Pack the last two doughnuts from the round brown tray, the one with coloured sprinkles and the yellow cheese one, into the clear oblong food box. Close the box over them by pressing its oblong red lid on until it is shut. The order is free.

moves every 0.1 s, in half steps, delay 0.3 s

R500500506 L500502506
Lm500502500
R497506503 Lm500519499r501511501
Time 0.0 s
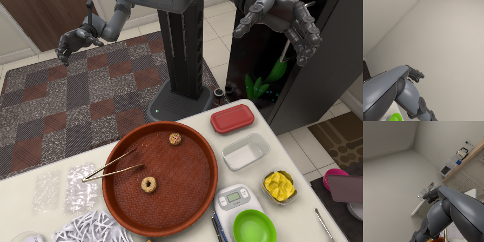C558 R410598384560492420421480443096t517487622i529606623m506607625r482607621e412631525 L532557325466505406406495534096t517513622i529394623m506393625r482393621e576601436

Lm500544486r504542495
Li500501500m500555464r505563468
Lm500542457r504552450
L494496506m500519469r501525456
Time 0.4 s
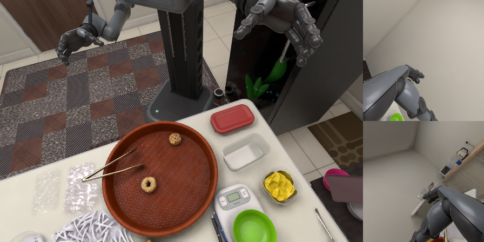C558 R410598384560492420421480443096t517487622i529606623m506607625r482607621e412631525 L532558326466505406406494534092t517513622i529394623m506415622r483409622e575601436

hold
Lm500502493r500501493
Li500501501m500500495r500499495
L491506503503506505500t500494502i499510502
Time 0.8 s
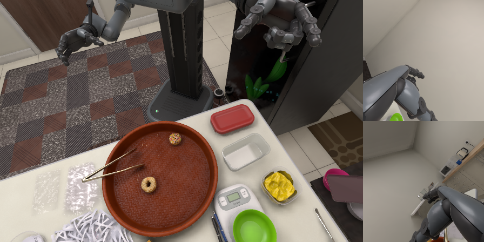C558 R410598384560492420421480443096t517487622i529606623m506607625r482607621e412631525 L532557326466505406406494534071t517513622i529395624m506456581r487461573e575601436

L481520500509512511500t500489502
L476534497515518519500t500488501
L471544493519524525500t500494500i500503499
L467550492521526527500t500497500i500503500
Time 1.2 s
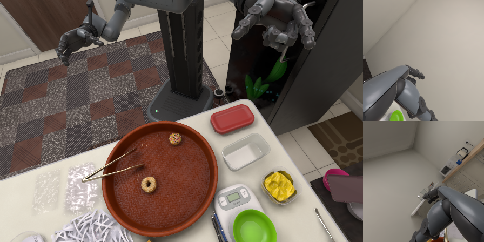C558 R410598384560492420421480443096t517487622i529606623m506607625r482607621e412631525 L530559326463505407407492537065t517510623i528401625m506456575r487460567e575601436

L465552491525528527500i500501500
L463554492528528524500t500497500m500500499r500500499
L463554492529528520500t500498500i500502500m500501500r500501500
L459556489531528516500t500501500i500501500m500500499r500500499
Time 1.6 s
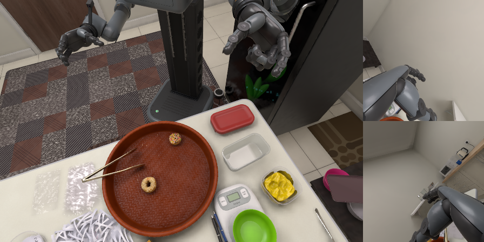C558 R410598384560492420421480443096t517487622i529606623m506607625r482607621e412631525 L522570323443511418421466550053t517501624i528407625m506456575r487460567e574604437

L456560488532530512500t500501500i500501500m500500499
L451562489534530506500t500499500m500500501r500499500
L449566488535528501500m500501500
L443572486536526492500m500500499r500500499
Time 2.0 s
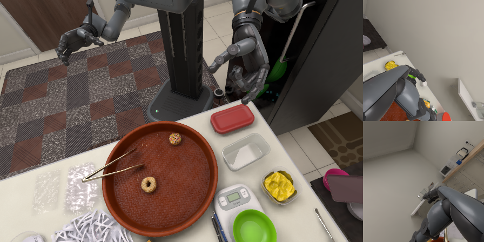C558 R410598384560492420421480443096t517487622i529606623m506607625r482607621e412631525 L514582321428519433435446554051t517500624i528408625m506456574r487460566e574603435

R502500507 L504506501502500501500r500500499
L504508499502500501500
hold
hold
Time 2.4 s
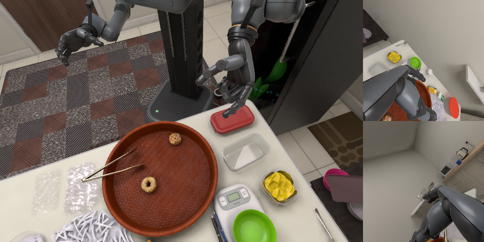C558 R410598384560492420421480443096t517487622i529606623m506607625r482607621e412631525 L508589321421526444442438554049t517498624i528408625m506456574r487459566e575600431

R497504503
L494502505t500501500m500500502r500500502
L482518498509506497500t499500500m500500501r500500501
R497504503500500500500 L464538493519512491500
L454554487527516488500t500499500m500500499r500500499
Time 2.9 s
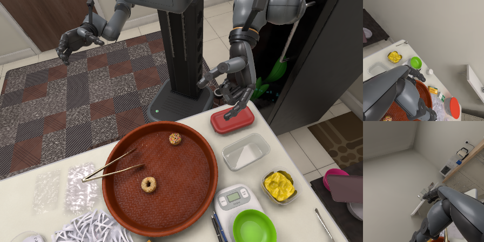C558 R411598384560492420421480443096t517487622i529606623m506607625r482607621e412631525 L509590320421526444442438553049t517498624i528408625m506456573r487459565e575600430

L447562488530516486500
L443566488527514481500m500500499r500500499
L440566490524512476500
L440568492521506473500e459482410
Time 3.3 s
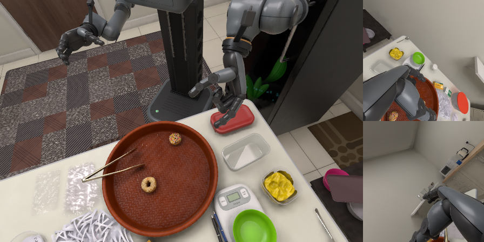C558 R411598384560492420421480443096t517487622i529606623m506607625r482607621e412631525 L502598318419537454443435549050t517498624i528408625m506456574r487459566e575595422

L442568492515498467500e448498412
L444566493509492465500e438512418
R496504505 L443564495503488465500t500501500m500500502r500500501e431522426
L444562497498486466500e426534437
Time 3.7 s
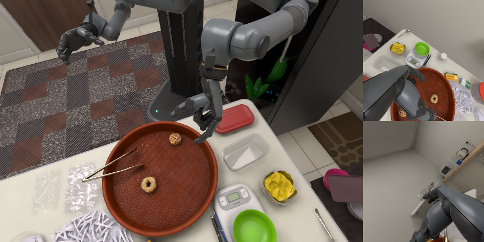C558 R411598384560492420421480443096t517487622i529606623m506607625r482607621e412631525 L490613316424557469435436542049t517498624i528408625m506456573r487459565e571588405

L446558498494484467500
L448556498491480470500r500500501
L448556500488478473500e423512453
L448558500486478472500e421500452
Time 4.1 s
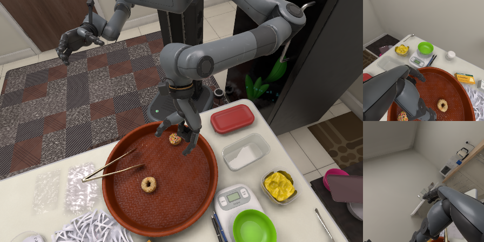C558 R411598384560492420421480443096t517487622i529606623m506607625r482607621e412631525 L478630313447577464416457533050t517498624i528408625m506456575r487459566e553593387

L448560498483480474500e415498456
L446568498487484481500e418498466
L447570496493490489500e423494472
L455564496497496495500e439496481
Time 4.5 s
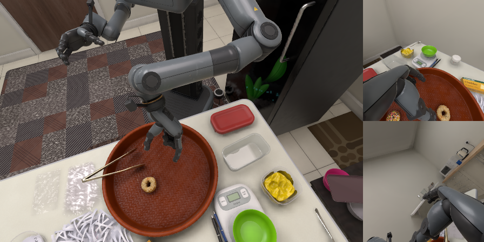C558 R411598384560492420421480443096t517487622i529606623m506607625r482607621e412631525 L470641311468581451406476523050t517499624i528408625m506456575r487459567e539594379

L467548498e459498489
L483526501500500500500e480498496
hold
R496504505
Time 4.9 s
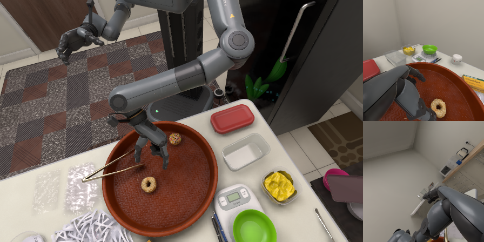C558 R411598384560492420421480443096t517487622i529606623m506607625r482607621e412631525 L459656309480580443402487516050t517499624i528408625m506456575r487459567e520593372

hold
hold
hold
L496500505
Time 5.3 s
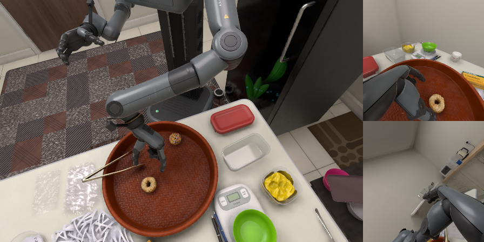C558 R411598384560492420421480443096t517487622i529606623m506607625r482607621e412631525 L458658309480580443402487516050t517499624i528408625m506456575r487459567e519593372

L496500507
hold
hold
hold
L494526492e486498498
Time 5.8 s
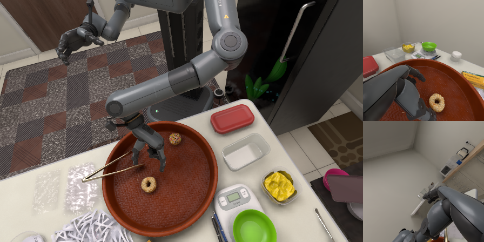C558 R411598384560492420421480443096t517487622i529606623m506607625r482607621e411631525 L457658309480580443402487516050t517499624i528408625m506456575r487459567e519593372

L489552482m500500499r500500499e468496494
L487556475t500499500i500501500m500500499r500501500e459498496
L487548475t500499500i500500499e461500498
L490538480i500500499r500500499e462500501
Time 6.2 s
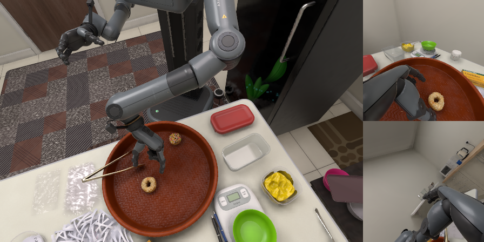C558 R411597384560492420421480443096t517487622i529606623m506607625r482607621e412631525 L457662308480580443402487516050t517499624i528408625m506456575r487459567e517593371

L493530483i500501500m500500501r500499500e464500501
L492526485t500499500i500502501m500500501e466500502
L493522487i500503501m500500499r500500499
L495512494t499500500i500502500m500500499r500501500
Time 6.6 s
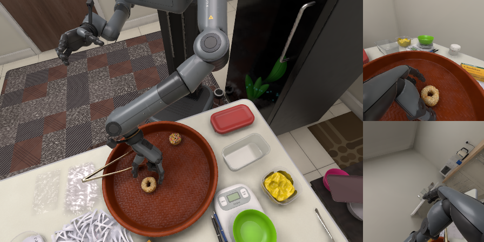C558 R411597384560492420421480443096t517487622i529606623m506607625r482607621e411631525 L454672302480580443402487516049t517498624i528408624m506456574r487460566e508592370

Lt500501500
Lr500500499
Lt500499500m500500499
Lt500499500
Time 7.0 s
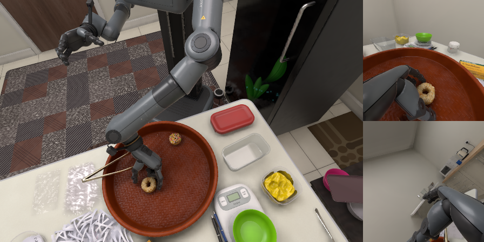C558 R411598384560492420421480443096t517487622i529606623m506607625r482607621e411631525 L453676298480580443402487516047t517497624i527411625m506456574r487460566e502592371

hold
Lt500497500i500505500m500500502r500500502
Lt500491500i499510500m500500502
Lt500489500i499512500
Lt500490500i500505500
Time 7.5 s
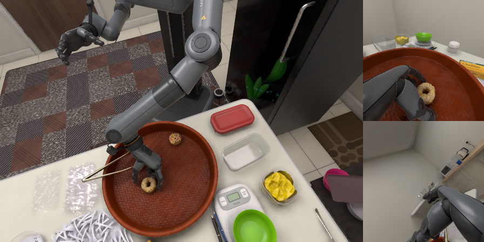C558 R411598384560492420421480443096t517487622i529606623m506607625r482607621e411631525 L453676299480580443402487516047t517497624i527411625m506456573r487460565e502592371

Lt500493500i500505500
Lt500503500i500502500m500500499r500500499
Lt500504500
Lt500502500i500503500m500500498
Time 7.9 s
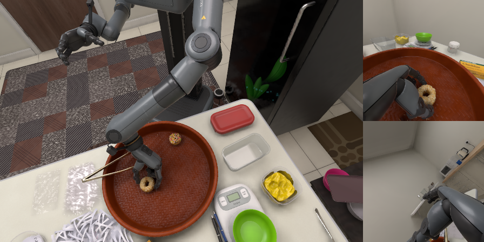C558 R411598384560492420421480443096t517487622i529606623m506607625r482607621e411631525 L453676299480580443402487516031t517486624i526422625m506456575r487460567e502592371

Lr500500499
hold
Lt500498500i500502500
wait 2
Lt500498500i500502500
hold
Lt500498500
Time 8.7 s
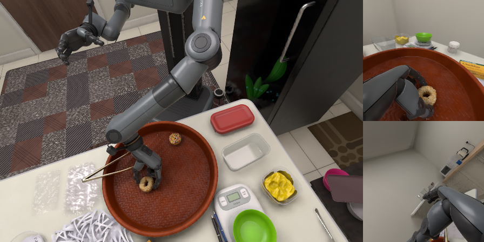C558 R411598384560492420421480443096t517487622i529606623m506607625r482607621e411631525 L453676299480580443402487516028t517486624i526428625m506456573r487460565e502592371

Lt500498500i500502500
hold
L501498504t500498500
L502488507i500502500
L503478511t500498500
L505464516
L508452521t500497499i500502499m500500501
L515438526501498503500
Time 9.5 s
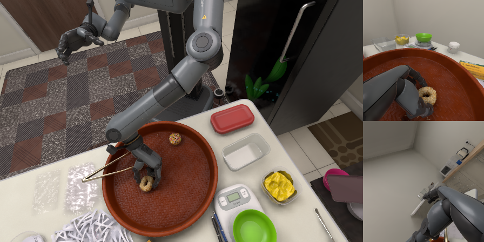C558 R411598384560492420421480443096t517487622i529606623m506607625r482607621e411631525 L453674299480580443402487516026t517485624i526429625m506456573r487460565e503592370

L526434529503494505500t500498500
L550442526506490508500i500501500
L572454525509486511500
L589466524512482514500
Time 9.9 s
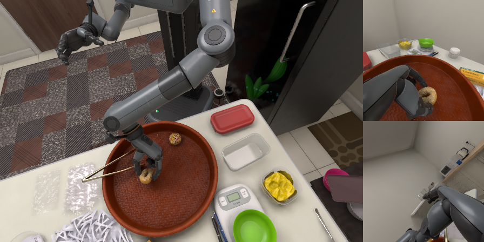C558 R411598384560492420421480442096t517487622i529606623m506607625r482607621e411631525 L456663303479580443402485515023t517483623i526431625m506456574r487460565e510586368

L598474522514480517500
L600478521516478516500
L600480521520478515500i500501500
L596484520525480514500
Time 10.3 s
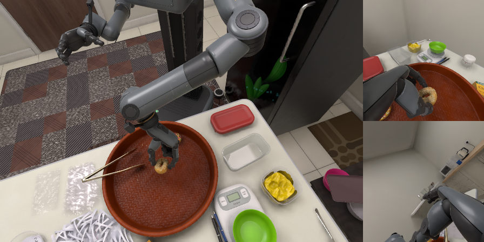C558 R411598384560492420421480442096t517487622i529606623m506607625r482607621e411631525 L473654308478582447403476503023t517483624i526431625m506456574r487460565e528579369

L591490518527484513500t500499500
L583494516530486512500
L577498514532488510500i500501500
L572500512533488508500
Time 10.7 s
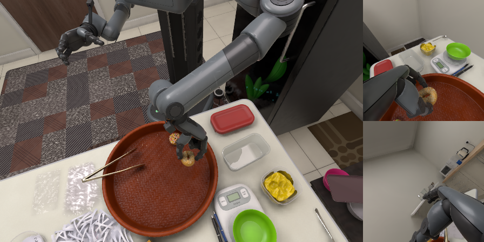C558 R411598384560492420421480442096t517487622i529606623m506607625r482607621e411631525 L494650313476587457407466484023t517483624i526431625m506456574r487460565e547571376

L567504513534490506500t500499500
L561506513534492506500t500498500i500502500
L559508512534492506500
L560506510534492506500
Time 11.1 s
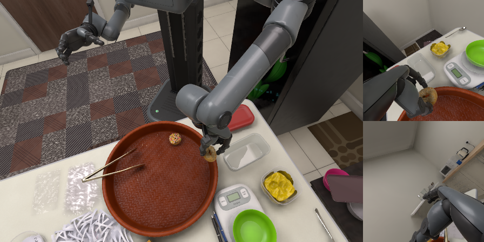C558 R411598384560492420421480442096t517487622i529606623m506607625r482607621e411631525 L511650316473593476412466467022t517483624i526431625m506456574r487460565e556567382

L559508512532492506500t500498500i500502500
L557510514532492506500t500501500i501492500m500500501r500500501
L553508512530494505500t500502500i501492500
L543506511523494505500
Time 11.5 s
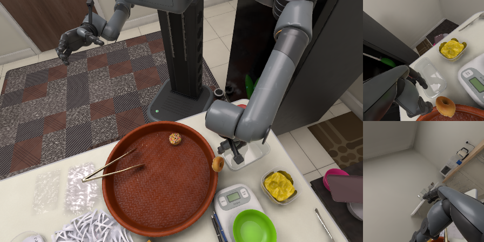C558 R411598384560492420421480443096t517487622i529606623m506607625r482607621e411631525 L524651318469595499416472454020t517481624i525433625m506456574r487460565e557567383

L528504511516496503500r500500501
L513502511508500500500i500499500
L502500507502500501500
hold
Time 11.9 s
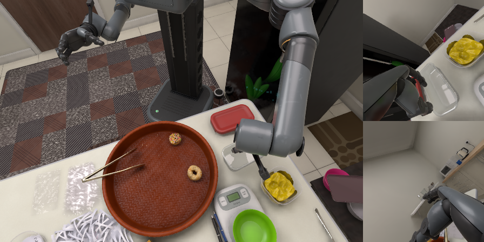C558 R411598384560492420421480443096t517487622i529606623m506607625r482607621e411631525 L535653320465592516419479444025t517483624i526425625m506456575r487460566e555571382

hold
hold
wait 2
L496500507500502500500
hold
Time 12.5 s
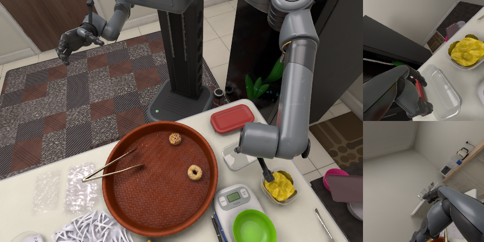C558 R411598384560492420421480443096t517487622i529606623m506607625r482607621e411631525 L536653320465592518420480444026t517483624i526425625m506456575r487460567e555572382

hold
L480498504490500493500t500502500i500498500
L459496504479500487500t500508500i501492500
L444492503474500483500t500513500i501487500
L439490502471500478500t500512500i501488500
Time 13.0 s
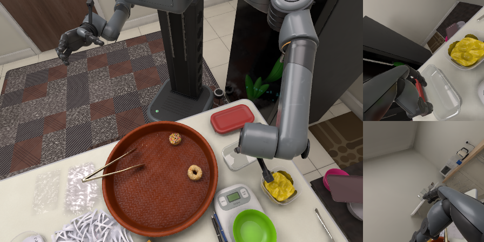C558 R411598384560492420421480443096t517487622i529606623m506607625r482607621e411631525 L536653320466592518419481444026t517483624i526425625m506456575r487460567e555572382

L434494502469502478500
L432498502469502478500
L430502501469500478500
L428506502469500478500
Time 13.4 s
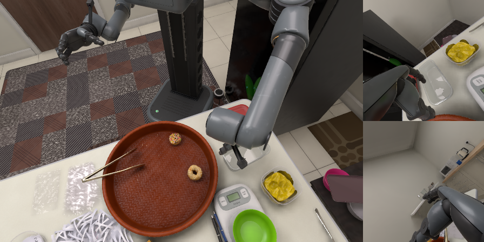C558 R411598384560492420421480443096t517487622i529606623m506607625r482607621e411631525 L525652319479598499416482448044t517495624i527412625m506456575r487460567e555569382

L425512504469500478500
L425516504469502478500
L424520501469502480500
L424524501469500480500
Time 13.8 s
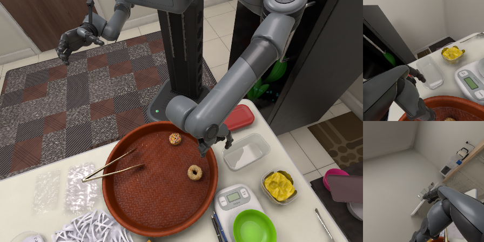C558 R411598384560492420421480443096t517487622i529606623m506607625r482607621e411631525 L508654318497596473413485454047t516497624i527411625m506456575r487460567e546572376

L436522503474500481500
L453516504481500486500
L475508505490500493500
hold
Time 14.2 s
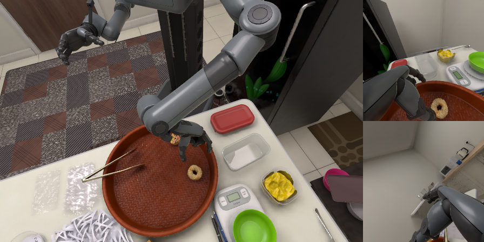C558 R411598384560492420421480443096t517487622i529606623m506607625r482607621e411631525 L495657317509588454410487458047t516497624i527411625m506456575r487460567e535577371

hold
hold
hold
hold
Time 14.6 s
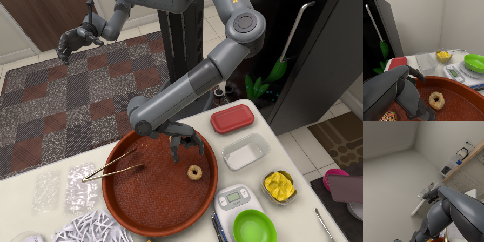C558 R411598384560492420421480443096t517487622i529606623m506607625r482607621e411631525 L490659317514584448410489458047t516497624i527411625m506456575r487460567e528580369

L498500506
hold
L498502506
hold
hold
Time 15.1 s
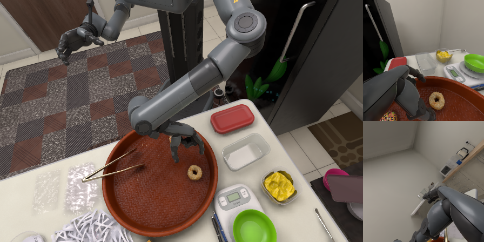C558 R411598384560492420421480443096t517487622i529606623m506607625r482607621e411631525 L490659317513585448410489458047t516497624i527411625m506456575r487460567e528580369

hold
L504524493t500501500
L509546484502500501500i500501500m500500499r500500499
L509552480t501500500m500500501r500500499
L507546479t501500500m500501500
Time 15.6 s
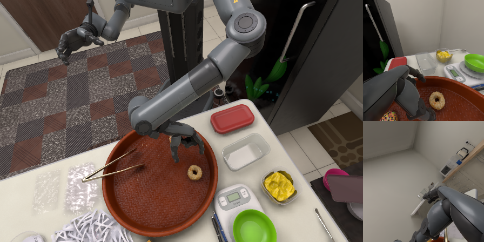C558 R411598384560492420421480443096t517487622i529606623m506607625r482607621e411631525 L490659317513585448410489458047t516497624i527411625m506456575r487460567e528580369

L505540483m500500499
L506532487
L504528489r500500499
L503524490m500500499
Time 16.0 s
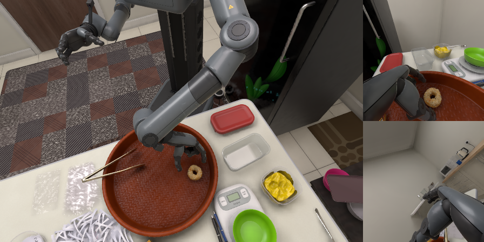C558 R411598384560492420421480443096t517487622i529606623m506607625r482607621e411631525 L493670311514585449410490458047t517497624i527411625m506456575r487460566e523586370

L501512496
L499502502
hold
hold
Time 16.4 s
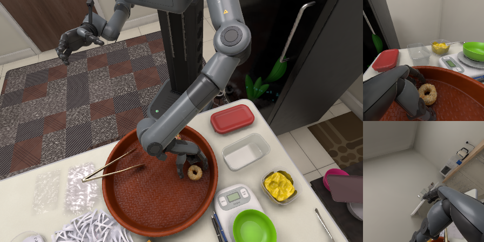C558 R411598384560492420421480443096t517487622i529606623m506607625r482607621e411631525 L494676308514585449410490458047t517498624i527411625m506456573r487460565e520588370

hold
L499500504i500502500m500500502r500500502
Lt499494500i499507500
Lt500490500i499512500
Lt500490500i499511500
Lt500491500i500505500
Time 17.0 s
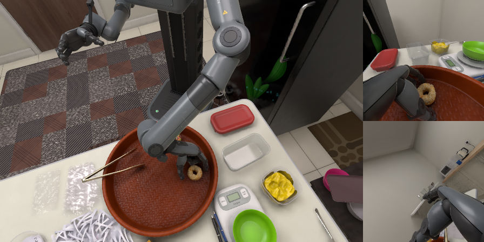C558 R411598384560492420421480443096t517487622i529606623m506607625r482607621e411631525 L494676308513585449410489458046t517497624i527412625m506456574r487460566e521588370

Lt500492500i500504500
Lt500503500i500502500m500500499r500500499
Lt500504500i500503500
Lt500502500i500504500r500500498
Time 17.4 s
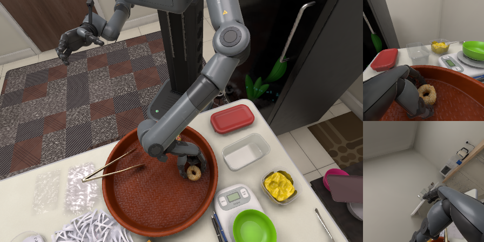C558 R411598384560492420421480443096t517487622i529606623m506607625r482607621e411631525 L494676308513585449410489458030t517486624i526423625m506456575r487460567e521588370

Lm500500499
hold
Lt500498499i500503499
hold
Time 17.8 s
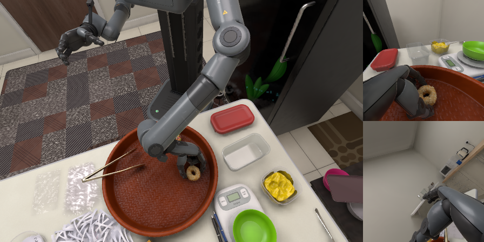C558 R411598384560492420421480443096t517487622i529606623m506607625r482607621e411631525 L494676308513585449410489458029t517488624i526427625m506456574r487460565e521588370

hold
L499498504t500499500i500501500
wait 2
L500488508
L498474512t500498500
L495458515i500501500
L496446520
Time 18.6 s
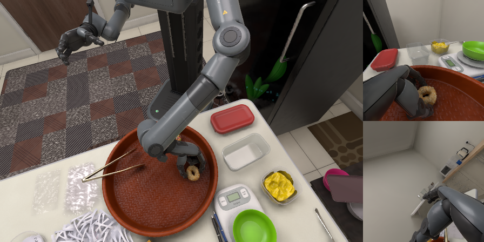C558 R411598384560492420421480443096t517487622i529606623m506607625r482607621e411631525 L494675308513585449410489459027t517486623i526430625m506456573r487460565e521588370

L505434525499502502500
L521426527499504504500
L550430526499510510500i500501500
L579442523500514515500
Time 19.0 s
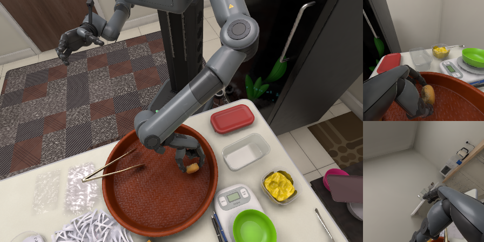C558 R411598384560492420421480443096t517487622i529606623m506607625r482607621e411631525 L494664311512585449409488459026t517485623i526430625m506456573r487460565e528582369

L594458521507516517500
L595472519517518518500
L580484513527516515500
L564494510532514512500r500500501
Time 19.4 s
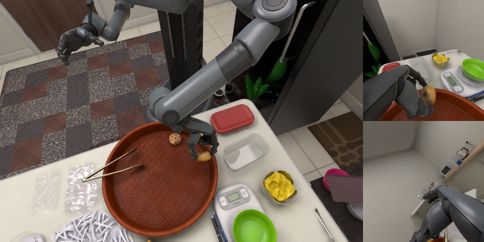C558 R411598384560492420421480442096t517487622i529606623m506607625r482607621e411631525 L506652316501586448408481467026t517485623i526430625m506456573r487460565e543572374

L553502506532512510500
R497504503 L546506506535512509500
L542508505536510507500
L540510506536510507500
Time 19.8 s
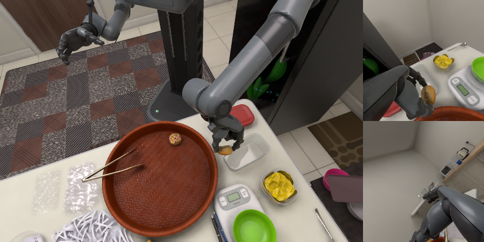C558 R411598384560492420421480442096t517487622i529606623m506607625r482607621e411631525 L522650318486593467406477473026t517485623i526430625m506456573r487460565e559561385

L537510508533510508500
L536510505531510508500
L530506505526508504500
L519504506518506504500
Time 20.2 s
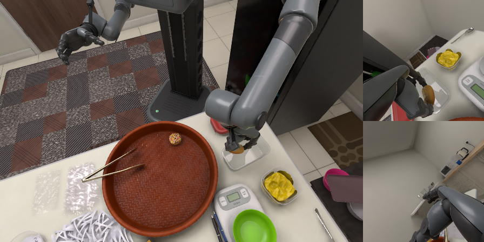C558 R411597384560492420421480443096t517487622i529606623m506607625r482607621e411631525 L531652320479598494406478475025t517485623i526430625m506456573r487460566e560561387

L507502504
L501500504502500501500m500500501
hold
hold
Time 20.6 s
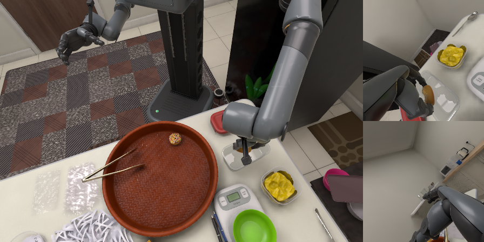C558 R411597384560492420421480443096t517487622i529606623m506607625r482607621e411631525 L537653320476596512405479476025t517485623i526430625m506456573r487460566e559563386

hold
hold
L496518505500502500500
L494538505
L494546505499504497500
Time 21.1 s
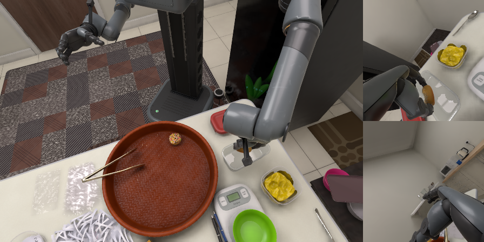C558 R411597384560492420421480443096t517487622i529606623m506607625r482607621e411631525 L537653320476596512405479476025t517485623i526430625m506456574r487460566e559563385

L493544502
L492540504
L492534504
L491528503
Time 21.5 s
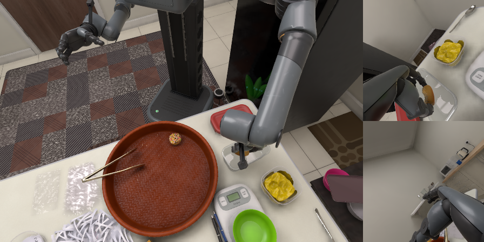C558 R411597384560492420421480443096t517487622i529606623m506607625r482607621e411631525 L537661320477596513405480478025t517485623i526430625m506456574r487460566e558566384

L489524501
L489522501
L492518500
L495510503
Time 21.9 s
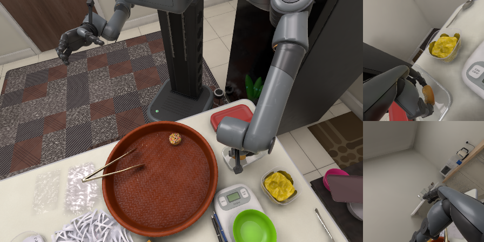C558 R411597384560492420421480443096t517487622i529606623m506607625r482607621e411631525 L535669320477596513404480478025t517485623i526430625m506456574r487460566e555571382

hold
hold
hold
hold
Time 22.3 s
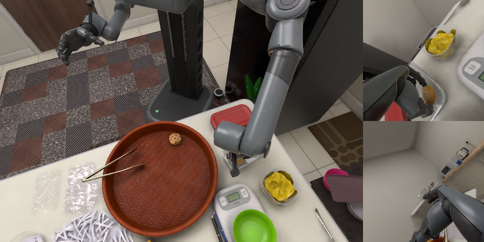C558 R411597384560492420421480443096t517487622i529606623m506607625r482607621e411631525 L534672320477596513404480478025t517485623i526430625m506456574r487460566e553574381

Li500499500
Lt500502500i501495500
Lt500504500i501489500r500500501
Lt500505500i501489500m500500501
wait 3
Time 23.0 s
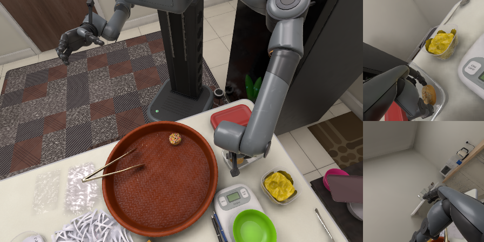C558 R411597384560492420421480443096t517487622i529606623m506607625r482607621e411631525 L534672320477596513404480478031t517488623i526423625m506456574r487460566e553574381

hold
L501490504
L506476508
L510458509
R496504505 L512442510
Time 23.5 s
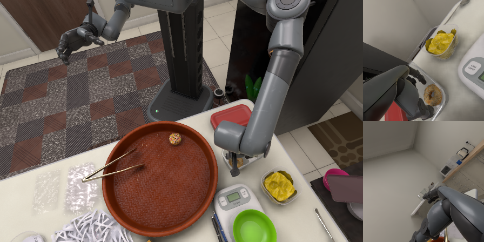C558 R411598384560492420421480443096t517487622i529606623m506607625r482607621e411631525 L534671320477596513404480478036t517490623i527418625m506456575r487460567e554573381

L501434511496504501500
L485436514488508498500
L470450516478512497500
L460472519472514495500
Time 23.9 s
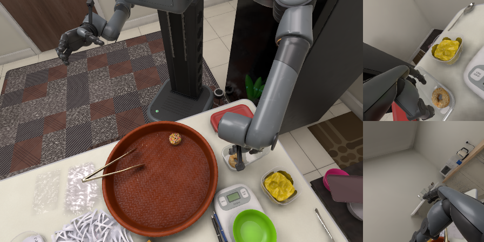C558 R411598384560492420421480443096t517487622i529606623m506607625r482607621e411631525 L536660321477597511404480480037t517490623i527418625m506456575r487460567e558566385

L455486522470516495500
L454490521470516497500
L454492521470516497500
L453492523468516496500
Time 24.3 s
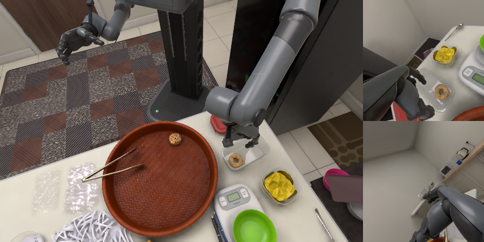C558 R411597384560492420421480443096t517487622i529606623m506607625r482607621e411631525 L530653323480598497402480492037t517490623i527418625m506456575r487460567e562560388

L449492524468518494500
L444494524471522493500
L437496526475524492500
L432500529482526490500
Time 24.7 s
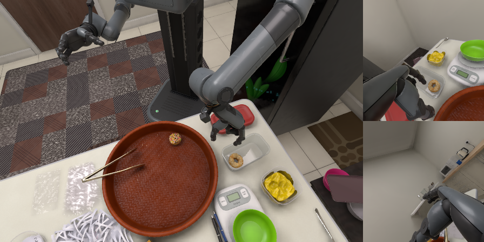C558 R411597384560492420421480443096t517487622i529606623m506607625r482607621e411631525 L518650327481594474402483511037t517490623i527418625m506456575r487460567e563557390

L426502529491530489500
L425506527500530485500
L430508524510528482500
L435512521516526482500e460522467
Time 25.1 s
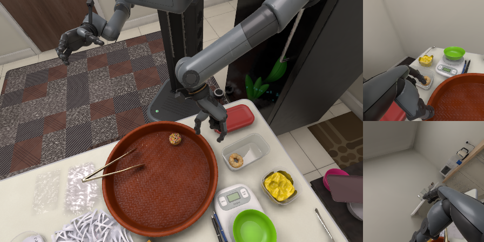C558 R411598384560492420421480443096t517487622i529606623m506607625r482607621e411631525 L506650331480591464405492530037t517490623i527418625m506456575r487460567e561560388

L440512519520524483500
L442512517522524482500
L444512518522522482500
L447512517522520484500
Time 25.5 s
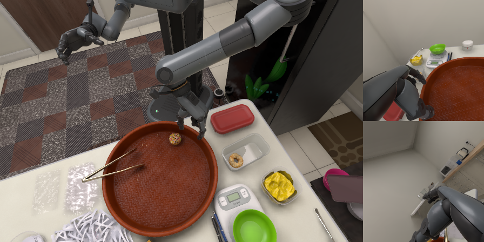C558 R411597384560492420421480443096t517487622i529606623m506607625r482607621e411631525 L492651336486596476413500550037t517490623i527418625m506456575r487460567e553566380

L453510515519518487500
L463508511516514490500
L476506509511508493500
hold
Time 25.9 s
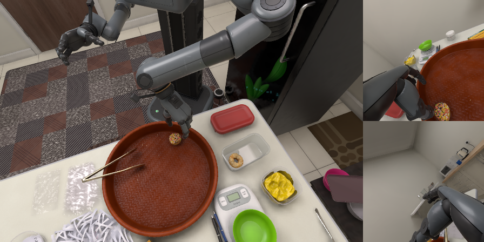C558 R411598384560492420421480443096t517487622i529606623m506607625r482607621e412631525 L481654339496600493423501563037t517490623i527418625m506456575r487460567e542571373

hold
hold
hold
hold
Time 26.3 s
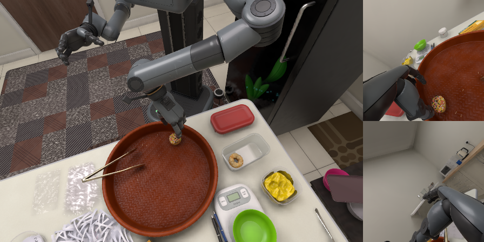C558 R411598384560492420421480443096t517487622i529606623m506607625r482607621e412631525 L477655340500600500426500567037t517490623i527418625m506456575r487460567e536573371

L496504505
hold
hold
hold
L495528509t500503500i500497500
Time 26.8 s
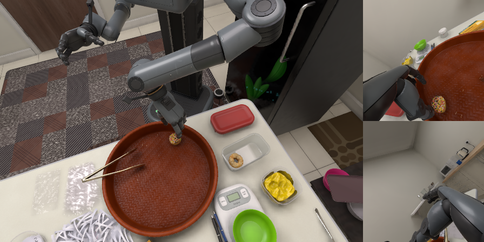C558 R411598384560492420421480443096t517487622i529606623m506607625r482607621e412631525 L477655340500600499426500567037t517490623i527418625m506456575r487460567e537573371

L491554514
L491562514
L495558509
L498550506
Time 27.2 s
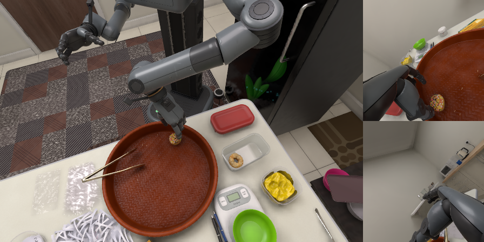C558 R411597384560492420421480443096t517487622i529606623m506607625r482607621e412631525 L476659341500600500426500567039t517491623i527416625m506456575r487460567e536574371

L498542506
L499534504
L499530504
L499518504
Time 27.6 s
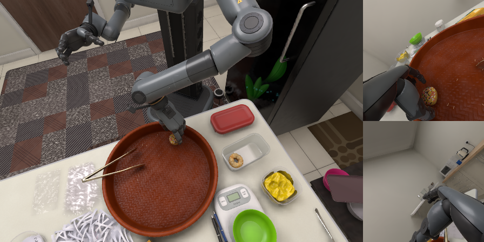C558 R411598384560492420421480443096t517487622i529606623m506607625r482607621e412631525 L476671342500600500426500567041t517493623i527415625m506456575r487460567e532581371

hold
hold
hold
hold
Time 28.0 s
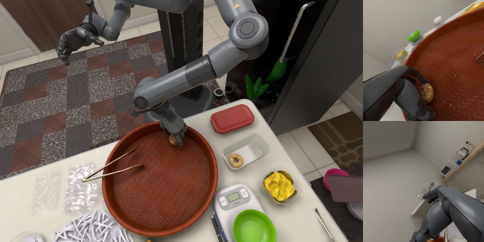C558 R411598384560492420421480443096t517487622i529606623m506607625r482607621e412631525 L476676342500600500426500567041t517493623i527415625m506456575r487460567e531584371

L497502503t500494500i499506500
Lt500489500i499511500
Lt500499500i500501500m500500499
Lt500499500i500499500r500500499
Lt500499500i500504500m500501500r500500501
Lt500494500i499505500m500500501r500500501
L499500504t500496500i500505500r500500501
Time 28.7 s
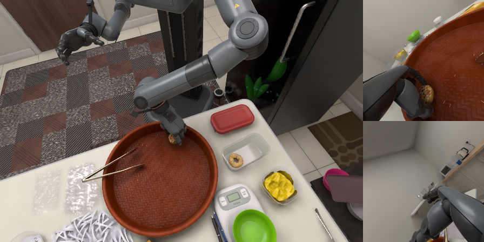C558 R411598384560492420421480443096t517487622i529606623m506607625r482607621e412631525 L476676342500600499426500567032t517487624i527421625m506456575r487460567e531584371

Lt500496500i500503500
Lt501500500i500502500r500500499
Lm500500499
Lt500499500i500502500m500500498r500500498
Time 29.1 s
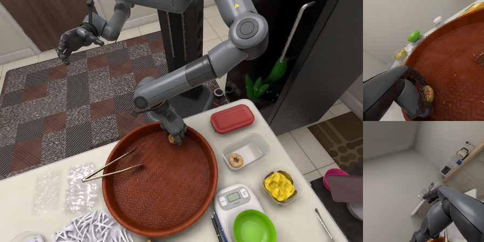C558 R411598384560492420421480443096t517487622i529606623m506607625r482607621e412631525 L476676342500600499426500567026t517484624i526425625m506456575r487460567e531584371

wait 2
Lt500498500i500502500m500500499
hold
L499496504
L499484504t500498500i500502500
L499468504
L499452504502500501500
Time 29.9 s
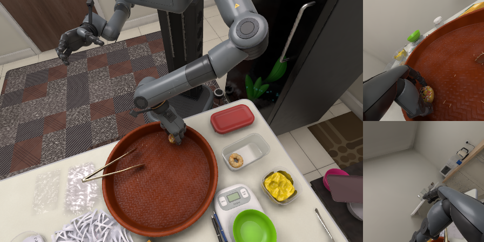C558 R411598384560492420421480443096t517487622i529606623m506607625r482607621e412631525 L476675342500600499426500567024t517482624i526428625m506456573r487460565e531584371

L503438503498498499500t500498500
L512428502493496496500
L528432498487490494500
L544450493480484491500i500502500m500500501
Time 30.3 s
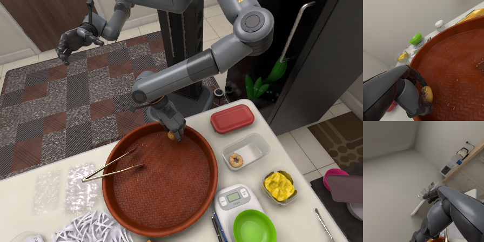C558 R411598384560492420421480442096t517487622i529606623m506607625r482607621e412631525 L476667342500600500426500567023t517482624i526429625m506456573r487460565e533580371

L553470492474482490500t500498500
L557482491470480488500
L560488490470478488500
L562488488472476489500t500498500i500502500e518484508
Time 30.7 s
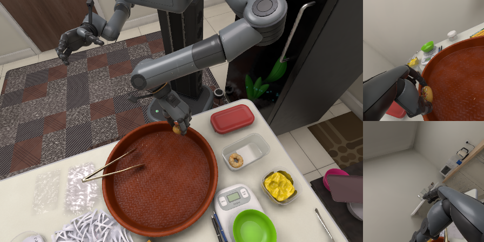C558 R411598384560492420421480443096t517487622i529606623m506607625r482607621e412631525 L484654340505599487421512560021t517481624i526429625m506456573r487460565e538573372

L569490486478474489500e515470505
L577492482485470489500e513474506
L580496479497466491500t500497499i500502499e518482510
L576498478508466494500
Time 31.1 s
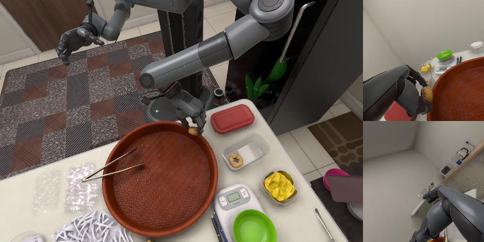C558 R411597384560492420421480443096t517487622i529606623m506607625r482607621e411631525 L500650335517593467413530539020t517480624i526430625m506456574r487460565e542569373

L568500477515468498500
L560504481521470500500
L553506483525472501500t500499500
L548508486526474504500
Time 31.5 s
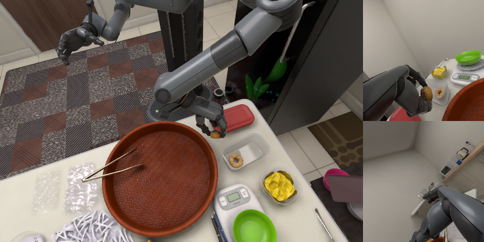C558 R411598384560492420421480443096t517487622i529606623m506607625r482607621e411631525 L516650331528592474408534520017t517478623i525431625m506456574r487460565e545565375

L546508487526474504500
L546508487528474505500
L546508487527476507500
L544508487525478506500
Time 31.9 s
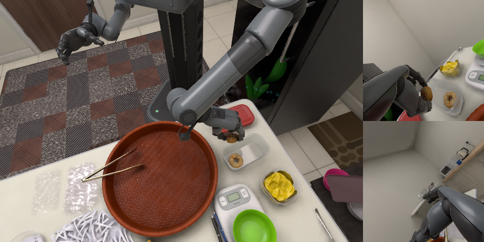C558 R411598384560492420421480443096t517487622i529606623m506607625r482607621e411631525 L528651327530595497405530506017t517478623i525431625m506456574r487460565e548565376

L539506489522480503500
L529504494516484503500
L515504498510490503500
L506502502
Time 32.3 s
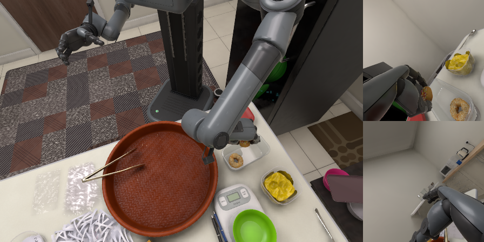C558 R411598384560492420421480443096t517487622i529606623m506607625r482607621e411631525 L538653324525594522404527494017t517478623i525431625m506456574r487460565e547566376

hold
hold
hold
hold
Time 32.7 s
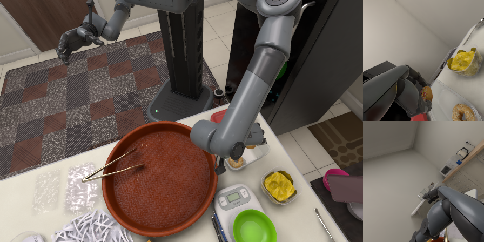C558 R411598384560492420421480443096t517487622i529606623m506607625r482607621e411631525 L541653323522593530404526490017t517478623i525432625m506456574r487460565e545568375

L499498504
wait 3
L496520505500498500500
L496540505501496498500
L496548505501496498500
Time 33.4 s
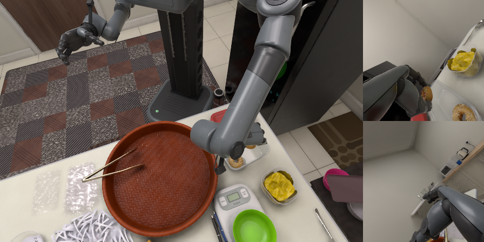C558 R411598384560492420421480443096t517487622i529606623m506607625r482607621e411631525 L541653323522593529404526490017t517478623i525432625m506456574r487460565e546568375

L496546505500496500500
L500540506
L503534509
L505530510
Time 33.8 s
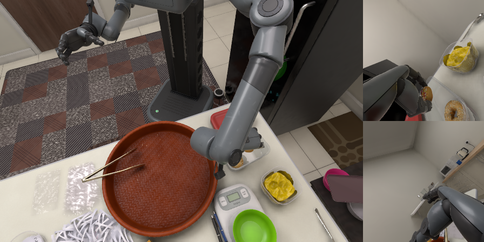C558 R411598384560492420421480443096t517487622i529606623m506607625r482607621e411631525 L541661323522593531405527487017t517478623i525432625m506456574r487460565e542573374

L506526508
L505524510
L505520510
L504510508
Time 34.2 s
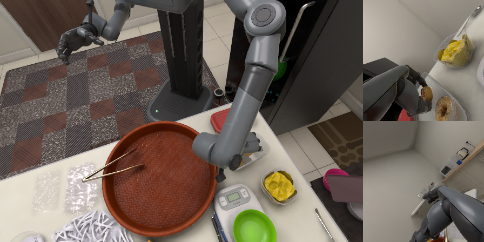C558 R411597384560492420421480443096t517487622i529606623m506607625r482607621e411631525 L542670324522593531405527487017t517478623i525432625m506456574r487460565e540578373

hold
hold
hold
Lt500500501r500500501
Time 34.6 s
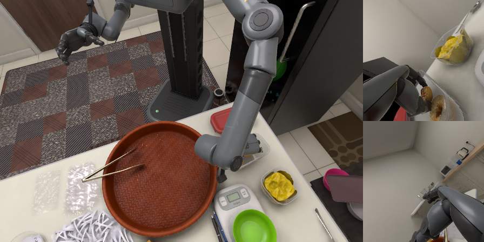C558 R411598384560492420421480443096t517487622i529606623m506607625r482607621e411631525 L543673324522593531405527487017t517478623i525432625m506456574r487460565e539580373

Lt500504500i500496500
Lt500507500i501491500m500500501
Lt500508499i501490500r500500501
Lt500506500
Lt500503500
hold
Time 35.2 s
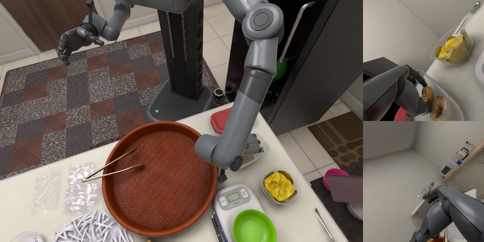C558 R411598384560492420421480443096t517487622i529606623m506607625r482607621e411631525 L543673324522593530405527487025t517483624i526426625m506456574r487460566e539580373

hold
L494490505
L491474503
L487458500
L486442498
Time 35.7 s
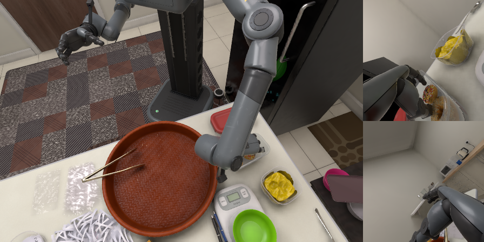C558 R411598384560492420421480443096t517487622i529606623m506607625r482607621e411631525 L543673324522593530405527487032t516487623i526421625m506456575r487460567e539580373

L488436505499504502500
L491436516499514504500
L491450529498524506500
L489474534499532510500
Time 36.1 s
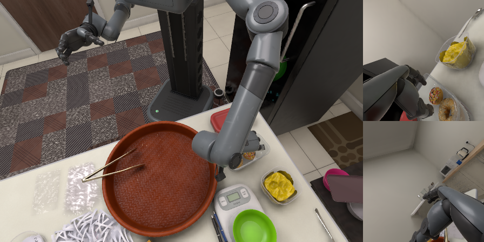C558 R411598384560492420421480443096t517487622i529606623m506607625r482607621e411631525 L541662323522593530404527487032t517487623i526421625m506456575r487460567e543573374

L490492539499534510500
L492500539499536510500
L492502539497536510500
L491500541497536510500
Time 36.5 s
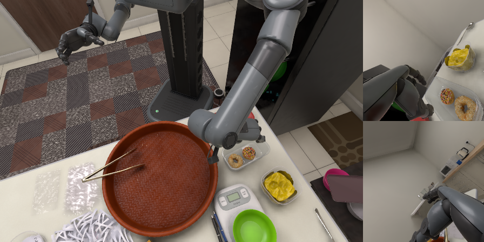C558 R411597384560492420421480442096t517487622i529606623m506607625r482607621e411631525 L539654328522595524402521506032t517487623i526421625m506456575r487460567e552564379

L489500541499536510500
L489500541498536512500
L491500541496536511500
L491500541497534510500
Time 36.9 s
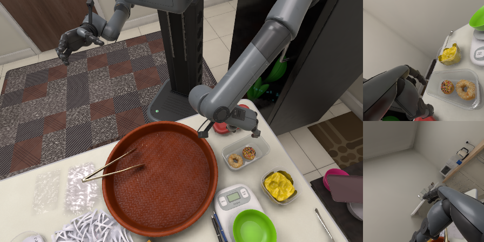C558 R411598384560492420421480442096t517487622i529606623m506607625r482607621e411631525 L538654335521596517406515530032t517487623i526421625m506456575r487460567e558559385

L491502541499534510500
L492502539499536510500
L492502539497536510500
L491500541497536510500
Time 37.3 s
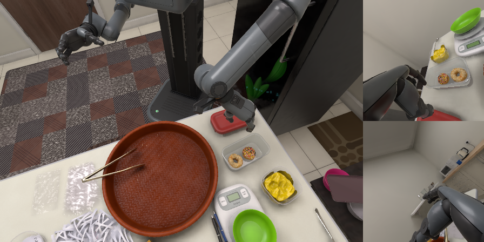C558 R411598384560492420421480442096t517487622i529606623m506607625r482607621e411631525 L536654343517598510416509554032t517487623i526421625m506456575r487460567e565553393

L491500541498536512500
L491502541498536512500
L492502539497536510500
L492504539497534510500
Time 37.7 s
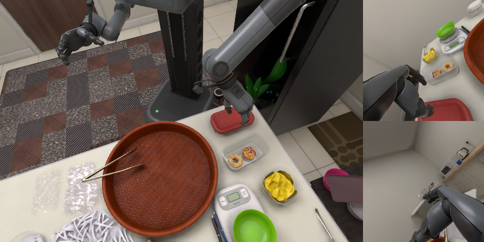C558 R411598384560492420421480442096t517487622i529606623m506607625r482607621e411631525 L534654352510599504437503577032t517487623i526421625m506456575r487460567e570545404

L494502534498530508500
L495502528500524506500
L496502520501514504500
L496502511499506502500
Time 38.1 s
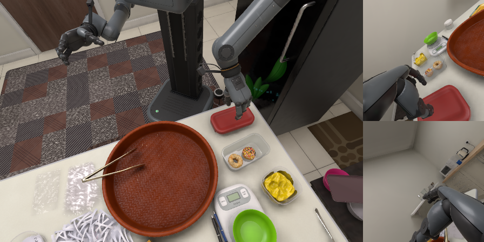C558 R411598384560492420421480442096t517487622i529606623m506607625r482607621e411631525 L532654358504600501457501590032t517487623i526421625m506456575r487460567e572540412

L498504506
hold
hold
hold
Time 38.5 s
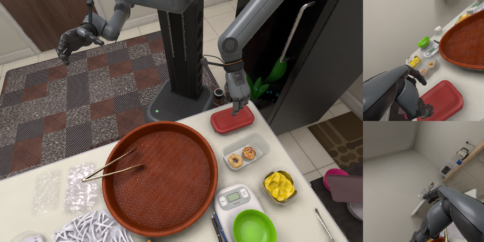C558 R411597384560492420421480443096t517487622i529606623m506607625r482607621e411631525 L531654362500600500468500595032t517487623i526421625m506456575r487460567e572537416

hold
L498502506
L498504506
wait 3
L498502506t500501500i500497500m500500501
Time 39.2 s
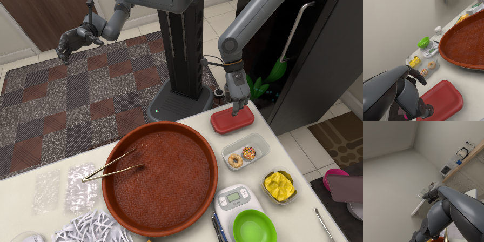C558 R411598384560492420421480443096t517487622i529606623m506607625r482607621e411631525 L531655362500600500468500595032t517487623i526421625m506456575r487460567e572537416

Lt500513500i502484498m500496512r500500505
Lt500528497i503466492m500473534r500490528
Lt500543487i504458485m500435537r497452547
Lt501537483m500421519r494425536
Lt501523486i502481488m500442500r493426510
Lt500515490m500474493
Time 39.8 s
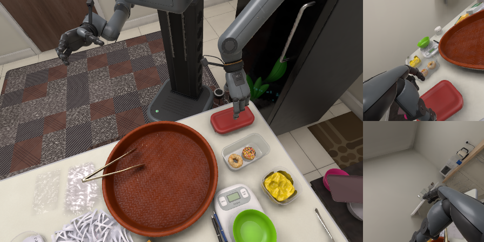C558 R411598384560492420421480443096t517487622i529606623m506607625r482607621e411631525 L531655362500600500468500595069t516506623i529397621m506444600r487457585e572537416

Lm500489495r498483493
Lr499489494
hold
Lt500503497
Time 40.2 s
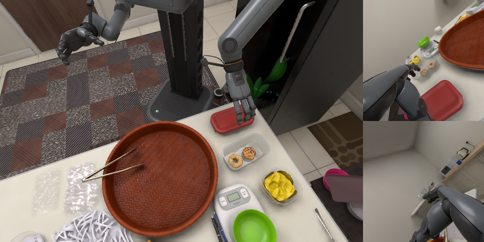C558 R411598384560492420421480443096t517487622i529606623m506607625r482607621e411631525 L531655362500600500468500595096t518530614i532371606m506373609r480377608e572537416

hold
L498508506t500496503i500504504m500504504r500504504
L496526511t500493507i499509508m500510508r501509508
L498542514500498500500t500489509i499511509m500512510r501512510
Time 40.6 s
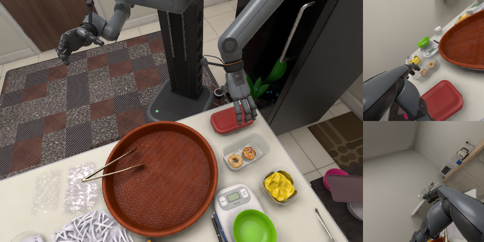C558 R411598384560492420421480443096t517487622i529606623m506607625r482607621e411631525 L531655362500600500468500595096t517537607i532370606m506369607r479369604e572537416

L498550512t500488507i499512509m500513509r501512509
L499550510502498501500t499491505i499505504m500503502r501506504
L501546503t499501500i500499499m500498498r500504502
L501540496i500503501m500503502r500503502
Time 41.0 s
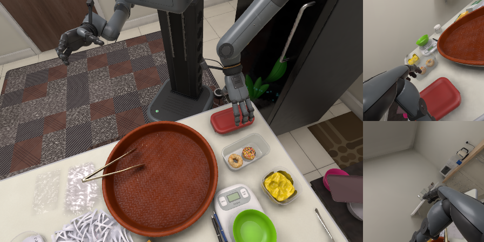C558 R411598384560492420421480443096t517487622i529606623m506607625r482607621e411631525 L531660363500600500467500595096t517528614i531380614m506379616r481379612e572540412

L501536496t500499500i499505503r500504503
L502532501t500493503i500504503
L499530504t501498500i500503502m500503502
L498524506t500498500i500502501
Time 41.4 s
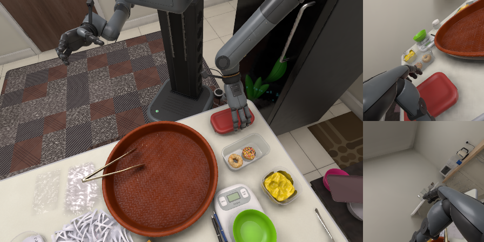C558 R411597384560492420421480443096t517487622i529606623m506607625r482607621e411631525 L532670362500600501467499594096t516526616i530384617m506382618r481385616e571547405

L498514506t500499500
Lt500501500i500499500
Lt500500499i500500501m500501500
Lt500499500i500499500
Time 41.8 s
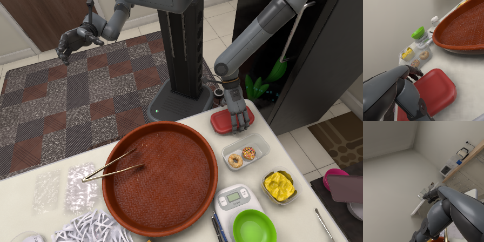C558 R411598384560492420421480443096t517487622i529606623m506607625r482607621e411631525 L532675362500600501467499594096t517521617i530388620m506387621r481388618e570552401

Lt500494503i500504502m500504502r500504502
Lt500490505i499509504m500509503r501510503
Lt500490505i499513504m500511503r501512502
Lt500491504i499511503m500510502r501510501
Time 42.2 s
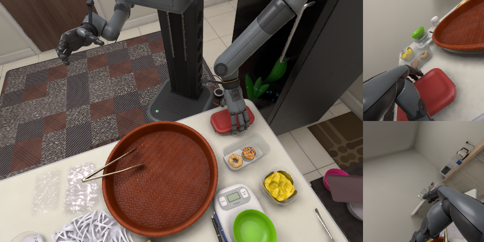C558 R411598384560492420421480443096t517487622i529606623m506607625r482607621e411631525 L532675362500600500467499594096t517520618i530387620m506388621r481388618e570553401

Lt500492502
Lt500498500i500502501m500500501r500501500
Lt500493501i500504501m500501500r500502501
Lt500488503i500508502m500503500r500503501
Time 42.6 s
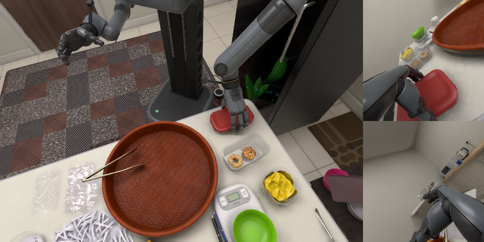C558 R411598384560492420421480443096t517487622i529606623m506607625r482607621e411631525 L532675362500600500467499594096t517512622i529399624m506399625r483399621e570552401

hold
Lt500483504i499512501m500508500r500502500
hold
Lt500484504
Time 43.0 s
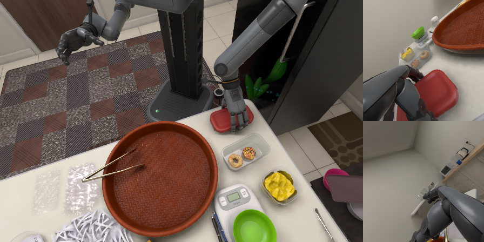C558 R411598384560492420421480443096t517487622i529606623m506607625r482607621e411631525 L532675362500600500467499594095t517511622i528400625m506399625r483399621e570553401

Li500509501m500506500r500502501
L501496504t501484504
L501472504t501483504
L499446504r500501500
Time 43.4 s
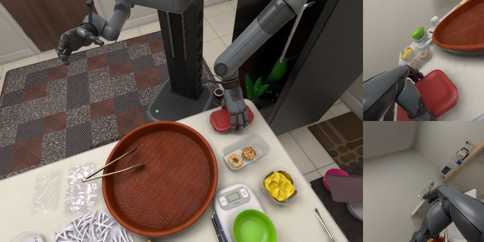C558 R411598384560492420421480443096t517487622i529606623m506607625r482607621e411631525 L532675362500600501467499594095t516513622i528402624m506401625r483400621e570552401

L499432502i500510501
L502432492
L510444474500498500500
L518458451500496500500
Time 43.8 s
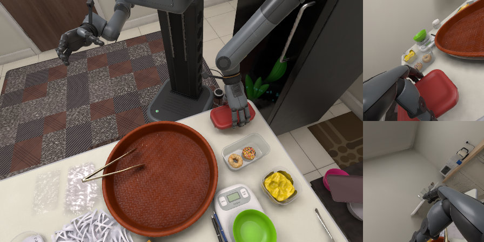C558 R411598384560492420421480443096t517487622i529606623m506607625r482607621e411631525 L532665361500600500467500594094t517512622i528401624m506400624r483400621e572544408

L523476434500496500500
L525486426502496501500
L527490422502494501500
L527490422500494500500
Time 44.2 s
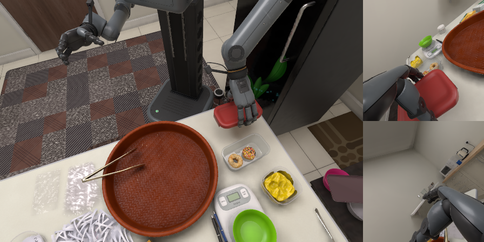C558 R411597384560492420421480443096t517487622i529606623m506607625r482607621e411631525 L535655353500600500465500594094t517512622i528401624m506400624r483400621e572538414

L526488424500496500500
L524490430500496500500
L519492441
L513494460498496499500
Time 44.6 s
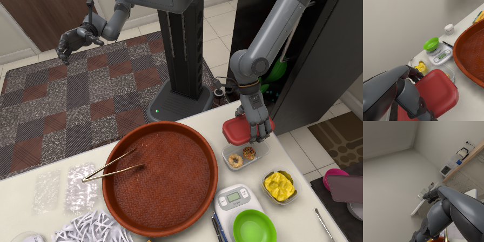C558 R411598384560492420421480443096t517487622i529606623m506607625r482607621e411631525 L541653335500600501461499592094t517512622i528401624m506400624r483400621e572540411

L505496483
L497500501500500500500
L498500508
hold
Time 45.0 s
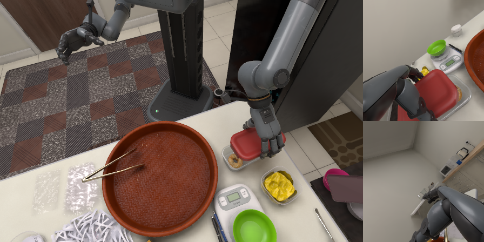C558 R411598384560492420421480443096t517487622i529606623m506607625r482607621e411631525 L545651323500600501459499591094t517512622i528401624m506400624r483400621e571543407

L494506506499498502500
L480518502498496506500
L468528501500494508500
L468530501500494506500
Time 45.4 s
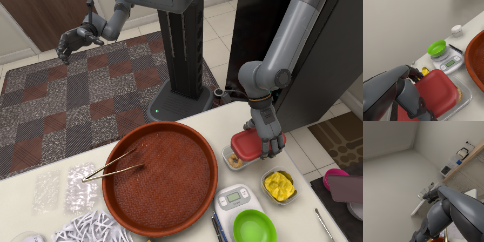C558 R411598384560492420421480443096t517487622i529606623m506607625r482607621e411631525 L545651323499600501459499591094t517512622i528401624m506400624r483400621e571543407

L475528500500494506500
L484526503e485530462
L489524507
L489512503
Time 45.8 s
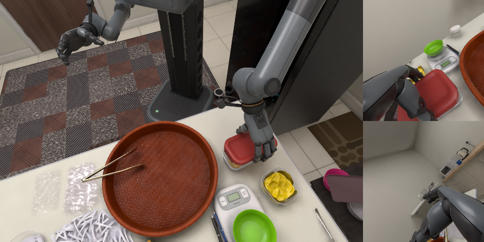C558 R411598384560492420421480443096t517487622i529606623m506607625r482607621e411631525 L540656321494600500456497590094t517512622i528401624m506400624r483400621e570547403

L490506505
L489500503i500510502r499501500
L489502503499500497500i500510502r499501500
L490508505497500489500i500510502r499501500
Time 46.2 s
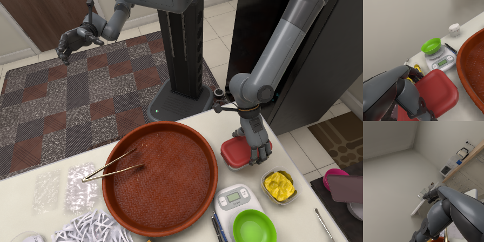C558 R411598384560492420421480443096t517487622i529606623m506607625r482607621e411631525 L537660321493600500455497589094t517512622i528401624m506400624r483400621e569549399

L491512508497500484500i500510502m500507501r499501500
L493510508493500483500i500510502r499502500
L496508507491500489500i500510502r499502500
L501506503495498494500i500510501r499502500
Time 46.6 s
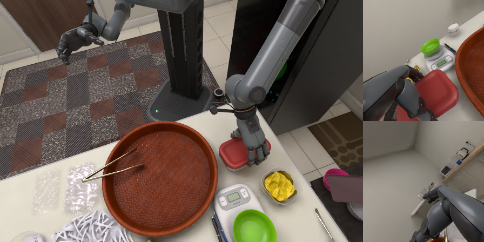C558 R411598384560492420421480443096t517487622i529606623m506607625r482607621e411631525 L536661321498600498455500589094t517512622i528401624m506400624r483399621e568550398

L503504499i500510501r499502500
L504502495t501484504i500509501r499502500
L503502497502500501500i501509501r499502501
L502506501506500502500i501509501m500506500r499502501
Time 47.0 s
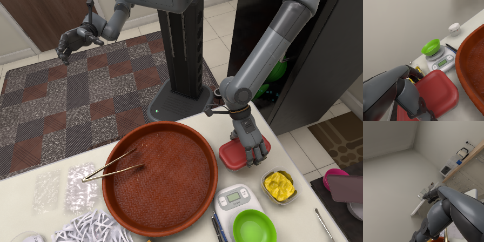C558 R411597384560492420421480443096t517487622i529606623m506607625r482607621e411631525 L536662320505600494455507589094t517512622i528402624m506401625r483400621e566553395

L499510502511500506500i501509501r499502500
L499512502513500506500i501509501r499501500
L499510504511500506500i501509501r499501500
L498508506i501509501r499502500
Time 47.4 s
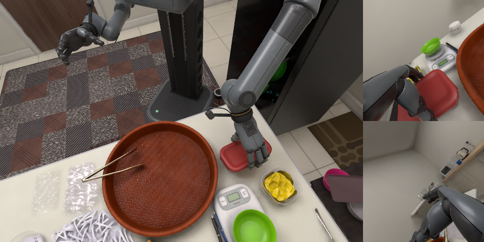C558 R411598384560492420421480443096t517487622i529606623m506607625r482607621e411631525 L537663319503600497454504589095t517513622i528402624m506401625r483400621e566553395

L498504506i501509501r499502500
Li501509501r499502500
Li501509502r499502501
L498506508i501509502r499502501
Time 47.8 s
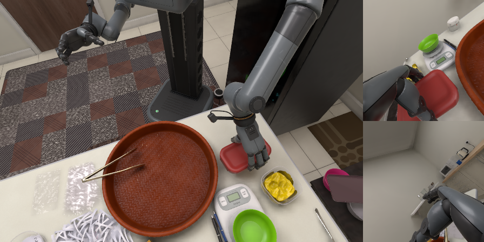C558 R411597384560492420421480443096t517487622i529606623m506607625r482607621e411631525 L537665318500600503454497589095t517513622i528402624m506401625r483400620e566554394

L498512508i501509502r498502500
L498520508i501509501r498501500
L498522508i501509501r498501500
L498524506i501509501r498502501
L498526506i501509502r498502501
Lt501482505i499511502r500503501
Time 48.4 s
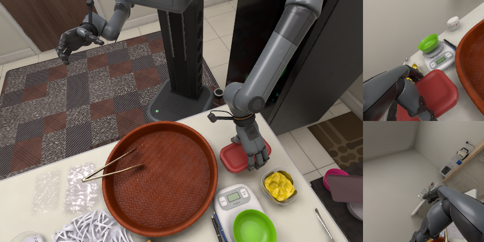C558 R411597385560492420421480443096t517487622i529606623m506607625r482607621e411631525 L537665318500600503454498589095t517513622i528401624m506401624r483400621e566554393

L500524506
L500520506
L500510508
L500498508
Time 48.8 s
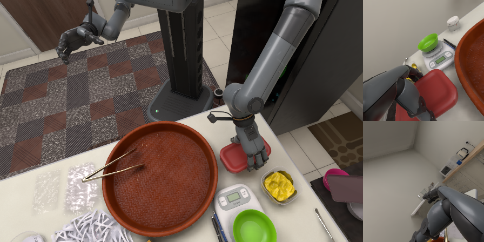C558 R411597385560492420421480443096t517487622i529606623m506607625r482607621e412631525 L537666318500600503454498589096t516515621i528402624m506401624r483400621e565555393

L500488508
L498482506
L496484507
hold
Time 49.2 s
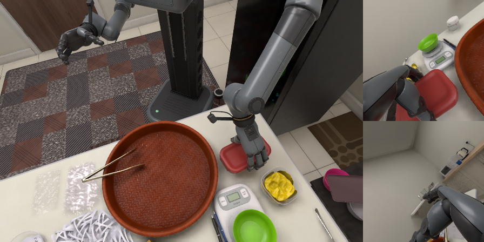C558 R411598384560492420421480443096t517487622i529606623m506607625r482607621e411631525 L537666318500600503455497589096t516514621i528402624m506401625r483401621e566554394

Lt500482504i499512501m500507500r500502500
hold
hold
hold
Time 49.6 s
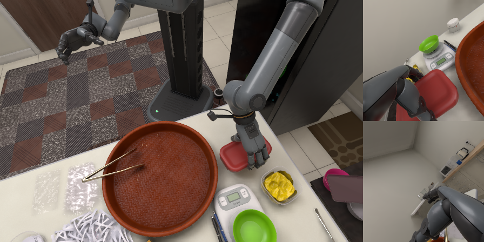C558 R411597384560492420421480443096t517487622i529606623m506607625r482607621e411631525 L537663319500600503455497589095t517513622i528402624m506401625r483401621e566553395

L498498506
L500498506
hold
hold
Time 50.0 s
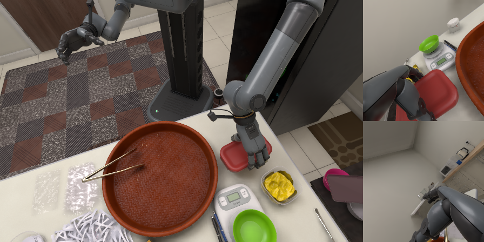C558 R411597384560492420421480442096t517487622i529606623m506607625r482607621e411631525 L537663318500600503454497589095t516513622i528402624m506401624r483401621e566553395

hold
L496510507
L496518507
L498514506
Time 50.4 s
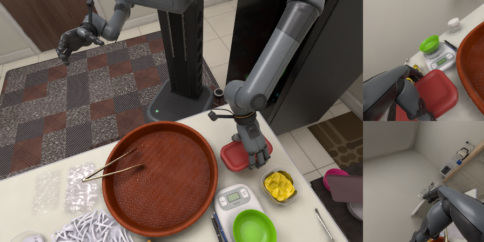C558 R411598384560492420421480442096t517487622i529606623m506607625r482607621e411631525 L537663318500600503454497589095t516513622i528402624m506401624r483401621e566553395

Lt499483504i499511502r500503500
hold
hold
hold
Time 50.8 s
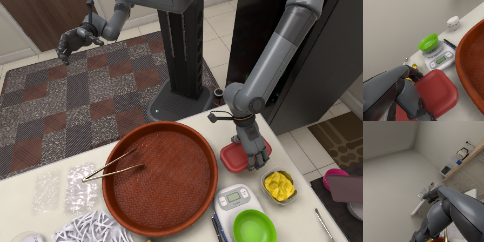C558 R411598384560492420421480443096t517487622i529606623m506607625r482607621e411631525 L537665318500600503454497589095t516513622i528402624m506401624r483401621e566554394

hold
L498502508t501487504i499508501m500505500
Lt500496501i500503500m500502500r500501500
Lt500501500i500499500m500499500r500499500
Li500498500m500498500r500498500
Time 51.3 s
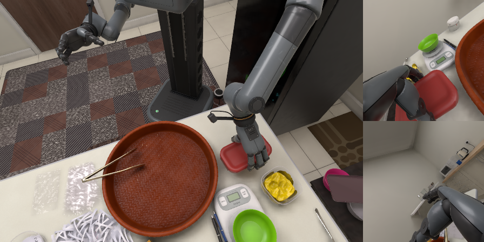C558 R411598384560492420421480443096t517487622i529606623m506607625r482607621e411631525 L537665318500600503455497589095t515514621i528403624m506402624r483401621e566554394

Lt500502499i500498500m500498500r500497500
L498500506i500498500m500497500r500497500
Lt500505497i500495500m500493500r499494500
Lt501506496i501488496m500488497r499489497
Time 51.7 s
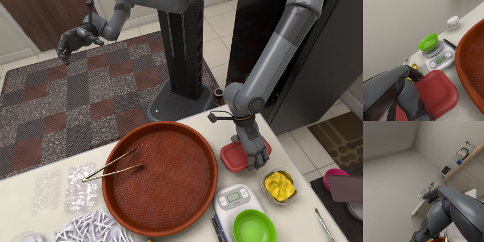C558 R411598384560492420421480443096t517487622i529606623m506607625r482607621e411631525 L537665318500600503455497589096t515516621i528401624m506400624r483400621e566554394

Lt502504497i501491496m500491497r499491497
Lt502500500
L498496508t501497502
L498478508
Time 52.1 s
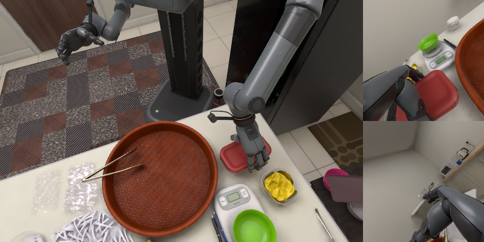C558 R411598384560492420421480443096t517487622i529606623m506607625r482607621e411631525 L537665318500600503455497589096t515520618i529393623m506393624r482393620e566554394

L498456506
L498442508498500499500
L496440513496500499500
L495444522486500498500
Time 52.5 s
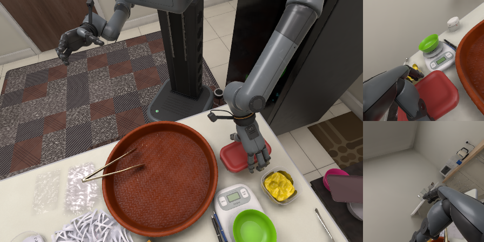C558 R411598384560492420421480443096t517487622i529606623m506607625r482607621e411631525 L537663319500600503454497589096t517519619i529392623m506388622r481388618e566553395

L495448530478500495500
L493454536473500493500
L492458537471500493500
L492462537470500495500
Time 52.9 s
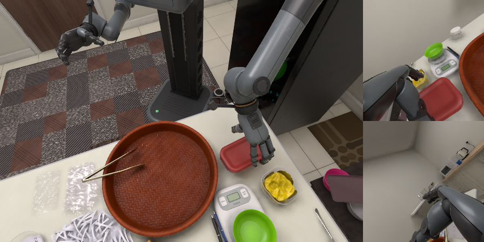C558 R411598384560492420421480443096t517487622i529606623m506607625r482607621e411631525 L537651320501600497455503589096t517518619i529392623m506388622r481387618e569546402

L493464536470500495500
L495472530477500495500
L495480522485500495500
L496490511492500498500
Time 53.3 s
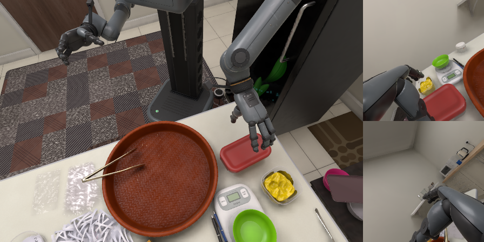C558 R411598384560492420421480443096t517487622i529606623m506607625r482607621e411631525 L536640326505597476455524586096t517518619i529393623m506388622r481387618e571541409

hold
hold
hold
hold
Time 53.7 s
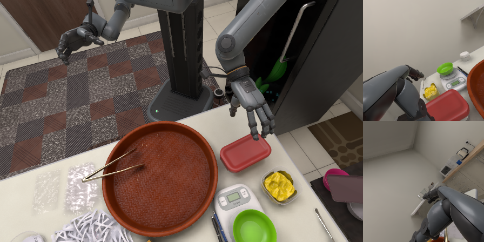C558 R411597384560492420421480443096t517487622i529606623m506607625r482607621e411631525 L535635330507593463456536582096t517518619i529393623m506388622r481387618e572539412

L496502505
hold
L497502503
hold
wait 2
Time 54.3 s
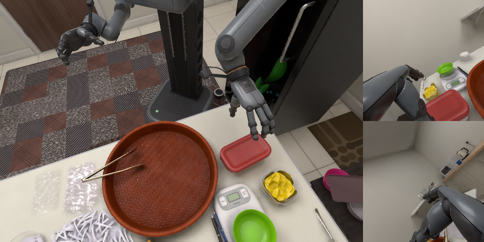C558 R411598384560492420421480443096t517487622i529606623m506607625r482607621e411631525 L535635330507593463456536582096t517518619i529393623m506388622r481387618e572539412

hold
hold
hold
hold
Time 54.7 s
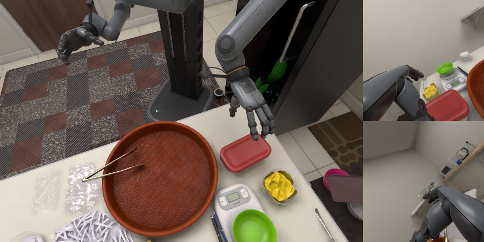C558 R411598384560492420421480443096t517487622i529606623m506607625r482607621e411631525 L535635330507593463456536582096t517518619i529393623m506388622r481387618e572539412

hold
hold
hold
hold
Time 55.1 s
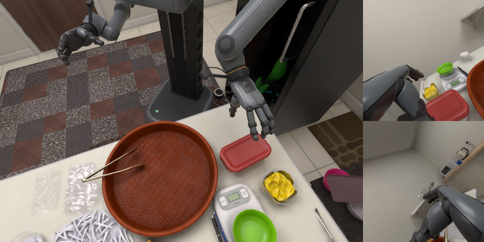C558 R411598384560492420421480443096t517487622i529606623m506607625r482607621e411631525 L535635330507593463456536582096t517518619i529393623m506388622r481387618e572539412

done
